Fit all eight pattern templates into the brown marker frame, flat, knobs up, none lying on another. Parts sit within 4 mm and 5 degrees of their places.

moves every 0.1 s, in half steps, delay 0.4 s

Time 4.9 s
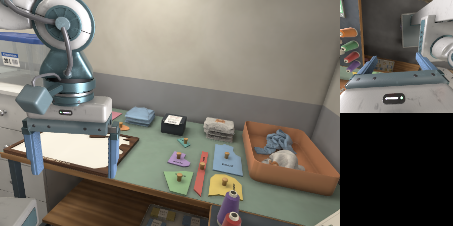C520 R465560331500600500400500495110e382485308

hold
R501500502
R504496509502502499500
R510490525505506494500e498496511
R519484543510510490500e498492521
R525480561513516488500e501488529
R532476578518520487500e504486536
R539470595523522484500e505486544
R545464613527526483500e508486551
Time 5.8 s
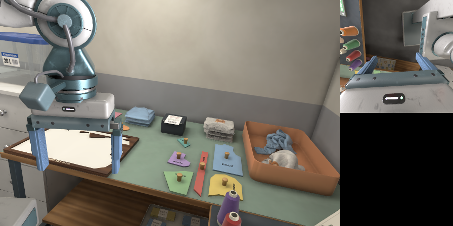C520 R467559334502600503400503497110e382484308

R550460630533530484500e511484556
R553458647539534486500e516484563
R557458659543538488500e521486566
R558460668549542492500e526490570
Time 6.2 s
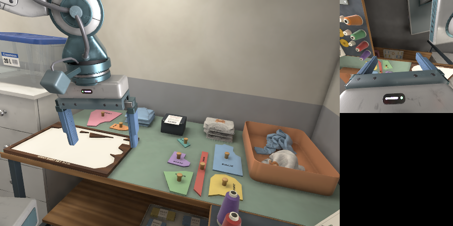C520 R474553351513598515401512512110e382482316

R558460675555544497500e532492571
R561464678561548502500e540494572
R561470676564552510500e546498570
R561476668567556518500
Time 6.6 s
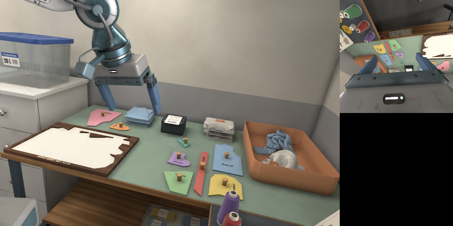C520 R484545380528590534409513540110e386479328

R563484657570558525500
R562494643572560531500e565512559
R565506623574564540500e573516549
R567516599574568547500e577520541
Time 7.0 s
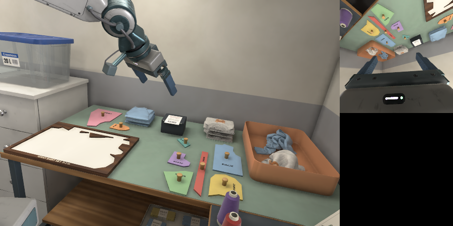C520 R496539415540573556429486569110e394477343

R563530580573570556500e579524537
R559542561569572561500e579528527
R555552542567572565500e580530518
R546560526564572567500e577532511
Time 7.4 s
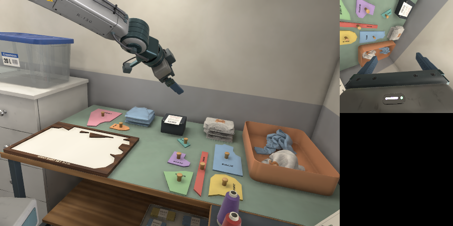C520 R509539442552554566472437573110e407480356

R533568515558570569500e576534502
R521572505551566570500e571534495
R510574500546562570500e564534493
R497570500539558568500e559532492
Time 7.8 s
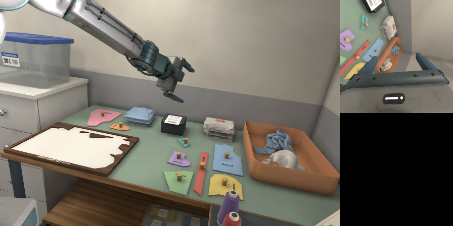C520 R521549454563548560535413534110e423485362

R484564499534552564500e552530490
R479554498528546559500e544528485
R474544499524540554500e540526483
R473534500520534547500e534522485
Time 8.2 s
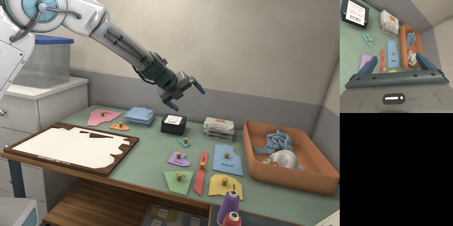C520 R524563455562561549577439479110e437492361

R476526500515526538500e528518487
R480518500512520531500
R486512501508514521500
R491506501504506512500
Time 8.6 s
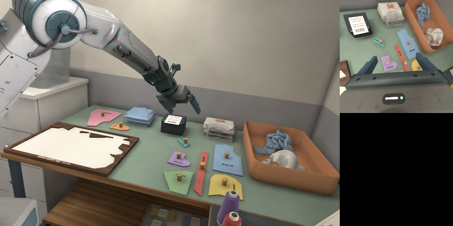C520 R520574454549575544581479446110e447498359

R496502501501502504500
hold
hold
hold
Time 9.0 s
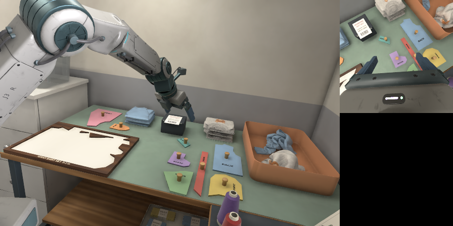C520 R516577454540580544575499434110e451500357

R500502500500500500460
R501510502500500500460
R504522505500500500460
R506544508500500500476
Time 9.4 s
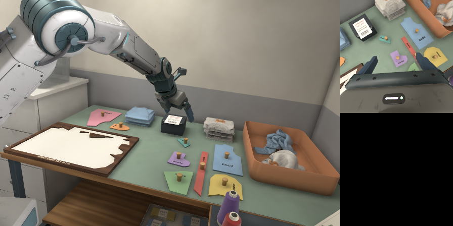C520 R516577455539581544575500434110e451501356

R510566510
R511584515
R513592515
R511586512500498500500
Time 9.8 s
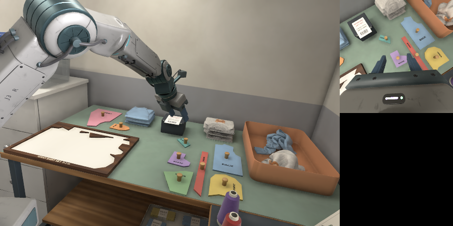C520 R516580455539581544575500434047e452501357

R509574509
R506552505
R502532503
R501512502
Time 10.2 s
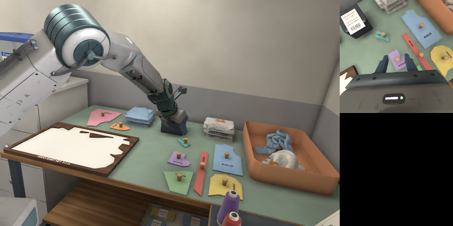C520 R518597458539581544575500434046e456507363

hold
hold
hold
hold
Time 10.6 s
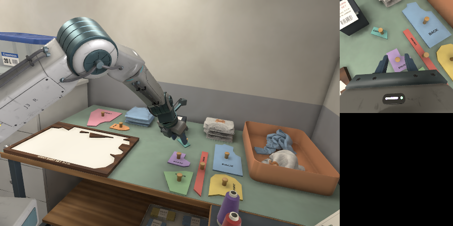C520 R519606459539581545575500434046e459512368

R496508495
R494520492
R495538494
R499550496497500500500
R504556502
R508550507
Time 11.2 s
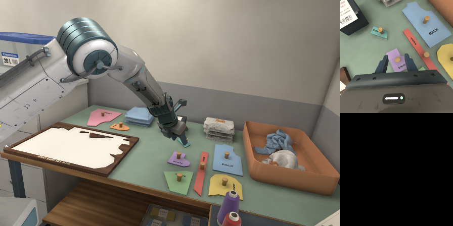C520 R519607459539581545575500434046e459512369

R510542510
R509534509
R505522506
R502514503
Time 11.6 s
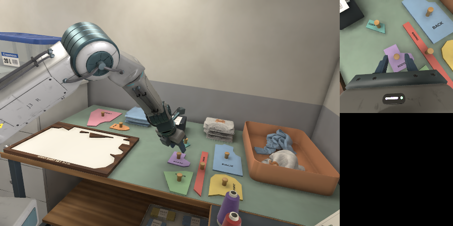C520 R519616458539581544575499434046e459515373

R502504503
R501502502
hold
hold
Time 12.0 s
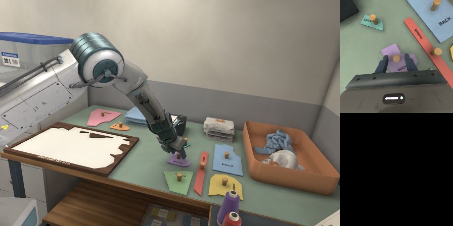C520 R521624460539581543575499434046e461519378

R500500500500500500460
R500500500500500500460
R500500500500500500460
R498500501500500500480
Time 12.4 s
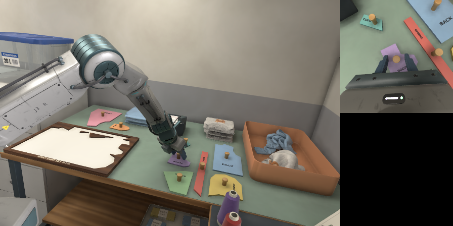C520 R521624460539581544575499434046e461520378

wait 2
R499494498
R499482498
R502464499
R502448499
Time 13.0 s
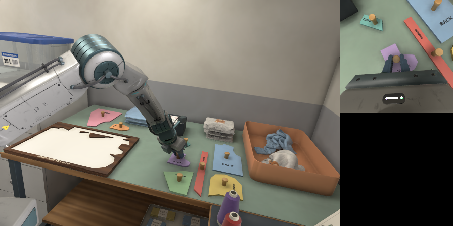C520 R521624460539581544575499434019e461520378

R502444499
R498454501
R498474501
R500488500
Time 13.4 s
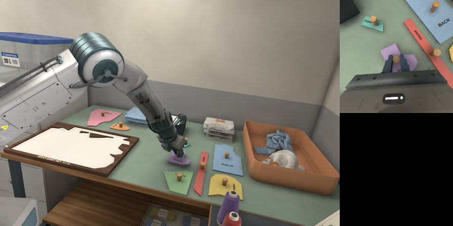C520 R521621460539581544575499434019e461518376

hold
hold
hold
hold
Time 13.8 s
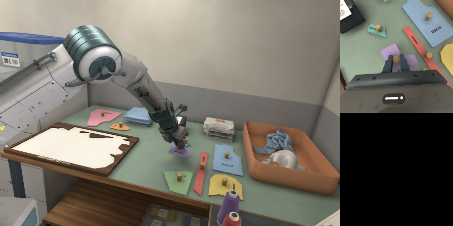C520 R521612460539581544575499434019e461515371

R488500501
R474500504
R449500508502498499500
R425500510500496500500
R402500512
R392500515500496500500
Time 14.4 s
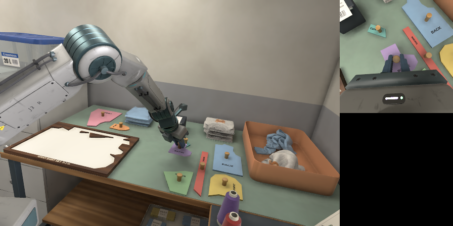C520 R520612460539581544575499434019e460515371

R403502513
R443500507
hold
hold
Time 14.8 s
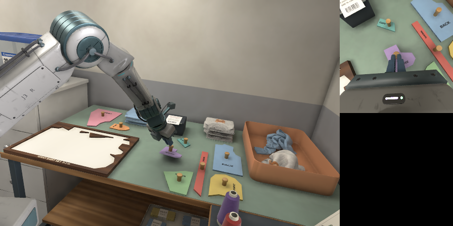C520 R507612461538581545576500436000e450507377

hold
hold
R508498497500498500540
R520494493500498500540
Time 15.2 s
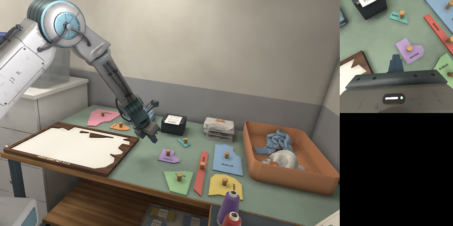C520 R494612463538581545577499436000e437501386

R538488487500496500540
R548484485500494500512
R554484483500492500500
R548488485
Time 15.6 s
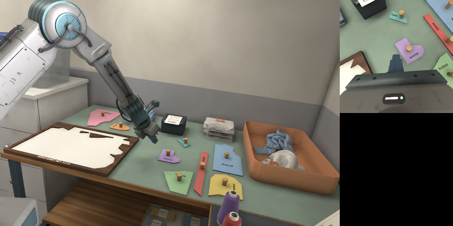C520 R494612463538581545577499437003e438501385

R532498489501496502500
R516504495
R506504498500498500500
hold
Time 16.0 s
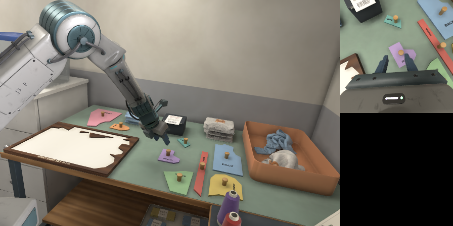C520 R503609460536581547580499440046e450505374

hold
hold
hold
hold
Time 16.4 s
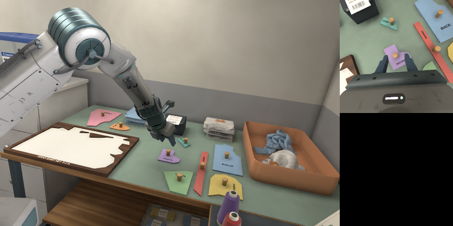C520 R508609459534581548581500441046e455508369

hold
R500508503
R502516506
R502532513
R506542518
R506546518
R506542515
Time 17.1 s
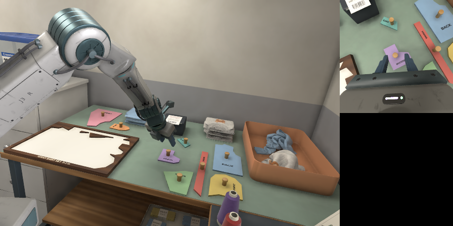C520 R507610459534581548581500442046e455508369

R505534511
R504530509
R505520506
R505512504
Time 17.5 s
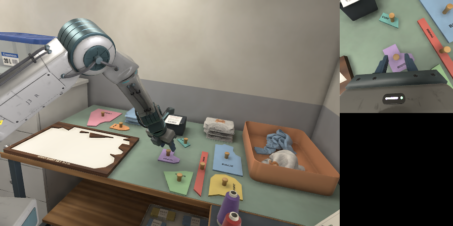C520 R509618462534581548581500442046e456512375

R501506502
R500502500
hold
hold
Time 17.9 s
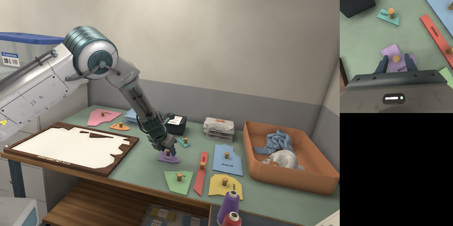C520 R510623464534581547581500441046e457515381

R500500500500500500460
R500500500500500500460
R500500500500500500472
hold
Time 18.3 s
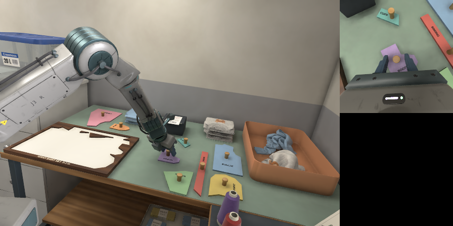C520 R510624464535581548581500441046e457516381

R500494500
R500484500
R500466500
R500448500
R500444500
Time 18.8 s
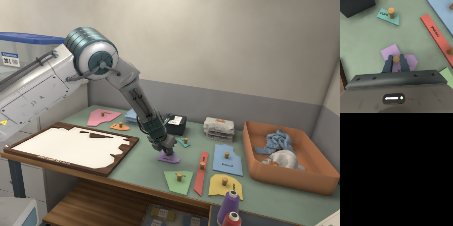C520 R510624464535581548581500441019e457516381

R502454499
R500472500
hold
hold
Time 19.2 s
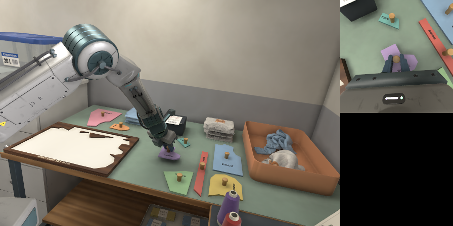C520 R510618464535581547581500442019e458514376

hold
hold
hold
R488500501
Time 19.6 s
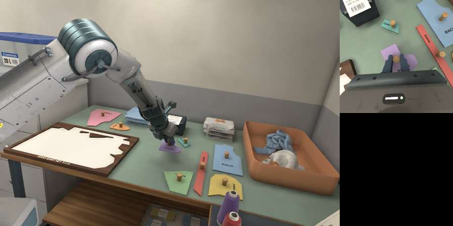C520 R510611464534581548581500442019e458513372

R472500503
R446500504
R423498507
R404500508
R397500508e389450568
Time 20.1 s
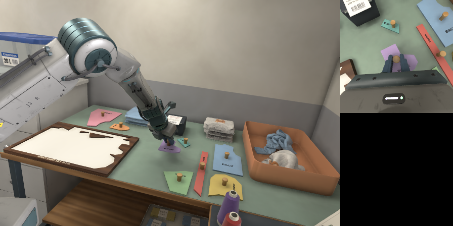C520 R509612464534581548581500442019e458512372

R409500507e395462559
R424500504500502503500e444478521
R434504501e490488490
R438502500e504492482
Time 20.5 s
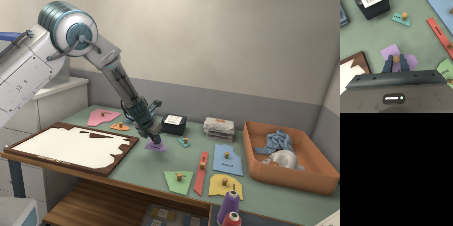C520 R493612465535581548581500442019e445504380

R416502507e493490490
R395502509500502500500e480488497
R393504509e476490505
R403510506e478496511
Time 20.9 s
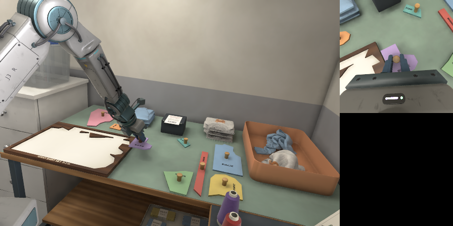C520 R479612466535581547581500441019e432498386

R425518505e488502514
R448520503e497508517
R472520503e505510514
R491516501e509510509
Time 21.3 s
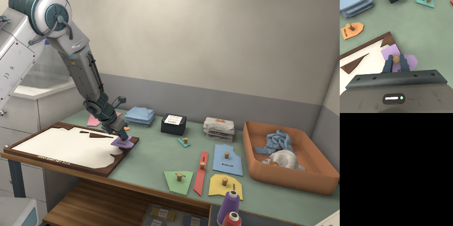C520 R458612467535581547580500440019e429496385

Re506506505
hold
hold
hold
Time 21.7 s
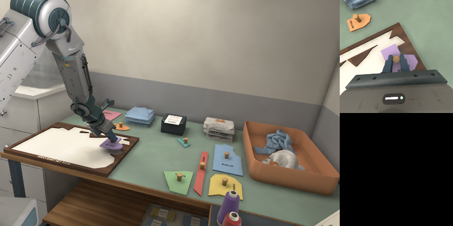C520 R449616468535581547580500440019e428497388

R500500500
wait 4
R500506497
R502510496
R502514496500500497500
R502512496
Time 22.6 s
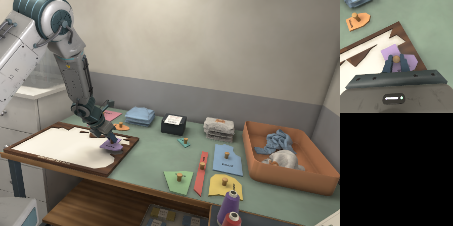C520 R449617468535581547580500440019e429498389

R500512497
R502510499
R500508500
R500506500
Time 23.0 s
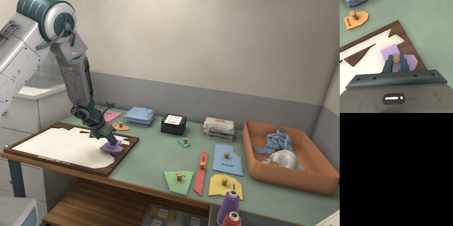C520 R449619468536581547580499440019e430499389

R502504499
R503504498
R502504499
R500506500
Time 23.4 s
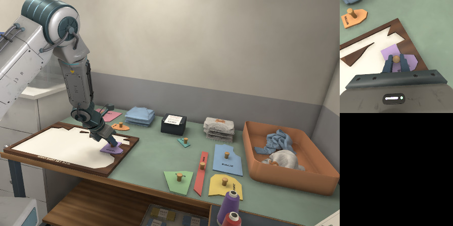C520 R449621467536580547580499440019e432500390

hold
hold
hold
hold
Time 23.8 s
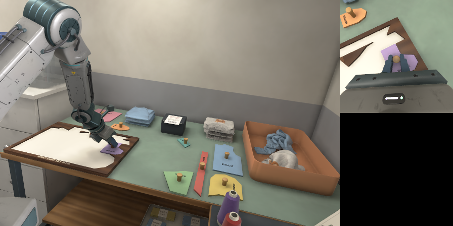C520 R450622467536580547580499440019e433501390

hold
R500504500498500501527
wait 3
R499496498
R498490497
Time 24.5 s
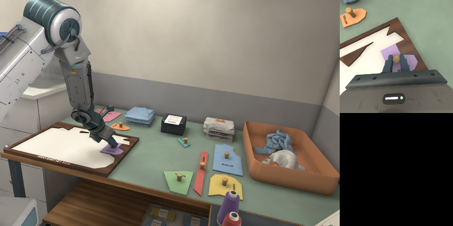C520 R450622467536580547580499440031e433501391

R497478492
R497464490
R507456482500498500500
R527456476500496500500
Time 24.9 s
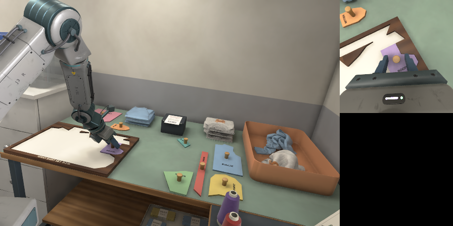C520 R450622467536581547580499440046e433501391

R554468466498494501500
R579480460498492501500
R597490454497490502500
R605492451497488502500
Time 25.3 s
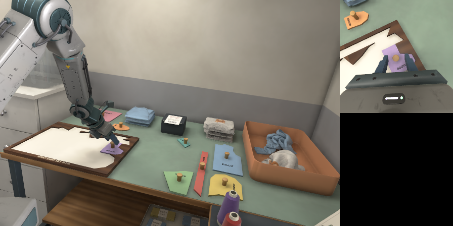C520 R449616465536581547580499441046e428496387

R608494451497488502500
R608496451498490501500
R609496453498490501500
R608494451498490501500
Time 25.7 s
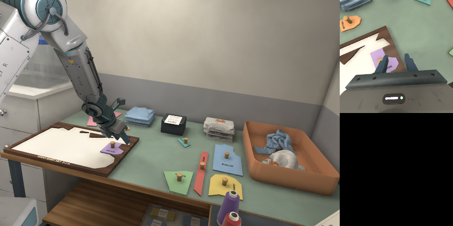C520 R464611457532582548583499445046e430493378

R606494452496490501500
R606494452496490501500
R606494452497488502500
R608496451498488501500
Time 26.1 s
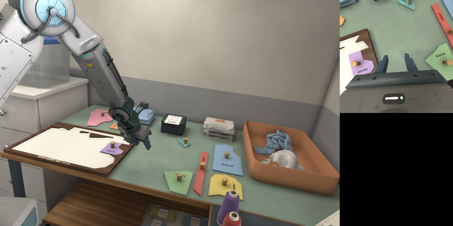C520 R486610448527583549588500452046e437494371

R608496451497490500500
R606496452497490500500
R606494452496490501500
R608494451497490502500
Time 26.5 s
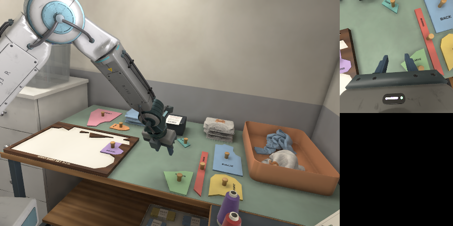C520 R507609438522584549591500459046e444498370

R606494452498490501500e560560484
R605496453497490500500e562568480
R594500456497490500500e558570485
R578504465497492500500
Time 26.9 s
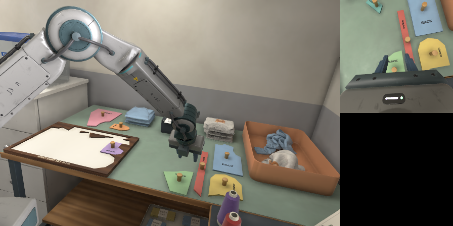C520 R526608430519585549594500465046e454506369

R558508475500494500500
R537508486
R515506494
R504502499
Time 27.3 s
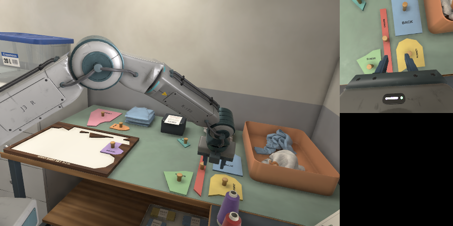C520 R550607419514586549596500473046e466520366

hold
hold
hold
hold
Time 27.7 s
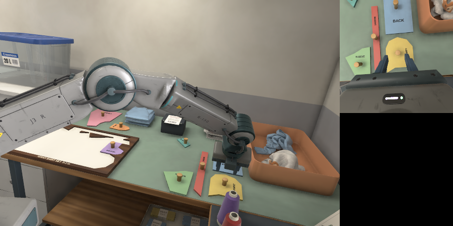C520 R559609416512586549597500476046e472528365

R501508502
R505518506
R508532514
R509542519
R509546519
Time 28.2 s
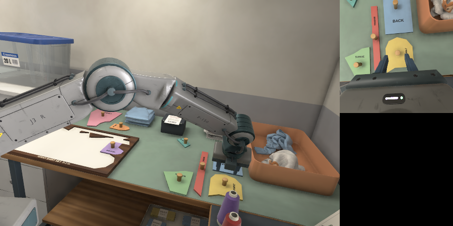C520 R559609416512586549597500475046e472528365

R507544517
R506538515
R502530513
R501520509
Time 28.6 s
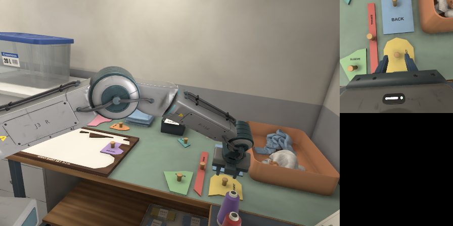C520 R560616418512586549597500475046e474533366

R501512504
R501506502
hold
hold
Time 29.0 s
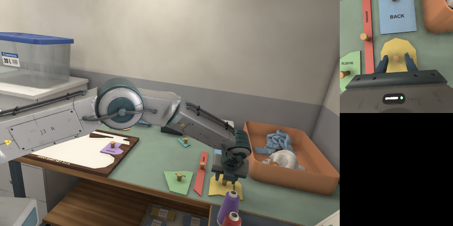C520 R561623421512586549597500475046e476539369

R500500500499500498460
R500500500499500498460
R500498500500500500460
R500498500500500500480
hold
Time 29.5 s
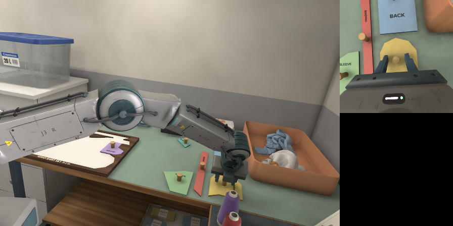C520 R561624422512586549597500475046e476541369

hold
R500494500
R499482498
R499464498
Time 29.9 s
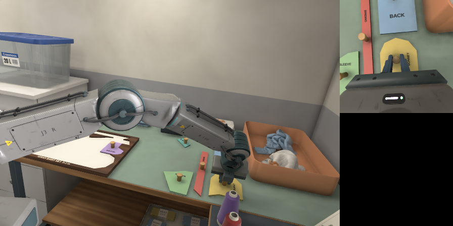C520 R562624422513586549597500475019e476540369

R500448500
R500446500
R500454500
R499472498
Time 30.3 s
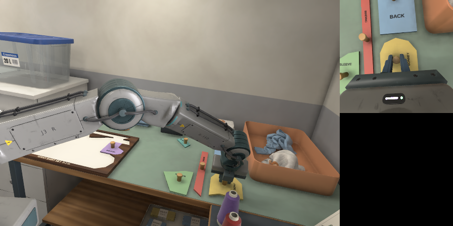C520 R561623422513586549597499475019e476540369

hold
hold
hold
hold
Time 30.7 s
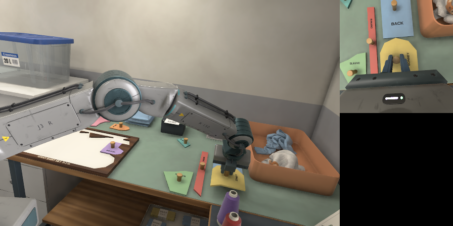C520 R561613422513586549597499475019e474535369

hold
R487500502
R470500502500504500500
R440498506500508500500
R416496507501512502500
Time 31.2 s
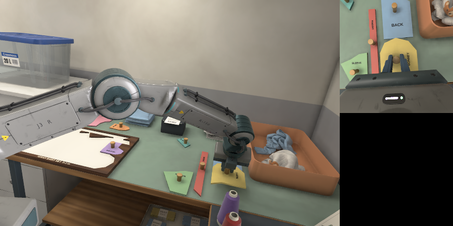C520 R561612422513586549597499475019e473534369

R391498507501516502500
R379500507500518500500
R373500509498520501500e426414494
R374502510498522501500
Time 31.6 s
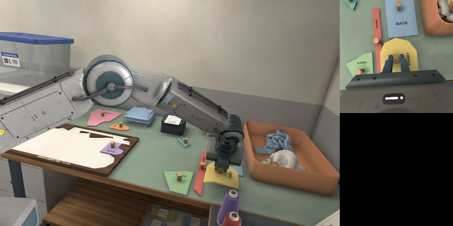C520 R553612422515586548596499472019e470527369

R377502508500524503500
R378502510501526502500
R384500510501530502500
R389502511500532500500
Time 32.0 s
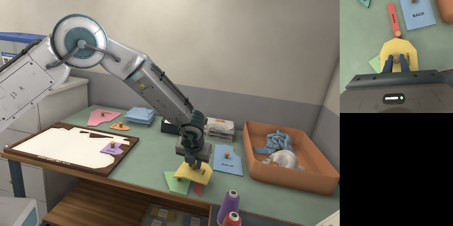C520 R529612424521586546591499459019e456508368

R393502513498536501500
R396502514500538503500
R407500516501536502500
R422500515500534500500
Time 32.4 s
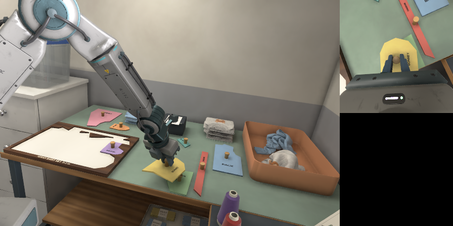C520 R505612426529586541581500442019e442496368

R430500516500534500500e415490560
R433500519500536500500e420494550
R436502514500536500500
R433502519500540500500
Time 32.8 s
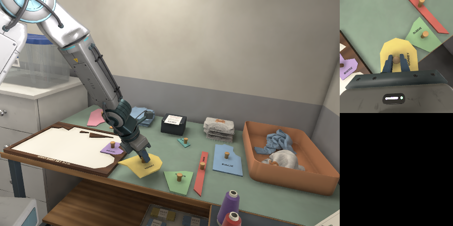C520 R485612428538587532564500423019e427490373

R422502525501548502500
R411502530501554502500
R406502531501558502500
R410504533500558500500
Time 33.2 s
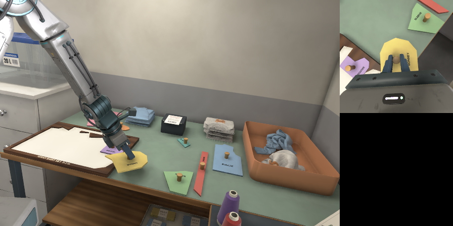C520 R474612431544587523546500411019e412488383

R416508531500554500500
R430514526501546502500
R450520519501532502500
R469522512498520501500
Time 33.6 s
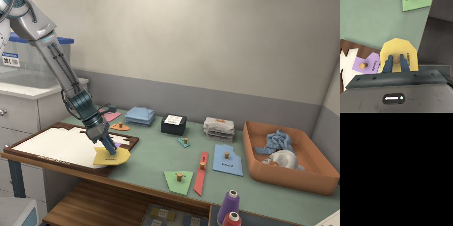C520 R455612436550587503506500400019e405489387

R488520507
R497514502
R502506499503500500500
hold
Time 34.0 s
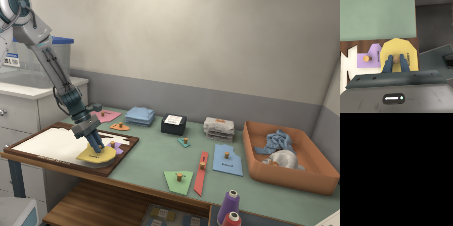C520 R442615441549587489478500402019e401493396

hold
hold
R500500500
hold
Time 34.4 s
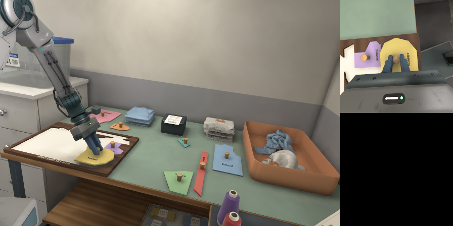C520 R441618442548587488475500403019e401495399

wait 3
R499504498497500500500
R499508498
R497512500496500501500
R497510500
R499510498
R500508500
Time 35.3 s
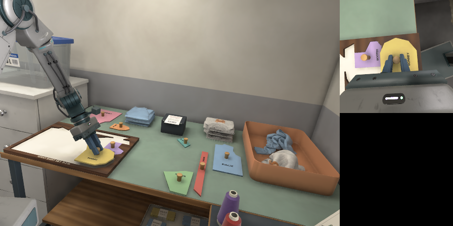C520 R441618441548587488475500403019e401495399

R500508500
R500508500
R502506499
R503502498
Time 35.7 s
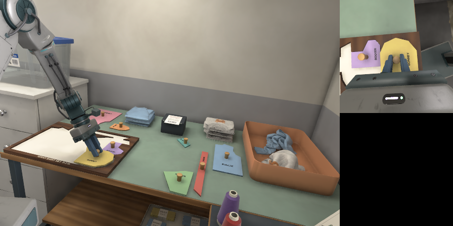C520 R440620441548586486475498403019e401497401

R503502498
R502504499
R500504500
hold
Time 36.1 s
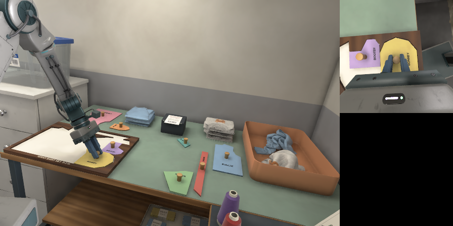C520 R441622441548586486476498403019e401498402

hold
hold
hold
R500504500500500500527
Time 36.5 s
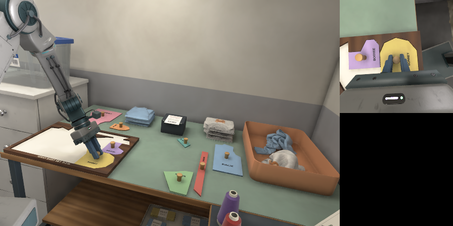C520 R441622441548586486476498403019e401498402

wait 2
R500500500
R498494501
R496488501
R494478502500498500500
R493466500
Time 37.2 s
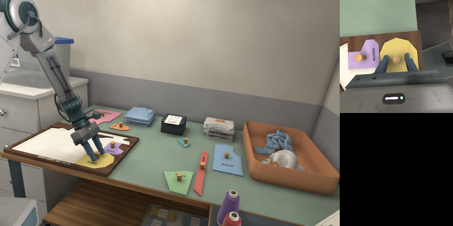C520 R441623441548586486476498403046e401498402

R504458499500494500500
R522458494500488500500
R551464485499478498500
R580476477500470497500
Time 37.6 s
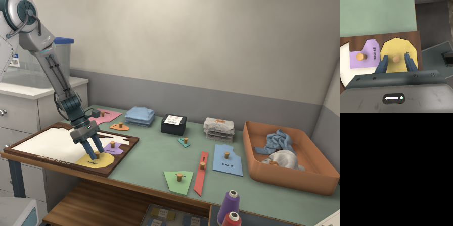C520 R440620441548586486476498403046e401497401

R599486470500464497500
R607490467500462497500
R608490466500460497500
R608492465500460497500
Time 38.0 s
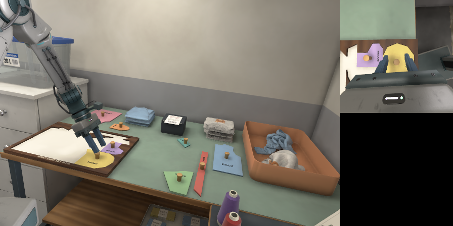C520 R444612440550586490484498401046e402492394

R610490467500458497500
R608490465500460497500
R600490467502462499500
R586492472502468499500
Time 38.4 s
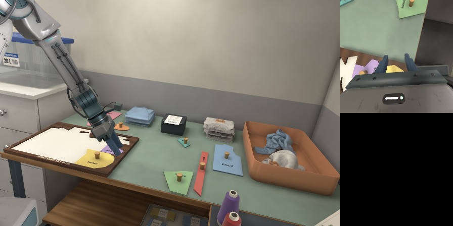C520 R465610434551586504510498401046e408489387

R578492478502472499500
R571496478502474499500
R568496478502476499500
R564496478502476499500e575516426
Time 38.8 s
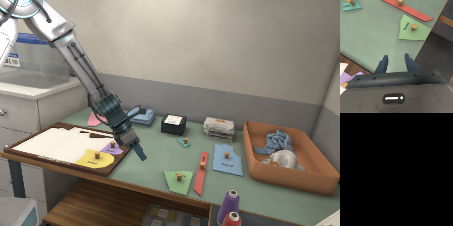C520 R486609427549585518538499407046e417489381

R562496480502478499500e576522415
R564502478502476499500
R561506478502478499500
R544506483502484499500
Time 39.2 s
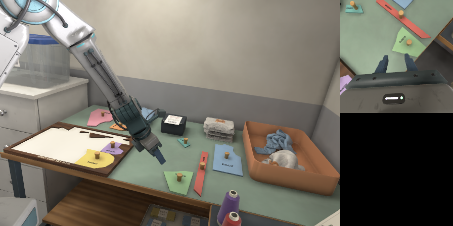C520 R501608423545585528554499416046e431491370

R523506491
R507504500500496500500
hold
hold
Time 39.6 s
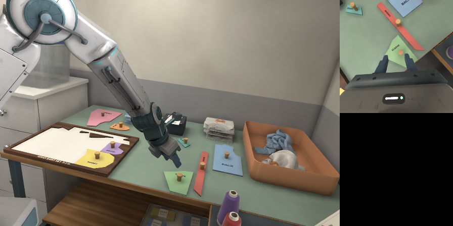C520 R513608419540584536567500426046e447497352

hold
hold
hold
R501508502
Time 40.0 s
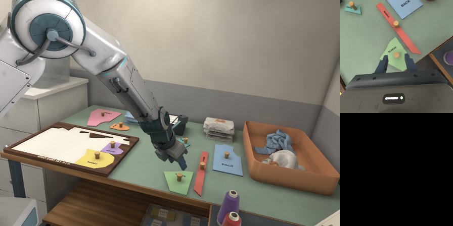C520 R517609419538584538570500429046e452500346

R502518503
R508532507
R510544510
R511548512
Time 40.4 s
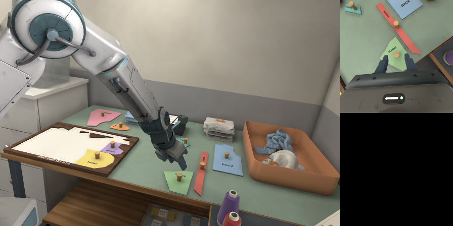C520 R516609419538584538570500429046e452500347

R511542512
R509534509
R508528507
R505520506
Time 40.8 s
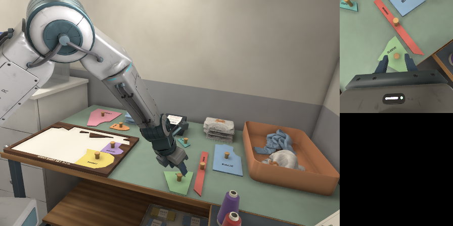C520 R518615420538584538570500429046e454502352

R502514503
R501506502
hold
hold
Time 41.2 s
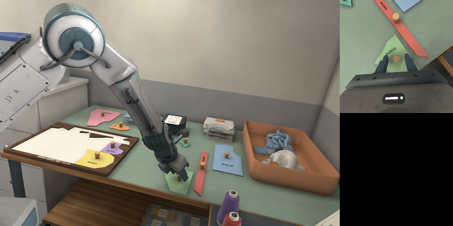C520 R520623422538584538570500429046e456506360

hold
R498500501500500500460
R500500500500500500460
R500500500500500500474
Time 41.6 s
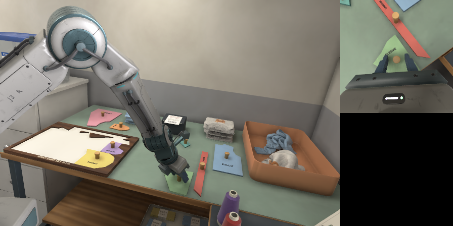C520 R520624422539584538570500429046e456507362

hold
R500494500
R500484500
R500466500
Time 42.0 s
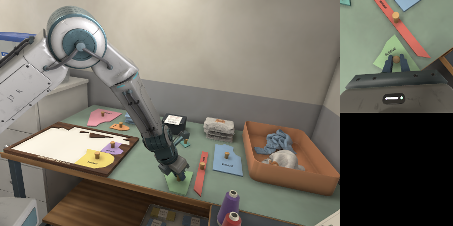C520 R520624422539584538570500429019e456507362

R500448500
R499444498
R499454498
R500472500
hold
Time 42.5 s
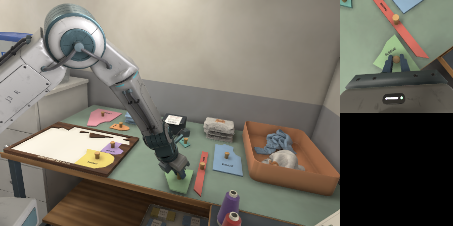C520 R520621422538584538570500429019e456506358

hold
hold
hold
hold
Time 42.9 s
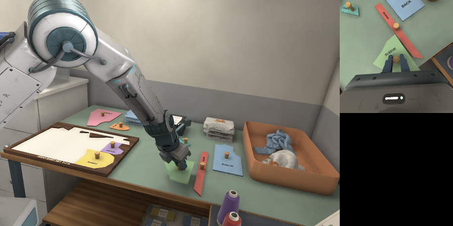C520 R520612422538584538570500429019e456504349

R489498505
R476494515
R454492529
R438492540
R417494553499498498500
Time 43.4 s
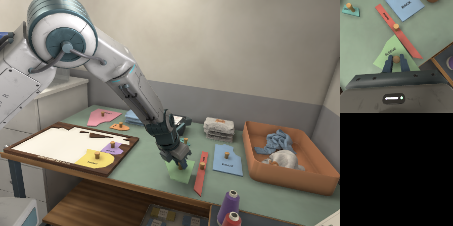C520 R520612422538584538570500429019e456504349

R406496558
R405498559500498500500
R407498556
R411500555
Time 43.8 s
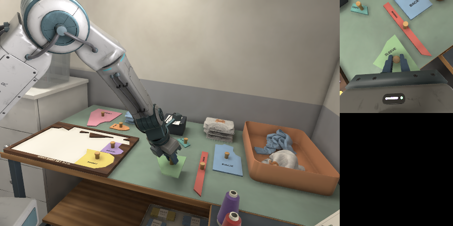C520 R510610428539584538570500429019e450499356

R408498557
R406500558500498500500
R402498559
R399500561
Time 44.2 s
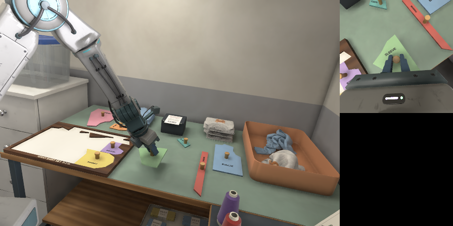C520 R494610438538584538571500429019e432493375

R397500563500498500500
R397500563
R399500561
R399500561
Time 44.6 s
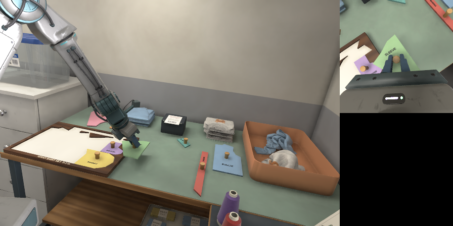C520 R475610449538584539571500430019e414492388

R402502562500498500500
R410506556
R423512547
R442522535
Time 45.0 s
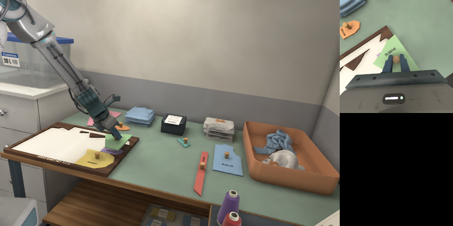C520 R452610463538584539572500430019e398492395

R465530520
R485528511
R495522504
R498512501
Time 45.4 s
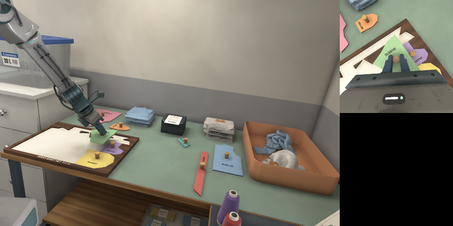C520 R435612473538584539572499431019e388495399

hold
hold
hold
hold
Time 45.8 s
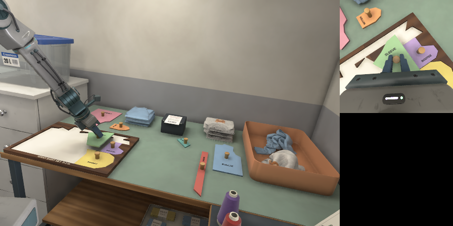C520 R432617476538584539572500431019e382499404

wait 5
R502506499
R502512499
R502516499499500498500
R502514499
R502510499
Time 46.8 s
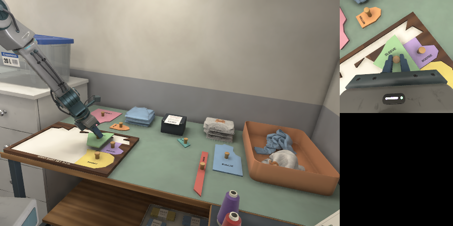C520 R432617476538584539572500431019e381500405

R500508500
R500508500
R500508500
R500508500
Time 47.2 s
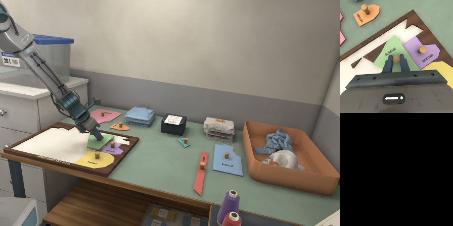C520 R433620475539584539572499431019e379502407

R500506500
R500504500
R500504500
hold
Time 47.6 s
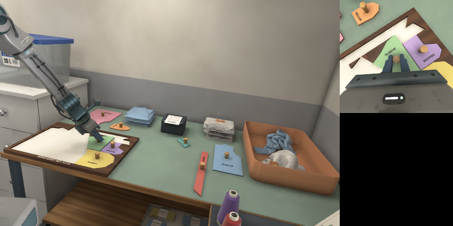C520 R432622475539584539572499431019e378503408

hold
hold
R500504500498500501527
hold
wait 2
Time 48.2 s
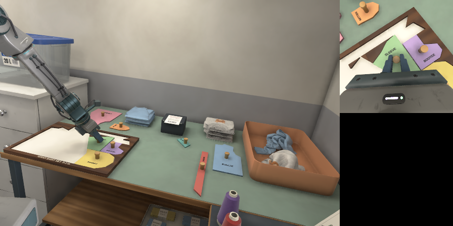C520 R432622475539584539572499431019e377504409

R499496498
R498490497
R496478495
R494464495
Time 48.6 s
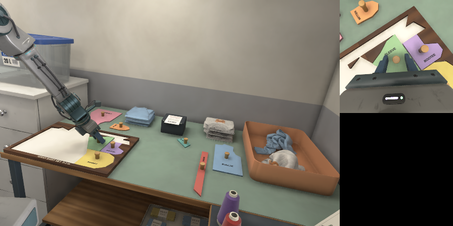C520 R433623475538584538572499431046e378504409

R494458499502494499500
R497458510502488499500
R504468526500480500500
R515476544500472500500
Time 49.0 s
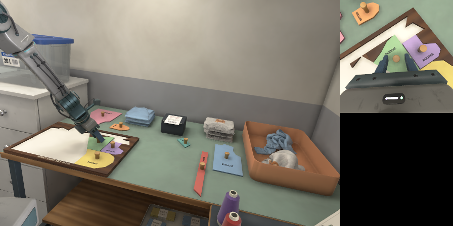C520 R432620475538584538572499431046e379502407

R519486553502464499500
R519492560502460499500
R520494562502460499500
R525494561503460500500
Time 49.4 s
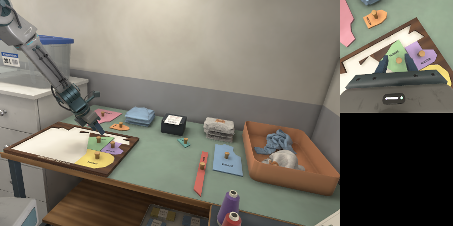C520 R432612478534584542579499438046e386496401

R522494561503460500500
R522494561503460500500
R522494561503460500500
R519494560503460500500
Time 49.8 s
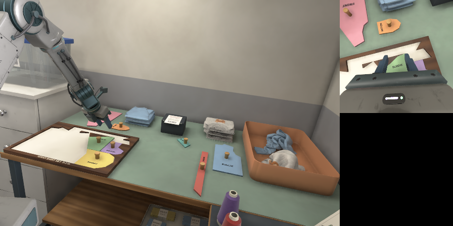C520 R436611490522583551592498462046e406498401

R519492560503460500500
R519494560503460500500
R520494557503462500500
R518496559503462500500
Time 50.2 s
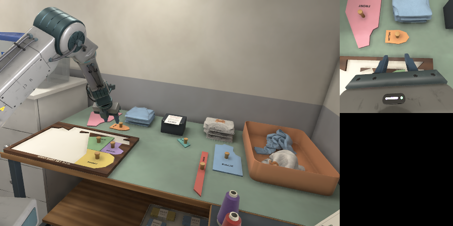C520 R440609502507583556599499489046e432507398

R516498553501464502500
R515504544501468502500
R510508530502478499500
R503510518502488499500
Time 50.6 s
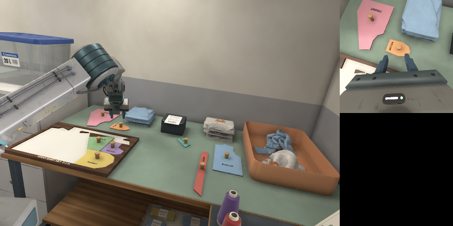C520 R444607515491582557599500516046e453526398

R499508508500494500500
hold
hold
R500500500
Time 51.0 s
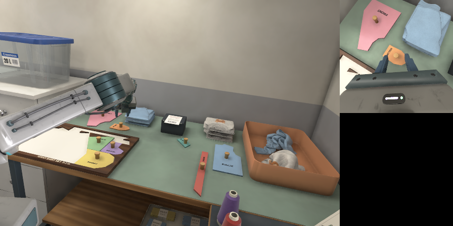C520 R446608523480581555594500535046e458543403

hold
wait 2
R498508501
R497516502
R495532506
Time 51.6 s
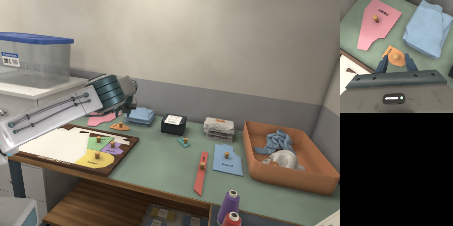C520 R446609523478581554593500537046e458546405

R493542510
R491546511
R493542510
R497534510502500499500
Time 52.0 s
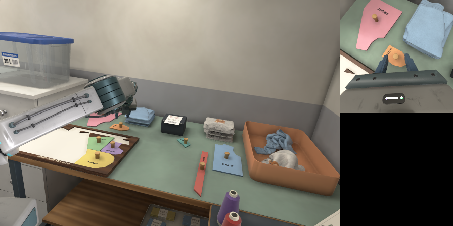C520 R446611524478581554593500536046e458547405

R497528510
R496520508
R496512505
hold
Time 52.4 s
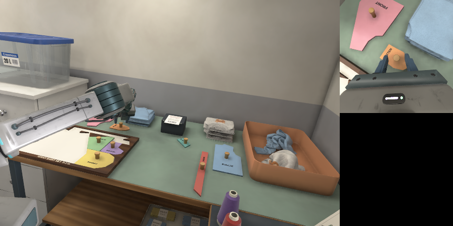C520 R445620526478581554593500536046e457552408

hold
R502500499
R502500499500500500460
R500500500500500500460
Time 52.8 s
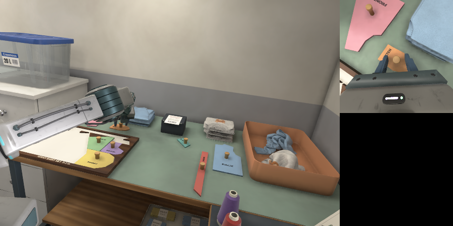C520 R444623527479581555593500537046e457555410

R500500500500500500465
hold
R500494500
R500484500
R500464500
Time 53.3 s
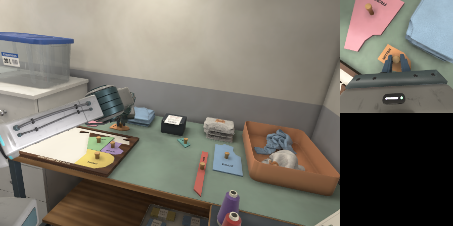C520 R444624527479581555593500537019e457555410

R500448500e495470496
R500442500e494466495
R497454500e495474496
R500472500e497486500
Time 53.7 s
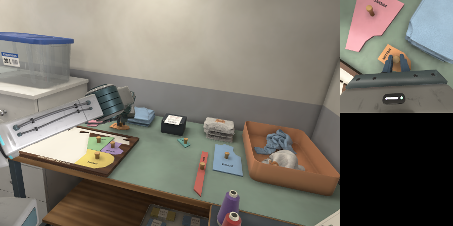C520 R444622527479581555593500537019e456554409

hold
R500498500
hold
hold
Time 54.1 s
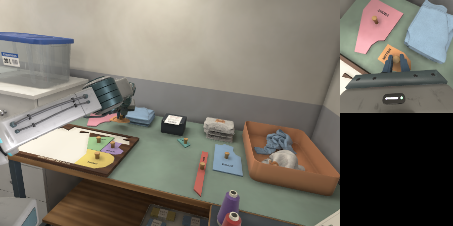C520 R444612527479581555593500537019e456548409

hold
R496500498500504500500
R491500494500508500500
R479498488500516500500
R471498481500524500500
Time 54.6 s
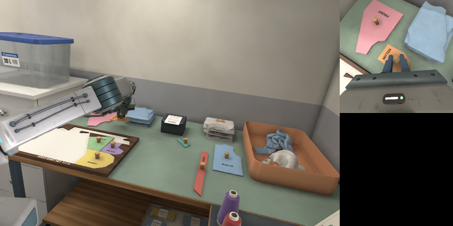C520 R444611527479581555593500537019e455548408

R460498475500532500500
R456500473500536500500
R453500470500538500500
R453500470501540502500
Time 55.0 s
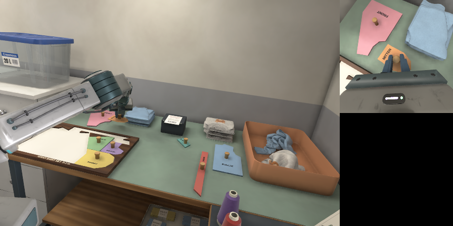C520 R442611526483581556596500529019e455544407

R455498469501540502500
R455498469500540500500
R455498469498540501500
R455500469498540501500
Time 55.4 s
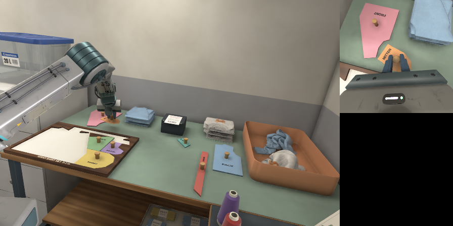C520 R433612520498581559600500504019e444527407

R456500467500540500500e369466511
R454500467500542500500e376476506
R454498467500542500500e394484501
R455502466500540500500
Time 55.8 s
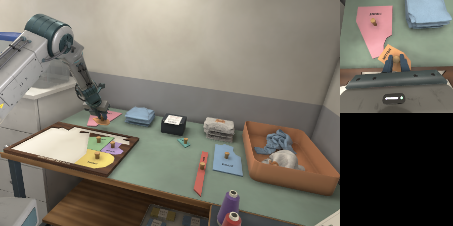C520 R424612513514581557597500477019e420511410

R455502466500540500500
R455502466500540500500
R454502464500540500500
R454502464500540500500
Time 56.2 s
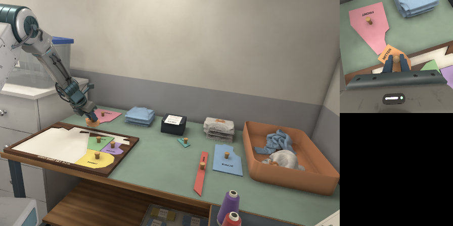C520 R415612506529581551587500450019e396506411

R452502465500540500500
R455504466498540501500
R458508466498536501500
R462512471500532500500
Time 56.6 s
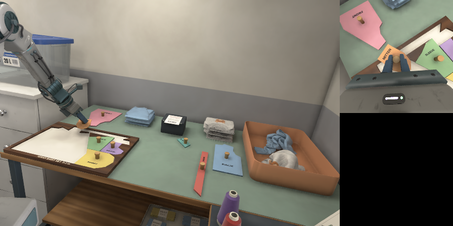C520 R406612499542581541570500428019e383505411

R472518478500524500500
R482522486500516500500
R491520494
R496516498
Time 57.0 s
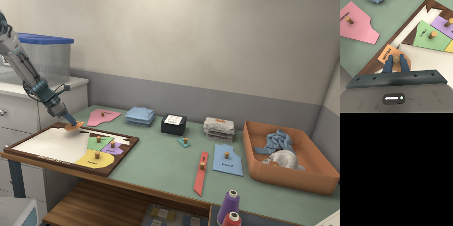C520 R397613492552581528548500413019e375506411

R500510500
hold
R500500500501500502500
hold
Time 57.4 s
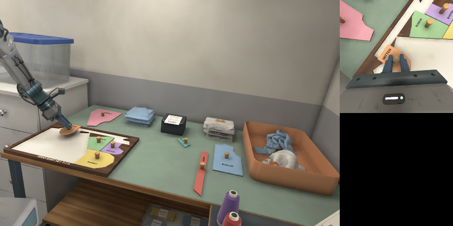C520 R394617490554581523540500408019e371509412

hold
hold
hold
hold
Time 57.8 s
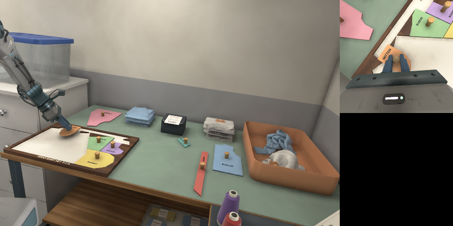C520 R394618490554581524540500408019e371510413

hold
R500504500497500500500
R500508500497502500500
R502510499497502500500
R500510497497502500500
R500510497
R500510500
R500508500
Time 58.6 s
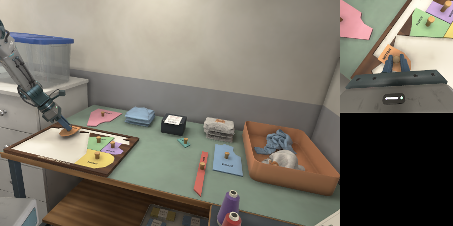C520 R394619490554581522539499408019e371510414

R500508500
hold
R501504502
R501502502
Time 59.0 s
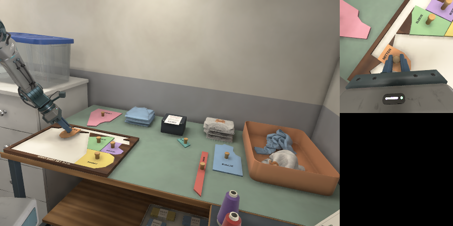C520 R394621490554581521538498408019e371512415

R501504502
hold
R500504500
hold
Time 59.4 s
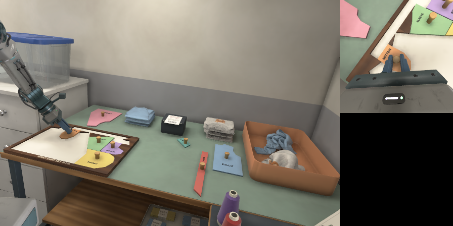C520 R394622490555581521539498408019e370512415

hold
hold
R500504500500500500527
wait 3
R500496500
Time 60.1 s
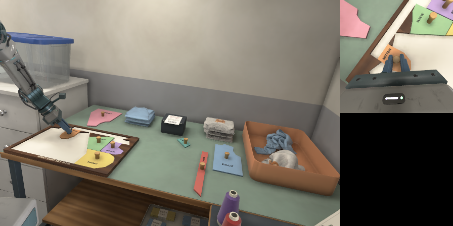C520 R394622490555581521538498408019e370513415

R497490500
R495478496
R492464493
R504458485
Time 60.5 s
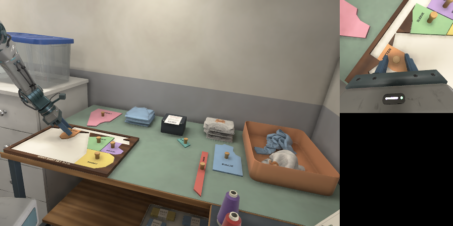C520 R394623490555581521538498408046e370513416

R524460475498502501500
R556468462498504501500
R584478449500506500500
R604490439500508500500
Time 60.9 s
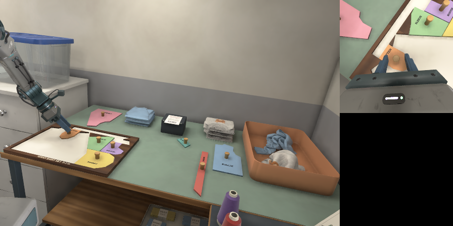C520 R393617489555581521539498408046e371511414

R615496434501510502500
R621498434500510503500
R621496432500508503500
R621496432500508500500
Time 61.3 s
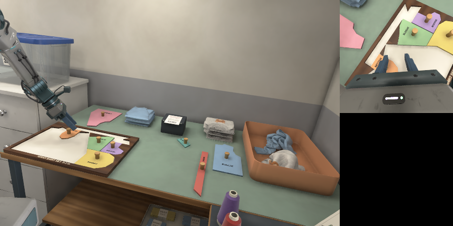C520 R405612480555581519536498407046e376503408

R621496432500508500500
R619498433500510500500
R619496433500510500500
R619496433500510500500
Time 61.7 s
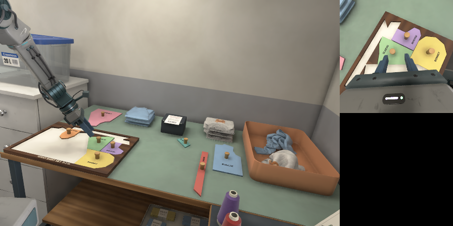C520 R429611467555582516530498405046e385497402

R621496432498508501500
R622496433498508501500
R621496432500508500500
R619496433501510502500
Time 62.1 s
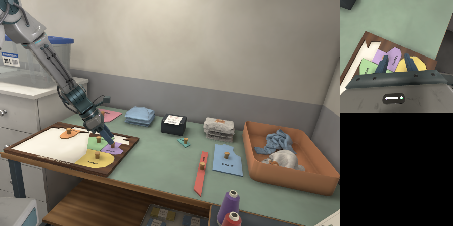C520 R450611455555582513525499403046e393494398

R619496433501510502500
R621496432500508500500
R618496431500508500500
R619496433500508500500
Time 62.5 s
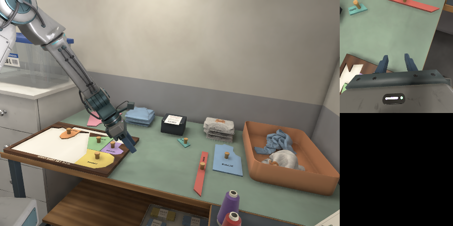C520 R478610440555583509518499402046e404493395

R621496432500510500500
R621496432500508500500
R618494431500508500500
R612496433500508500500
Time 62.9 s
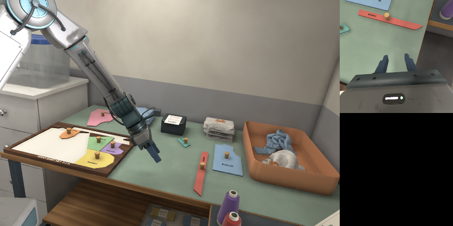C520 R501609426555583506512499401046e419495390

R601496441503508500500
R579498455503506500500
R554498468500504500500
R528498484
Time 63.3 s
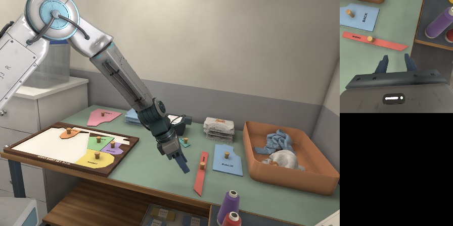C520 R526609413555584503506499400046e436498382

R511498495
hold
hold
hold
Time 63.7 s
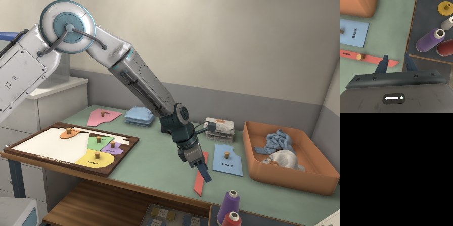C520 R540608405554584501502500400046e447503373

R500500500 B501500500
B509500500
B523500500
B539500500
B551500500
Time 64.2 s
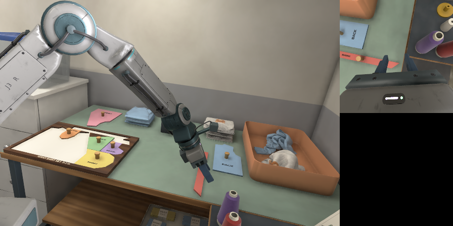C520 R541608404554584501502500400046e448503373

B558500500
B559500500
B553500501
B542500501
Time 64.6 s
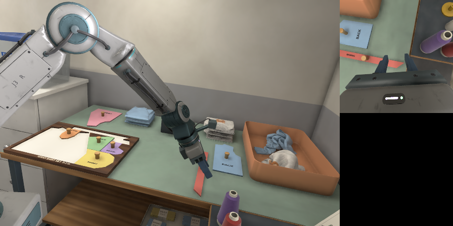C520 R541608412554584501502500400046e448503381

B527500500
hold
hold
hold
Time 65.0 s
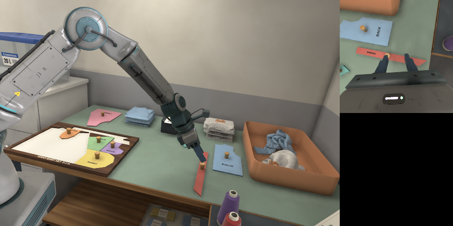C520 R539608436554584501502500400046e447503404

hold
hold
hold
R503508500
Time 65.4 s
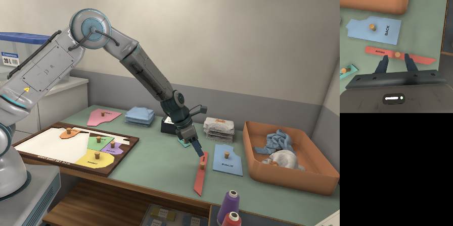C520 R539608442554584501502500400046e446503411

R506518501
R511534502
R516546501
R517552503
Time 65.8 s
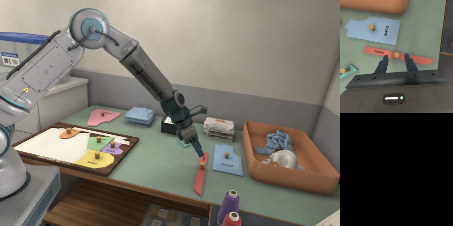C520 R539608442554584501502500400046e446503410

R516548501
R513538501
R510530500
R507522500
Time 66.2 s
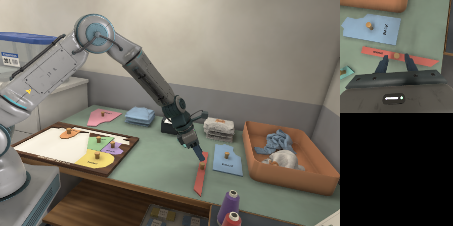C520 R541614442554584501502500400046e449507413

R507514500
hold
hold
hold
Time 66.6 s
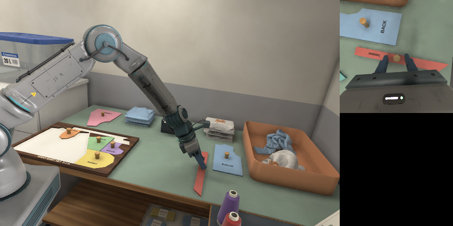C520 R544623442554584501502500400046e453513416

R500498500500500500460
R500500500500500500460
R500500500500500500462
hold
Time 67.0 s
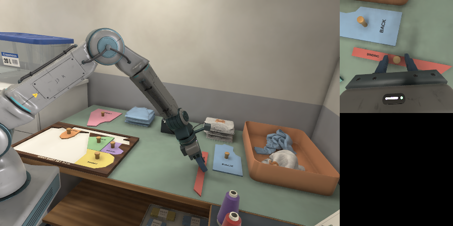C520 R545625442554584501502500400046e454514417

R500494500
R499482498
R499464498
R499448498
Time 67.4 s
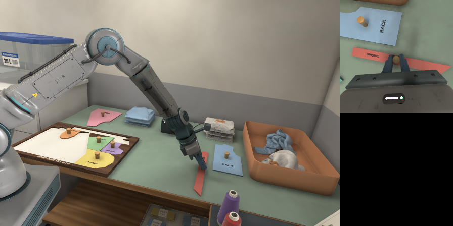C520 R545625442554584501502500400019e454514417

R498446501
R500456500
R500472500
hold
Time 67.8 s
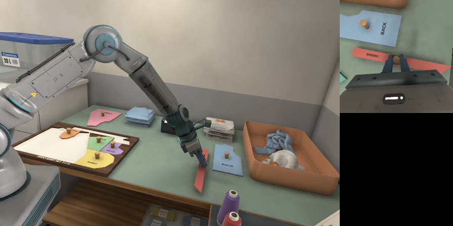C520 R545620442554584501502500400019e454512415

hold
hold
hold
hold
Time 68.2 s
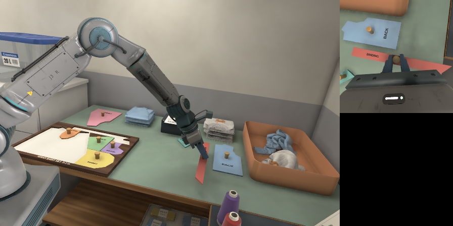C520 R545612442554584501502500400019e452508411

R490500507500496500500
R475500513500492500500
R452498525500484500500
R433500534500474500500
R414500545500466500500
R402502552500462500500
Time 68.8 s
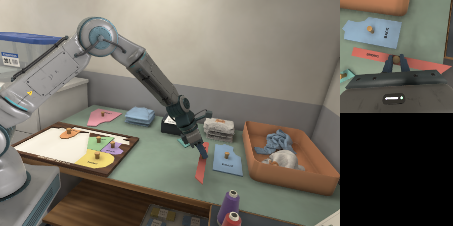C520 R544612443554584502504500400019e451508410

R394502555500460500500
R394502555500460500500
R394500555500460500500
R393500553498460501500
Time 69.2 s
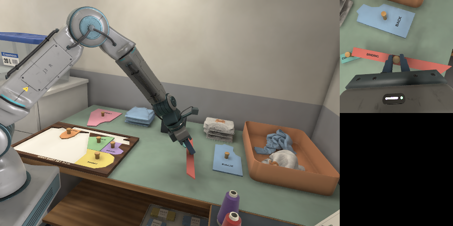C520 R529612450553584512523500403019e445502412

R393502553498460501500
R393502553500460500500
R391502554500460500500
R391502555500460500500e460486507
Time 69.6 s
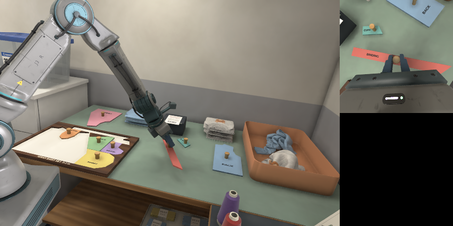C520 R508612461548583527549500413019e433496416

R394502552500460500500e469488498
R393502551501460502500e470490500
R390502553498460501500
R392500552500460500500
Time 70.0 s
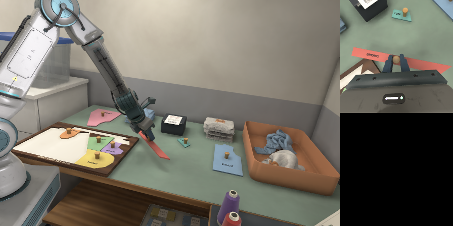C520 R486612472539584539571499430019e421492421

R391502550500460500500
R391502550500460500500
R391500550498460501500
R393502551500460500500
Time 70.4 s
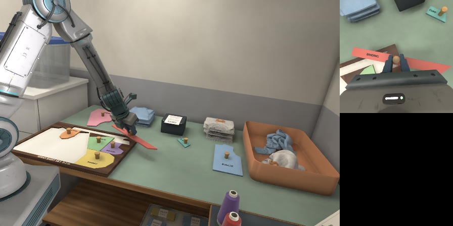C520 R465613483527584548588499452019e414490421

R401504545501462502500
R411512540501466502500
R435516530500476500500
R455522520500484500500
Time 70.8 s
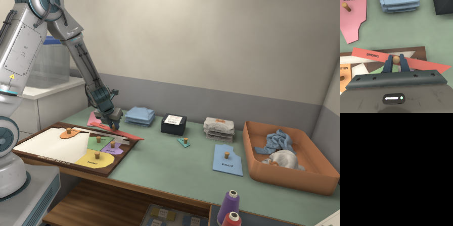C520 R443613493512584553598499479019e409489422

R479522508500492500500
R495516504
R500508500
hold
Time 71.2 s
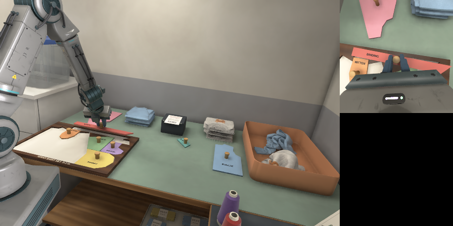C520 R427615500501584555600499500019e406490426

hold
hold
hold
hold
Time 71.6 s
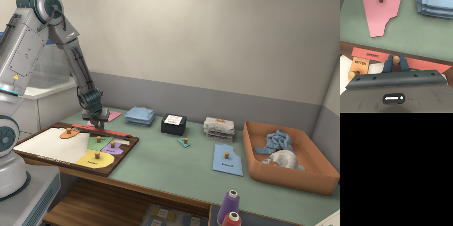C520 R425618501499584555600499502019e406492430

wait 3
R498504501
R498508501501500502500
R498510501
R498510501
R498508501
R500508500
R500508500
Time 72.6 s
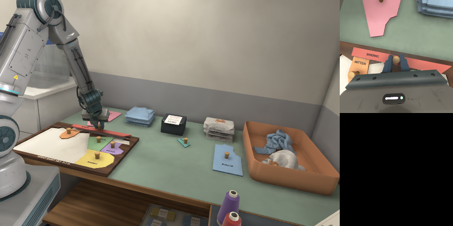C520 R425619501499584555600500502019e405493430

R500508500
R500508500
R500506500
hold
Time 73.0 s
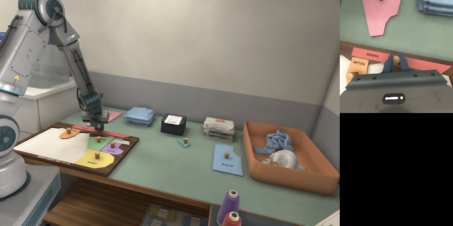C520 R424621501499584555600500502019e405494432

hold
R500502500
hold
hold
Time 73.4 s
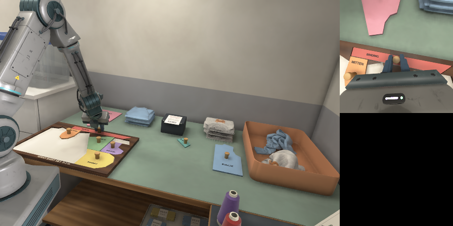C520 R424622501499583555600500502019e405495434

R500504500500500500527
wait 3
R499494498
R500488497
R501476494500498500500
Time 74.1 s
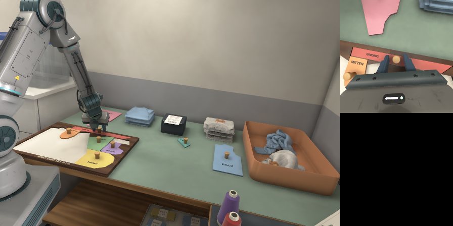C520 R424623501499583555600500502046e405495434

R500464493
R497458502498494501500
R492458523498486501500e531486465
R492466553500478500500e527500490
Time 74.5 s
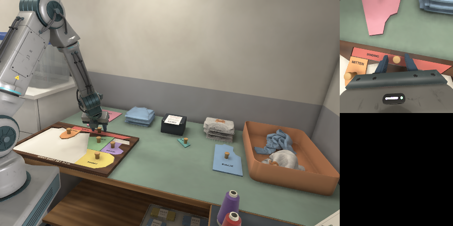C520 R424622501499583555600500502046e405494433

R487474581500470500500e509516526
R480484601500464500500e491532556
R479488610499460498500e486540569
R481490610499460498500
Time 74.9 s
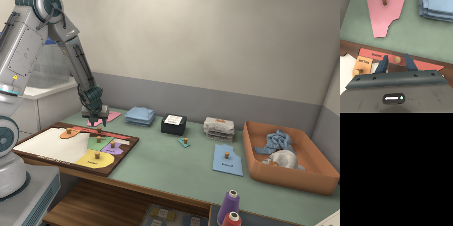C520 R424614502496584554600501507046e408491426

R482490612499460498500
R482490612499460498500
R481490610500460500500
R483492602502464499500
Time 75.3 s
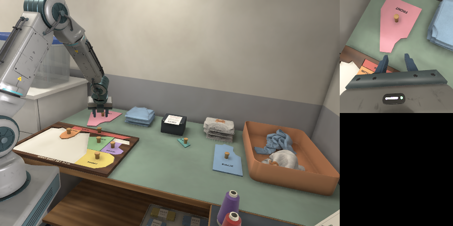C520 R420610521483583552595500530046e408496435

R485500585502470499500
R490504561502480499500
R494506536501488502500
R499504518
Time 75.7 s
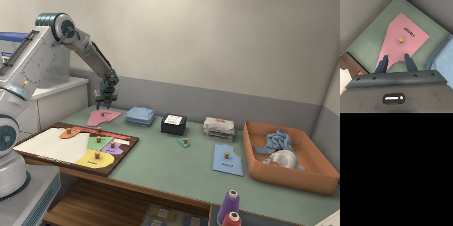C520 R417608543470584545583500555046e407509450

hold
R500500503502500499500
hold
hold
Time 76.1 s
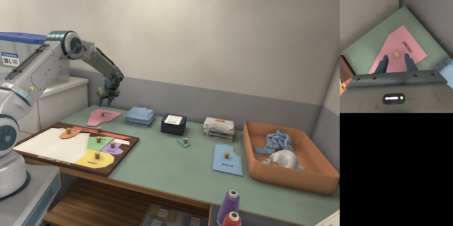C520 R414609557463584539573500568046e408521459

hold
R500506500
R497516502
R494534505
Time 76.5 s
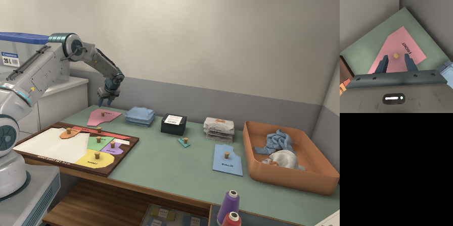C520 R414609558463584540573500569046e408522460

R490544507500498500500
R491548509
R493542510
R493536508
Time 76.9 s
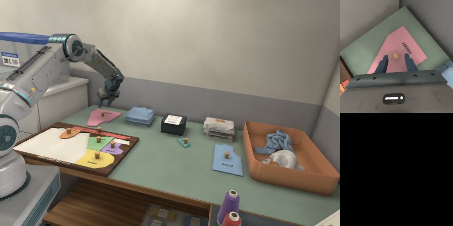C520 R414611558463584540573500569046e409523460

R493528508
R495520506
R495512504
hold
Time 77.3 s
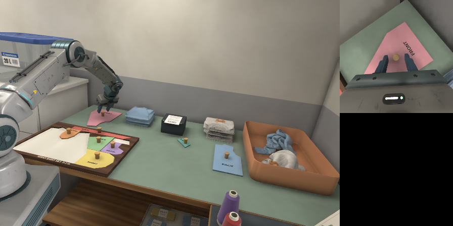C520 R412620560463584539572500569046e409528463

R500502500
R500502500
R500502500500500500460
R500500500500500500460
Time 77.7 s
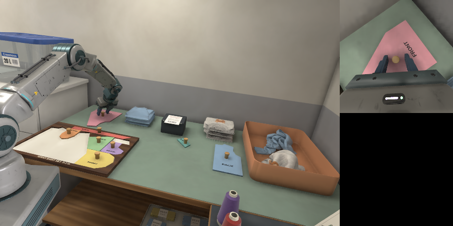C520 R411624561463584539572500569046e409531465

R500498500500500500465
hold
R500492500
R500482500
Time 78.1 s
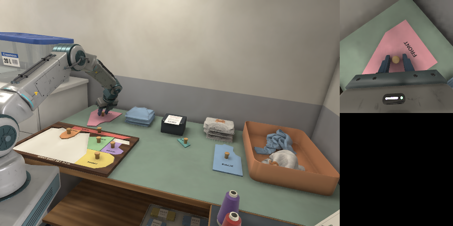C520 R411624561463584539572500569021e409531465

R500464500
R499448498
R500442500
R500454497
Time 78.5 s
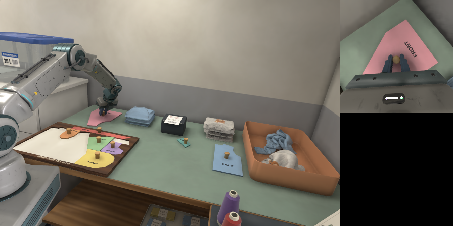C520 R411624561463584539572500569020e409531465

R500472500
R500488500
hold
hold
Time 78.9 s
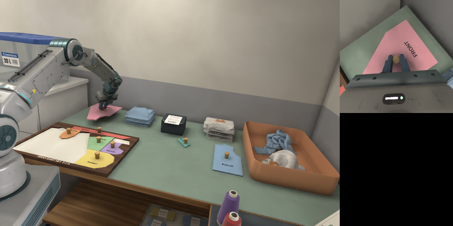C520 R411614561463584539572500569020e408527463

hold
hold
R499496488
R498494474500504500500
R496488451501510502500
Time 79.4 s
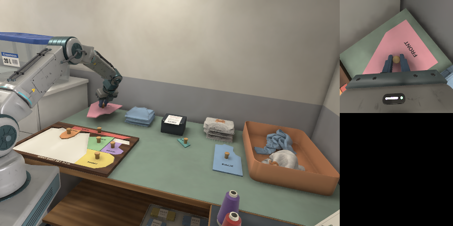C520 R411612561463584539572500569020e407525462

R493486429500518500500
R491486410500530500500
R491486400500540500500
R493490399498548501500
R494494403498554501500
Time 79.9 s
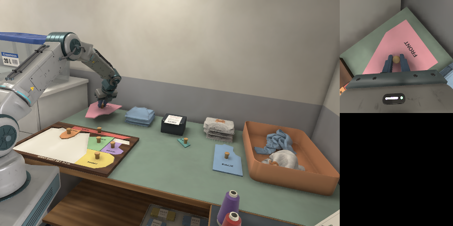C520 R411611556464584541574500567020e407520459

R495500412498558501500
R498500420500558500500
R499500434500552500500
R502502444500548500500
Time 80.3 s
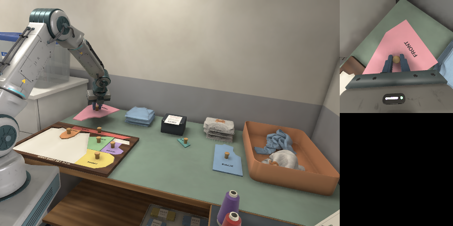C520 R409608537476584549589499545020e403502444

R502504449498546501500e533484464
R502504444500550503500e537488466
R501502440501556502500e512488472
R496502441500558500500e479488481
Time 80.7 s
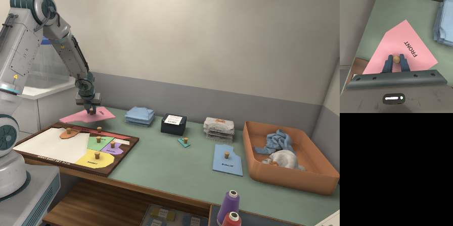C520 R409608520496584555600499507020e399492432

R499502441500560500500e465488489
R500502443500560500500
R499502444500560500500
R499504444498560501500
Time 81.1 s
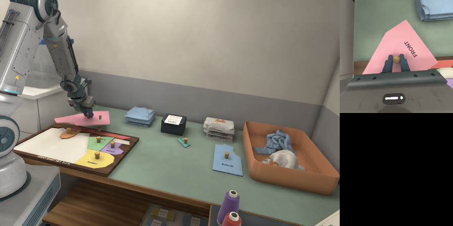C520 R409608509515584552596500472020e403489425

R500502446500560503500
R500502448501560502500
R500502448500560500500
R497504448498560501500
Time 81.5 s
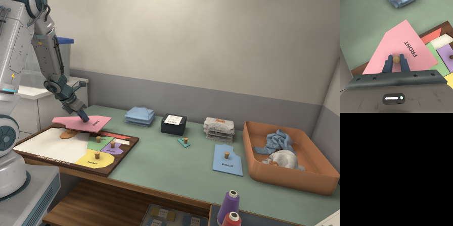C520 R409609497536584542576500435020e397487423

R497502448498560501500
R496502451500560500500
R496502451500560500500
R495502452500560500500
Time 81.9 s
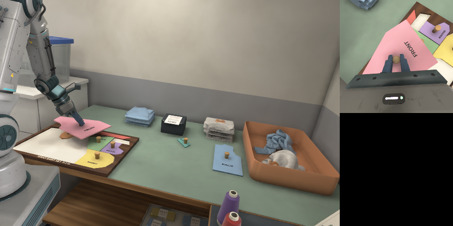C520 R409609486549584524542500409020e394487424

R495500452500560500500
R495500452500560500500
R494500455498560501500
R494502458500558503500e515506507
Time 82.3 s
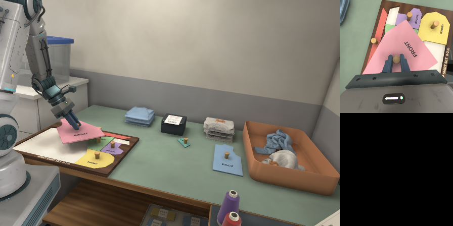C520 R408610476554584501501500400020e392489426

R493506460501554502500
R495514466500544500500
R495522476500532500500
R496530488500518500500
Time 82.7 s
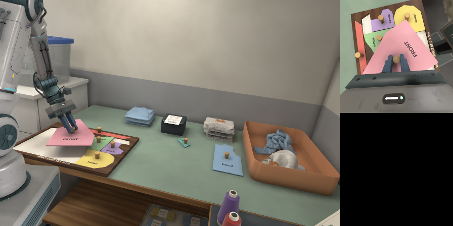C520 R407610466550584478460500408020e392490428

R498530494
R500524497
R500516500500500500500
hold
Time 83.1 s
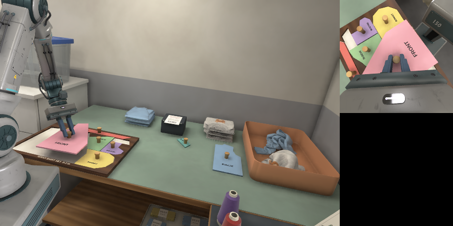C520 R406612460541584465435500424020e395491431

hold
hold
hold
hold
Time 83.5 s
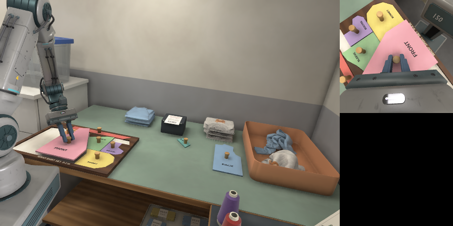C520 R406617458539584463431500428020e395494435

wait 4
R500504500498500501500
R499506498
R499508498496500501500
R499506498
R500508500
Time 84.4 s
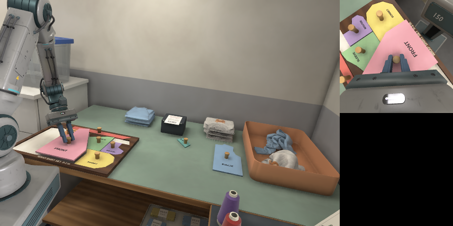C520 R405618459539584463431500428020e395494435

R500508500
R500508500
R500506500
R500504500
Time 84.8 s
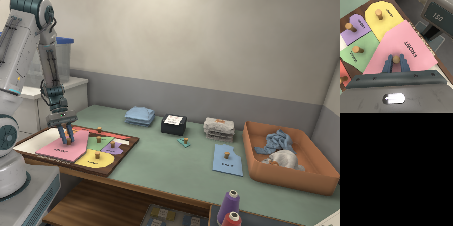C520 R405619458539583461431498428020e395495437

R502502499
R502504499
R502506499
R500504500
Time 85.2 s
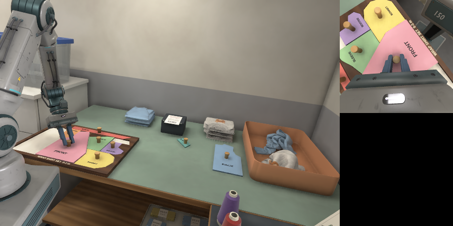C520 R405621458539583461431498428020e395496438

hold
hold
hold
hold
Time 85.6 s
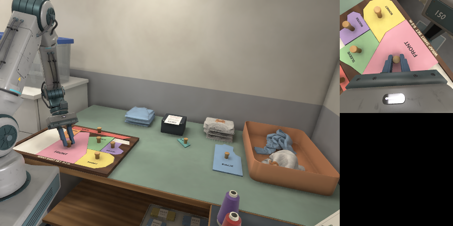C520 R406621458539583461431498428020e395496438

R500502500500500500526
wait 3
R498496501
R497490502
R496478505
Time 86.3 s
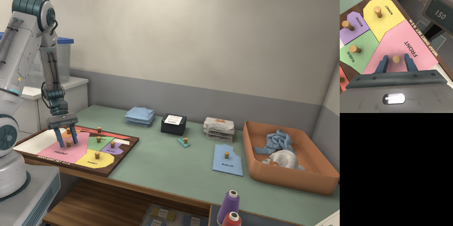C520 R406622458539583461431498428046e395497439

R496466508500498500500
R507458512500494500500
R525458517500490500500
R553466521500484500500
R579480524499476498500
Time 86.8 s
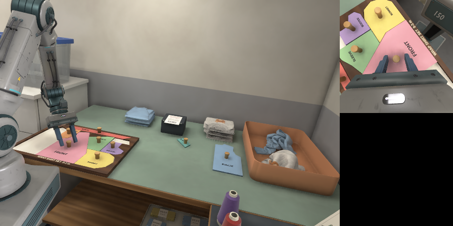C520 R405620459539583461431498428046e395496437

R600488526499470498500
R612492528499466498500e536498488
R614494528500466497500e539498489
R614496528500466497500
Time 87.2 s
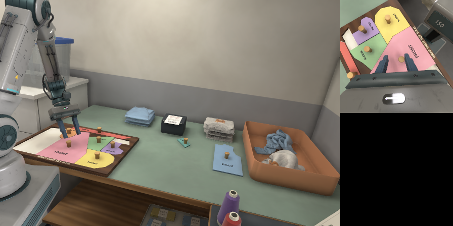C520 R410612462541584464436498423046e396492432

R612496528500466497500
R612494528500464497500
R612494528500464497500
R613494529500464497500
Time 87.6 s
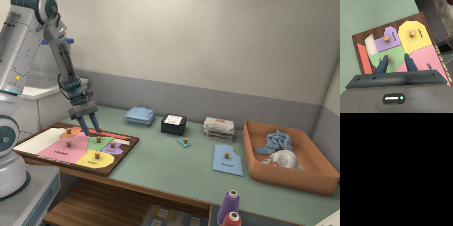C520 R431610467549583473454498411046e403492429

R613494529500466497500
R613494529500466497500
R612494528502466499500
R610496529502466499500
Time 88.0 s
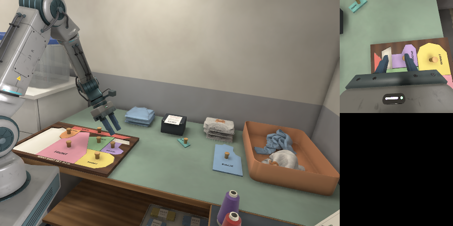C520 R454609473555583486477498403046e409492428

R610494529502464499500
R610496529500464497500
R610494529503466498500e567526483
R608494530503466498500
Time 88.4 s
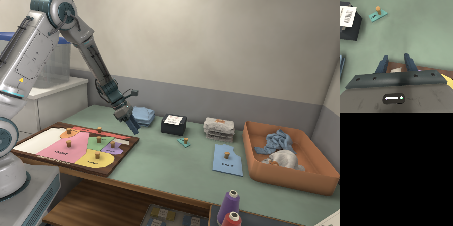C520 R473609478557582497498498400046e418494427

R610494529502466499500
R607496528500466497500
R598500525502470499500
R580504521502474499500
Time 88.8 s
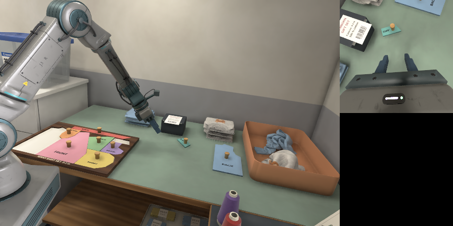C520 R496608484556582511522499402046e429499425

R558508515502480499500
R533510511502488499500
R515508507
hold
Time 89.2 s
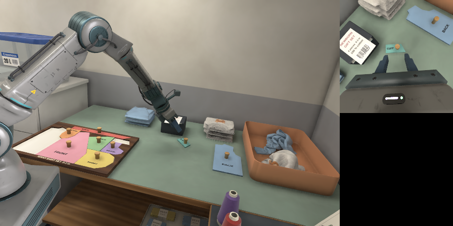C520 R520607491552581526546499411046e446507419

hold
hold
hold
hold
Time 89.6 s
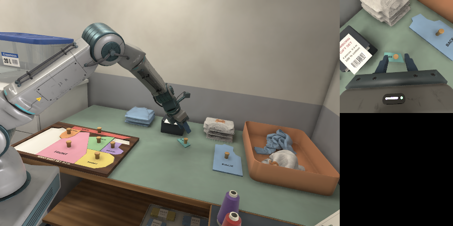C520 R528609493550581532554500416046e454513415

R501508502
R502518503
R505536506
R509546509
R510548510
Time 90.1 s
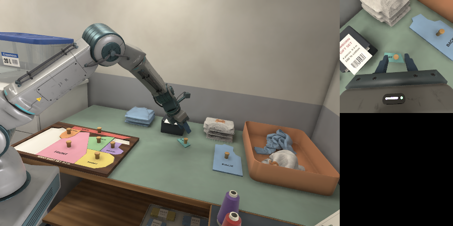C520 R528609493550581532554500416046e454513415

R511544509500502500500
R508538507
R509530506
R506520505
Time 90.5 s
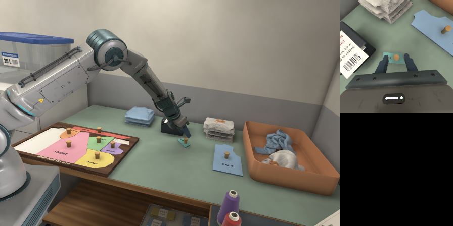C520 R529616494550581532554500416046e456517418

R504512502
hold
R502502499
hold
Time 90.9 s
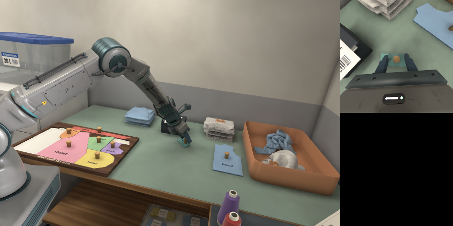C520 R531623496550581531553500415046e458522423

R500500500500500500460
R500498500500500500460
R500498500500500500460
R500500500500500500480
hold
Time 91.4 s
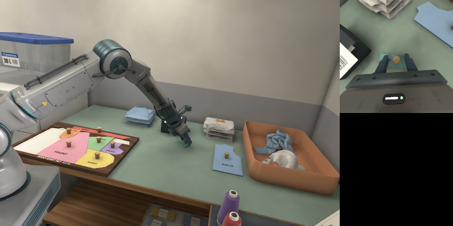C520 R532625496550581531553500416046e458524423

hold
R500492500
R500480500
R499460498
R499440498
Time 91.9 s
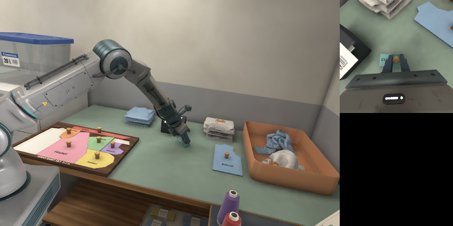C520 R532625496550581531554500416019e458524423

R500426500
R500420500
R500430500
R500448500
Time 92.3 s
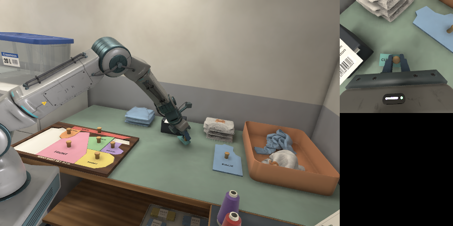C520 R532619496550581531554500416019e458522421

R502470499
hold
R500498500
hold
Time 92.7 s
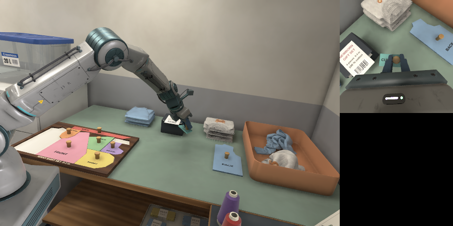C520 R532605496550581531554500416019e457516415

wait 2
R490494500500498500500
R478488496500494500500
R458484493500486500500
R439488490500478500500
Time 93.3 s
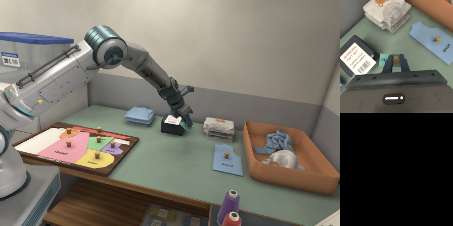C520 R532602496550581531554500416019e456515414

R419498487500470500500
R404506483500466500500
R397514484501464502500
R394520483500464503500
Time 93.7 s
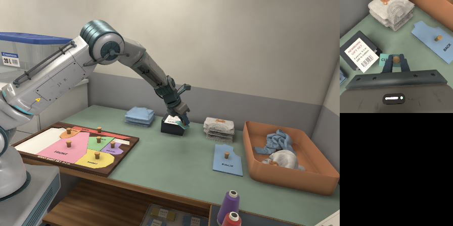C520 R526600495548581534559500419019e454512412

R394524483498462501500
R394524483500462500500
R395524482500464500500
R394524483498464501500
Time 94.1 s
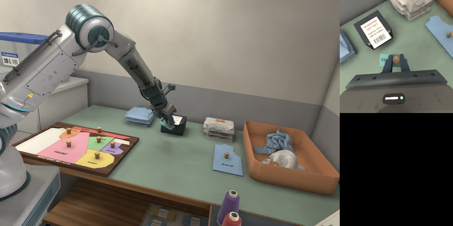C520 R507601492538581545576500435019e449503405

R394522483498462501500
R395524482501464502500
R403526482501466502500
R415530485498470501500
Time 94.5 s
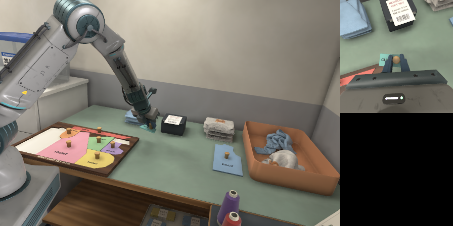C520 R486606488526581553590500457019e444498400

R440532489498478501500
R461532494500486500500
R480526497
R494516499
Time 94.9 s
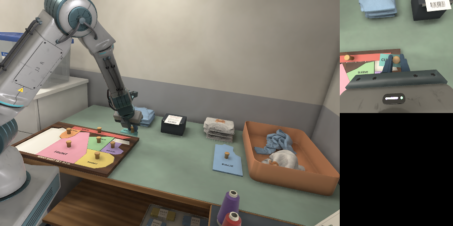C520 R465611484512581558598500480019e440495399

R502508499
hold
hold
hold
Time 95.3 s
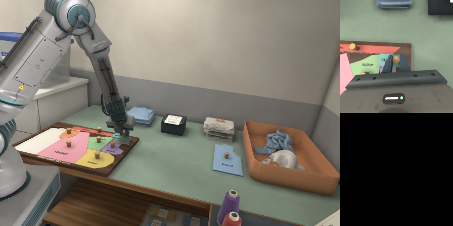C520 R458616483507581559599500489019e437494405

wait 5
R498506501
R498512504
R496514505
R496512505
R498510504
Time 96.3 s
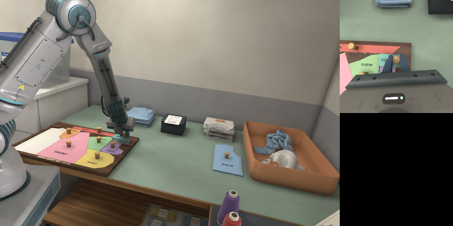C520 R458617483507581559599500489019e436494406

R498510501
R500508500
R500508500
R500508500
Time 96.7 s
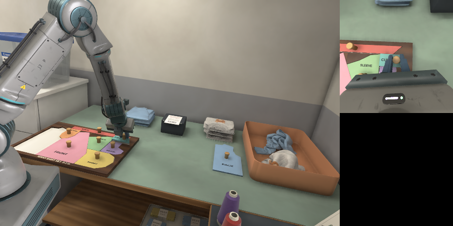C520 R458619484507581559599500489019e436495409

R502508499500498500500
hold
R500502500
hold
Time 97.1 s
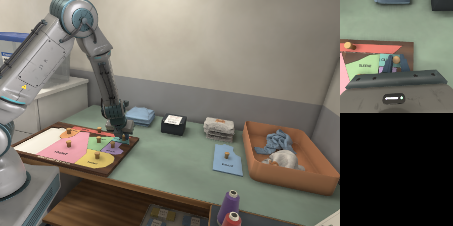C520 R458621484507581559599500488019e436496412

hold
hold
R500502500500500500527
hold
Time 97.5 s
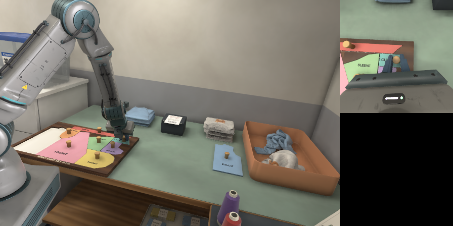C520 R458622484506581559599500489019e437497412

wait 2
R500494500
R500488497
R501478492
R502466486500502500500
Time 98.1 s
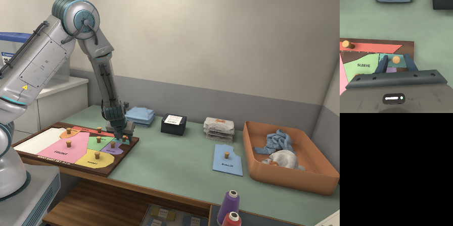C520 R458622484506581559599500489046e437497412

R517458483500506500500e502484442
R539458482500512500500e513490433
R569466482500520500500e525502440
R593478485500528500500e534512455
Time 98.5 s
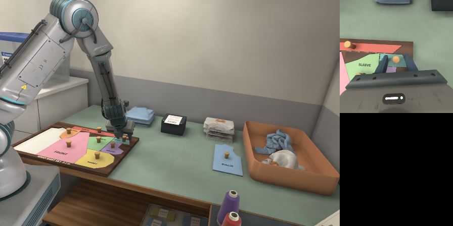C520 R458620483506581559599500489046e437496410

R611488486501532502500e540520466
R620494484501534502500
R623494485500536500500
R623492485500538500500e535526490
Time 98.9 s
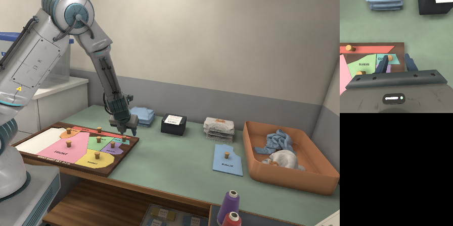C520 R465612480511581558598500481046e438494398

R624492484500538500500e532526499
R624492484499536498500
R623494482499536498500
R621494483500536500500
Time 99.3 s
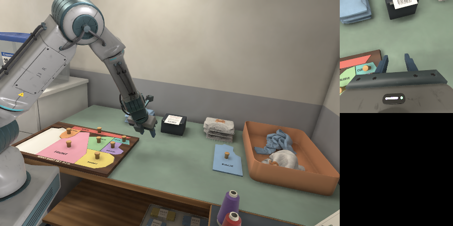C520 R488610477524581554591501459046e447499392

R621492483502536499500
R621492483500536497500
R620492484499536498500
R620492484500538500500
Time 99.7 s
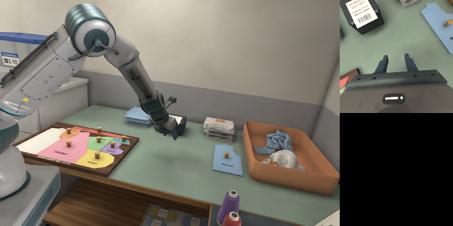C520 R513609474537581546578500437046e454505391

R620494482500538500500
R619494483500536497500
R607498487500532497500
R589502487500528497500
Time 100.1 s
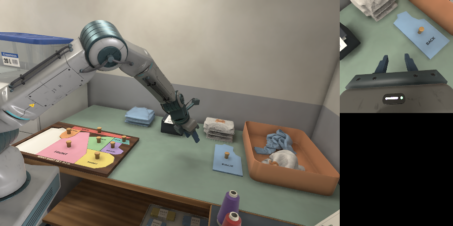C520 R538608471547581535559500420046e462513394

R563506491499520498500
R538506495499512498500
R517506500
R507502500
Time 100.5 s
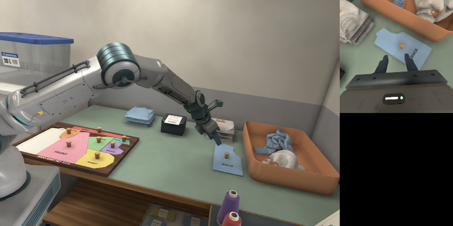C520 R561607467554581522538501407046e469526399

hold
hold
hold
hold
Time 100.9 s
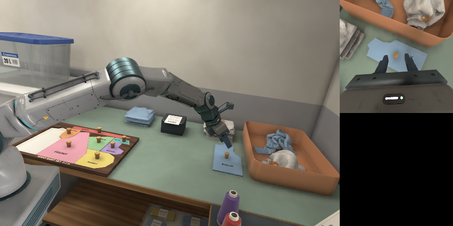C520 R571609466556581516528500404046e472534404

R501508502
R505518504
R510532507
R513544511
R514546509
R515544507
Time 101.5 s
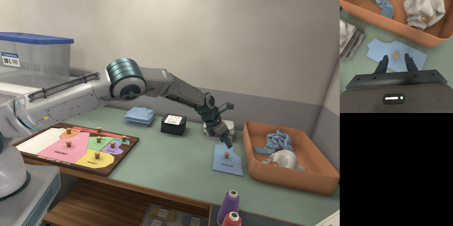C520 R571609466556581517528500404046e472535404

R512536503
R510530503
R507520502
R506512501
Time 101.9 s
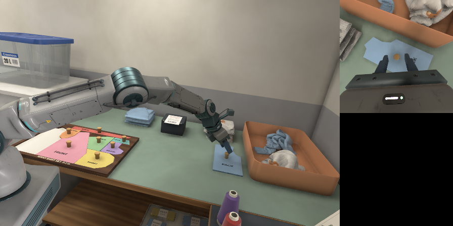C520 R573617468556581517528500404046e475542407

R503506500
hold
R500500500
R500500500500500500460
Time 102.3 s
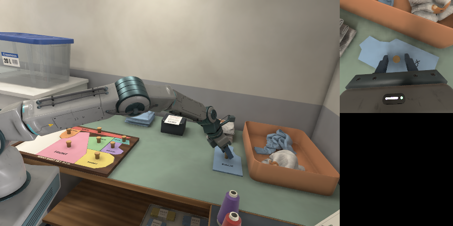C520 R576624468556581517528500404046e476548408

R500500500500500500460
R500500500500500500465
hold
R500492500
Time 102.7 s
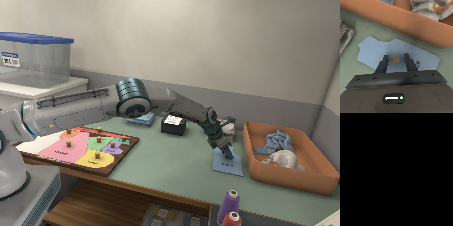C520 R576624469556581517528500404046e476549409

R500482500
R500464500
R499448498
R498442501
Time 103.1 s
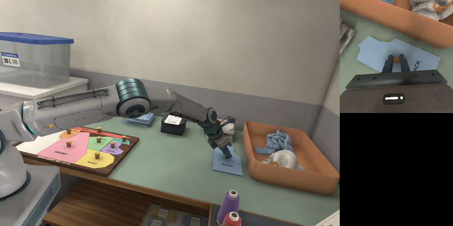C520 R576624469556581517528500404020e476549409

R498454501
R500472500
R499488498
hold
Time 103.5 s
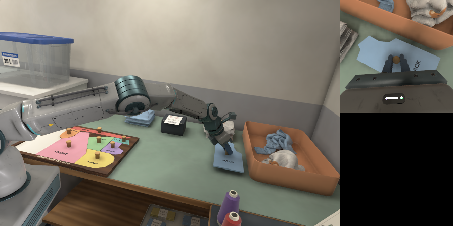C520 R576618469556581517528500404020e476546408

hold
hold
hold
R491496501
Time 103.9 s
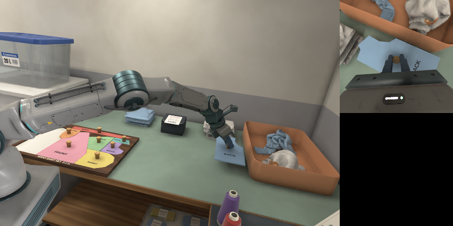C520 R576612469556581517528500404020e475543407

R480492503
R457486502
R434482501
R408478503
R388478502
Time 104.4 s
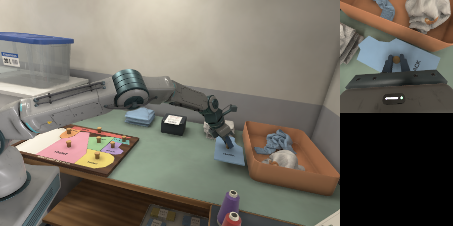C520 R575612469556581517528500404020e475542407

R374480503
R366482503
R363486506501500502500
R361490507
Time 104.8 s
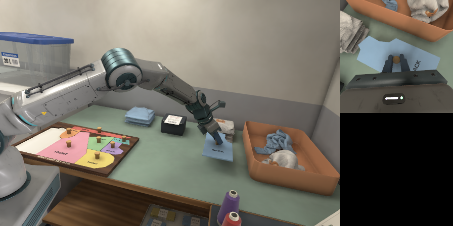C520 R560608469557581517528500404020e469528405

R363494506
R363498506
R363502506
R361502507
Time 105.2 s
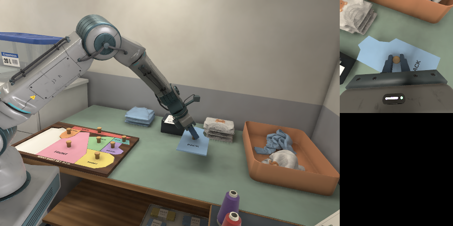C520 R534605469557580517528500404020e453508407

R361504507
R361506507500500503500
R364506507
R364506507
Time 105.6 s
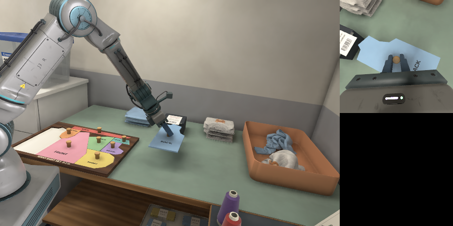C520 R506604470557580517528500404020e436496411

R361506507
R361506507
R363506506e458490503
R363506506
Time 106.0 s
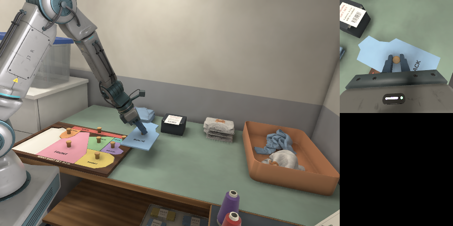C520 R479605471556581517528500404020e422489413

R362508504
R361506507
R363506506
R365506505
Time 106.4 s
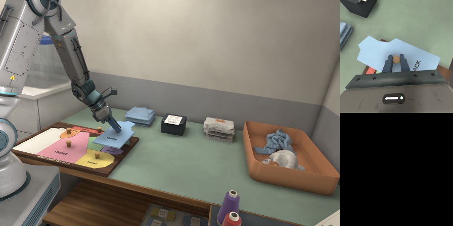C520 R451606471557581516528500404020e411486413

R365506505
R366506503e470512537
R372506504500500503500
R376506504
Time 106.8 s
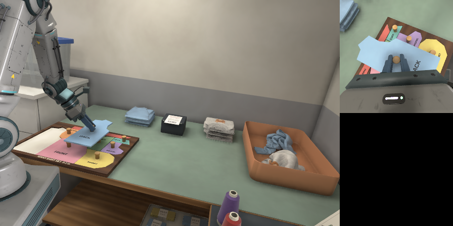C520 R424607472557581516528500404020e403485417

R382506504
R388508502
R408516503
R428524503e474532549
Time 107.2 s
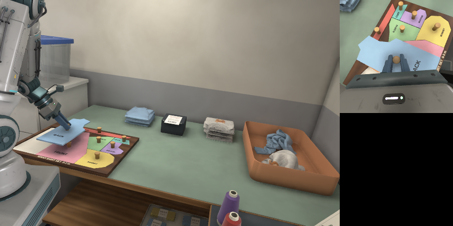C520 R397608473557581516528500404020e396487424

R457532502
R478534501
R493528500
R498518501
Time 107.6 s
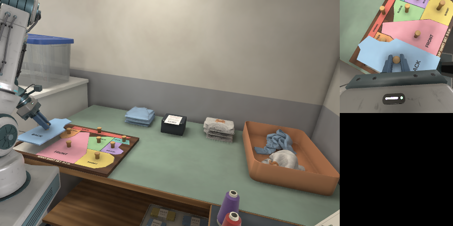C520 R376611473557581516528500404020e387492432

hold
R500502500
hold
hold
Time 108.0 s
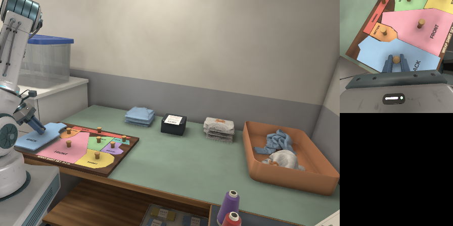C520 R372616473556581516528500404020e385497440

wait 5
R503502498
R505506496500502497500
R506508495499502496500
R505508496498500497500
R505508496
R503508498
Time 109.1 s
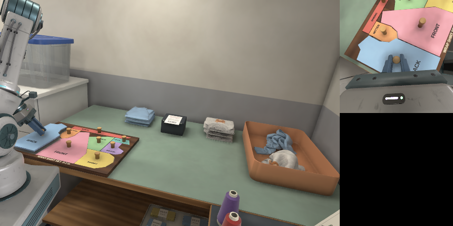C520 R372618473556581516528500404020e384498441

R500508500
R500508500
R500508500
R500506500
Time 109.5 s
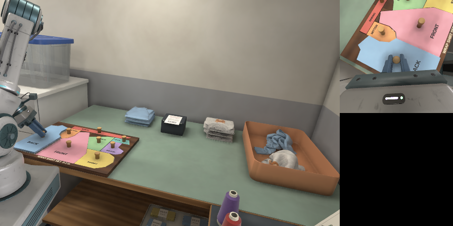C520 R373619473558580516528498404020e384499442

R500504500
hold
hold
hold
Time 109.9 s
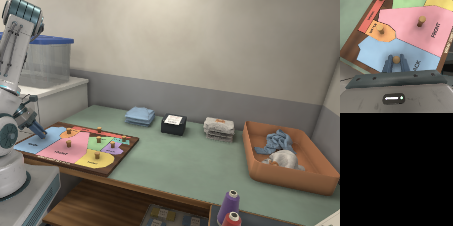C520 R373621472558580515528498404020e383500444

hold
R500504500500500500526
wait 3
R499494498
R497488500
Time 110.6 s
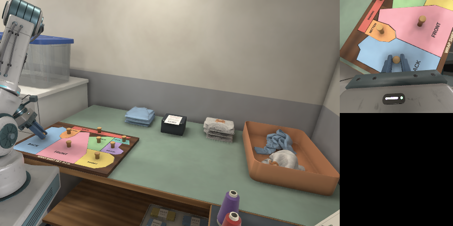C520 R373622472558580515528498404037e383501444

R492476499
R486462498
R478446494500500500534
R471432491
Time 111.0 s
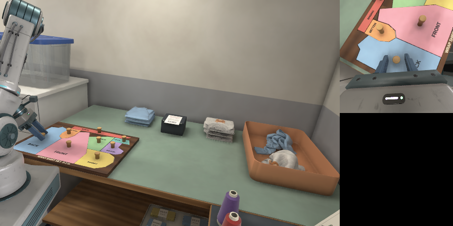C520 R373621472558580515528498404046e383501444

R463424490e499466451
R455418489e499468451
R453420487e496472454
R455426486
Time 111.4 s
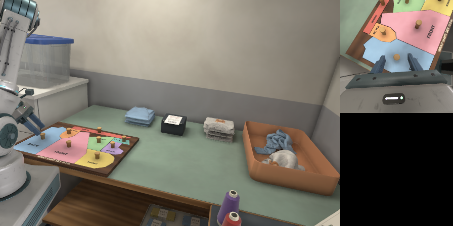C520 R370613472558580516528498404077e383497439

R463442490
R475460493
R488478497
hold
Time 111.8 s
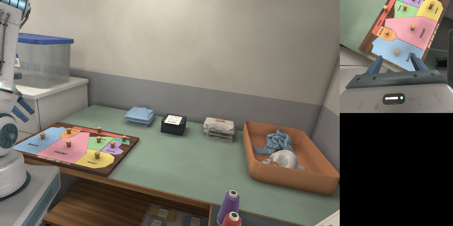C520 R361597469558580516528498404080e382490429

hold
hold
R500500500
hold
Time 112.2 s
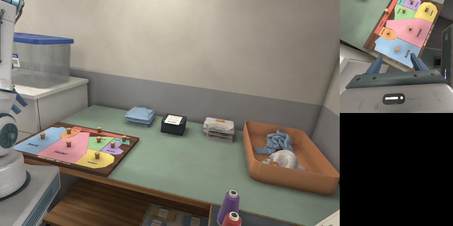C520 R357589468558580516528498404080e381487423

hold
hold
hold
hold
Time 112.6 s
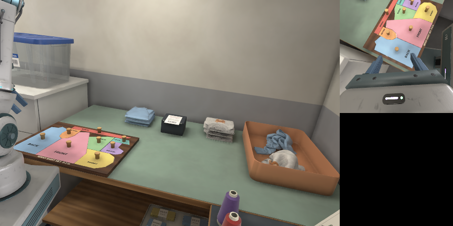C520 R356589468558580515528498404080e381487423

hold
hold
hold
hold
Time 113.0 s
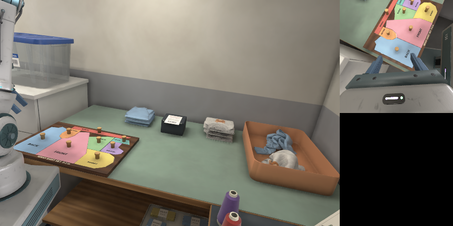C520 R356589468558580515528498404080e381487423

done
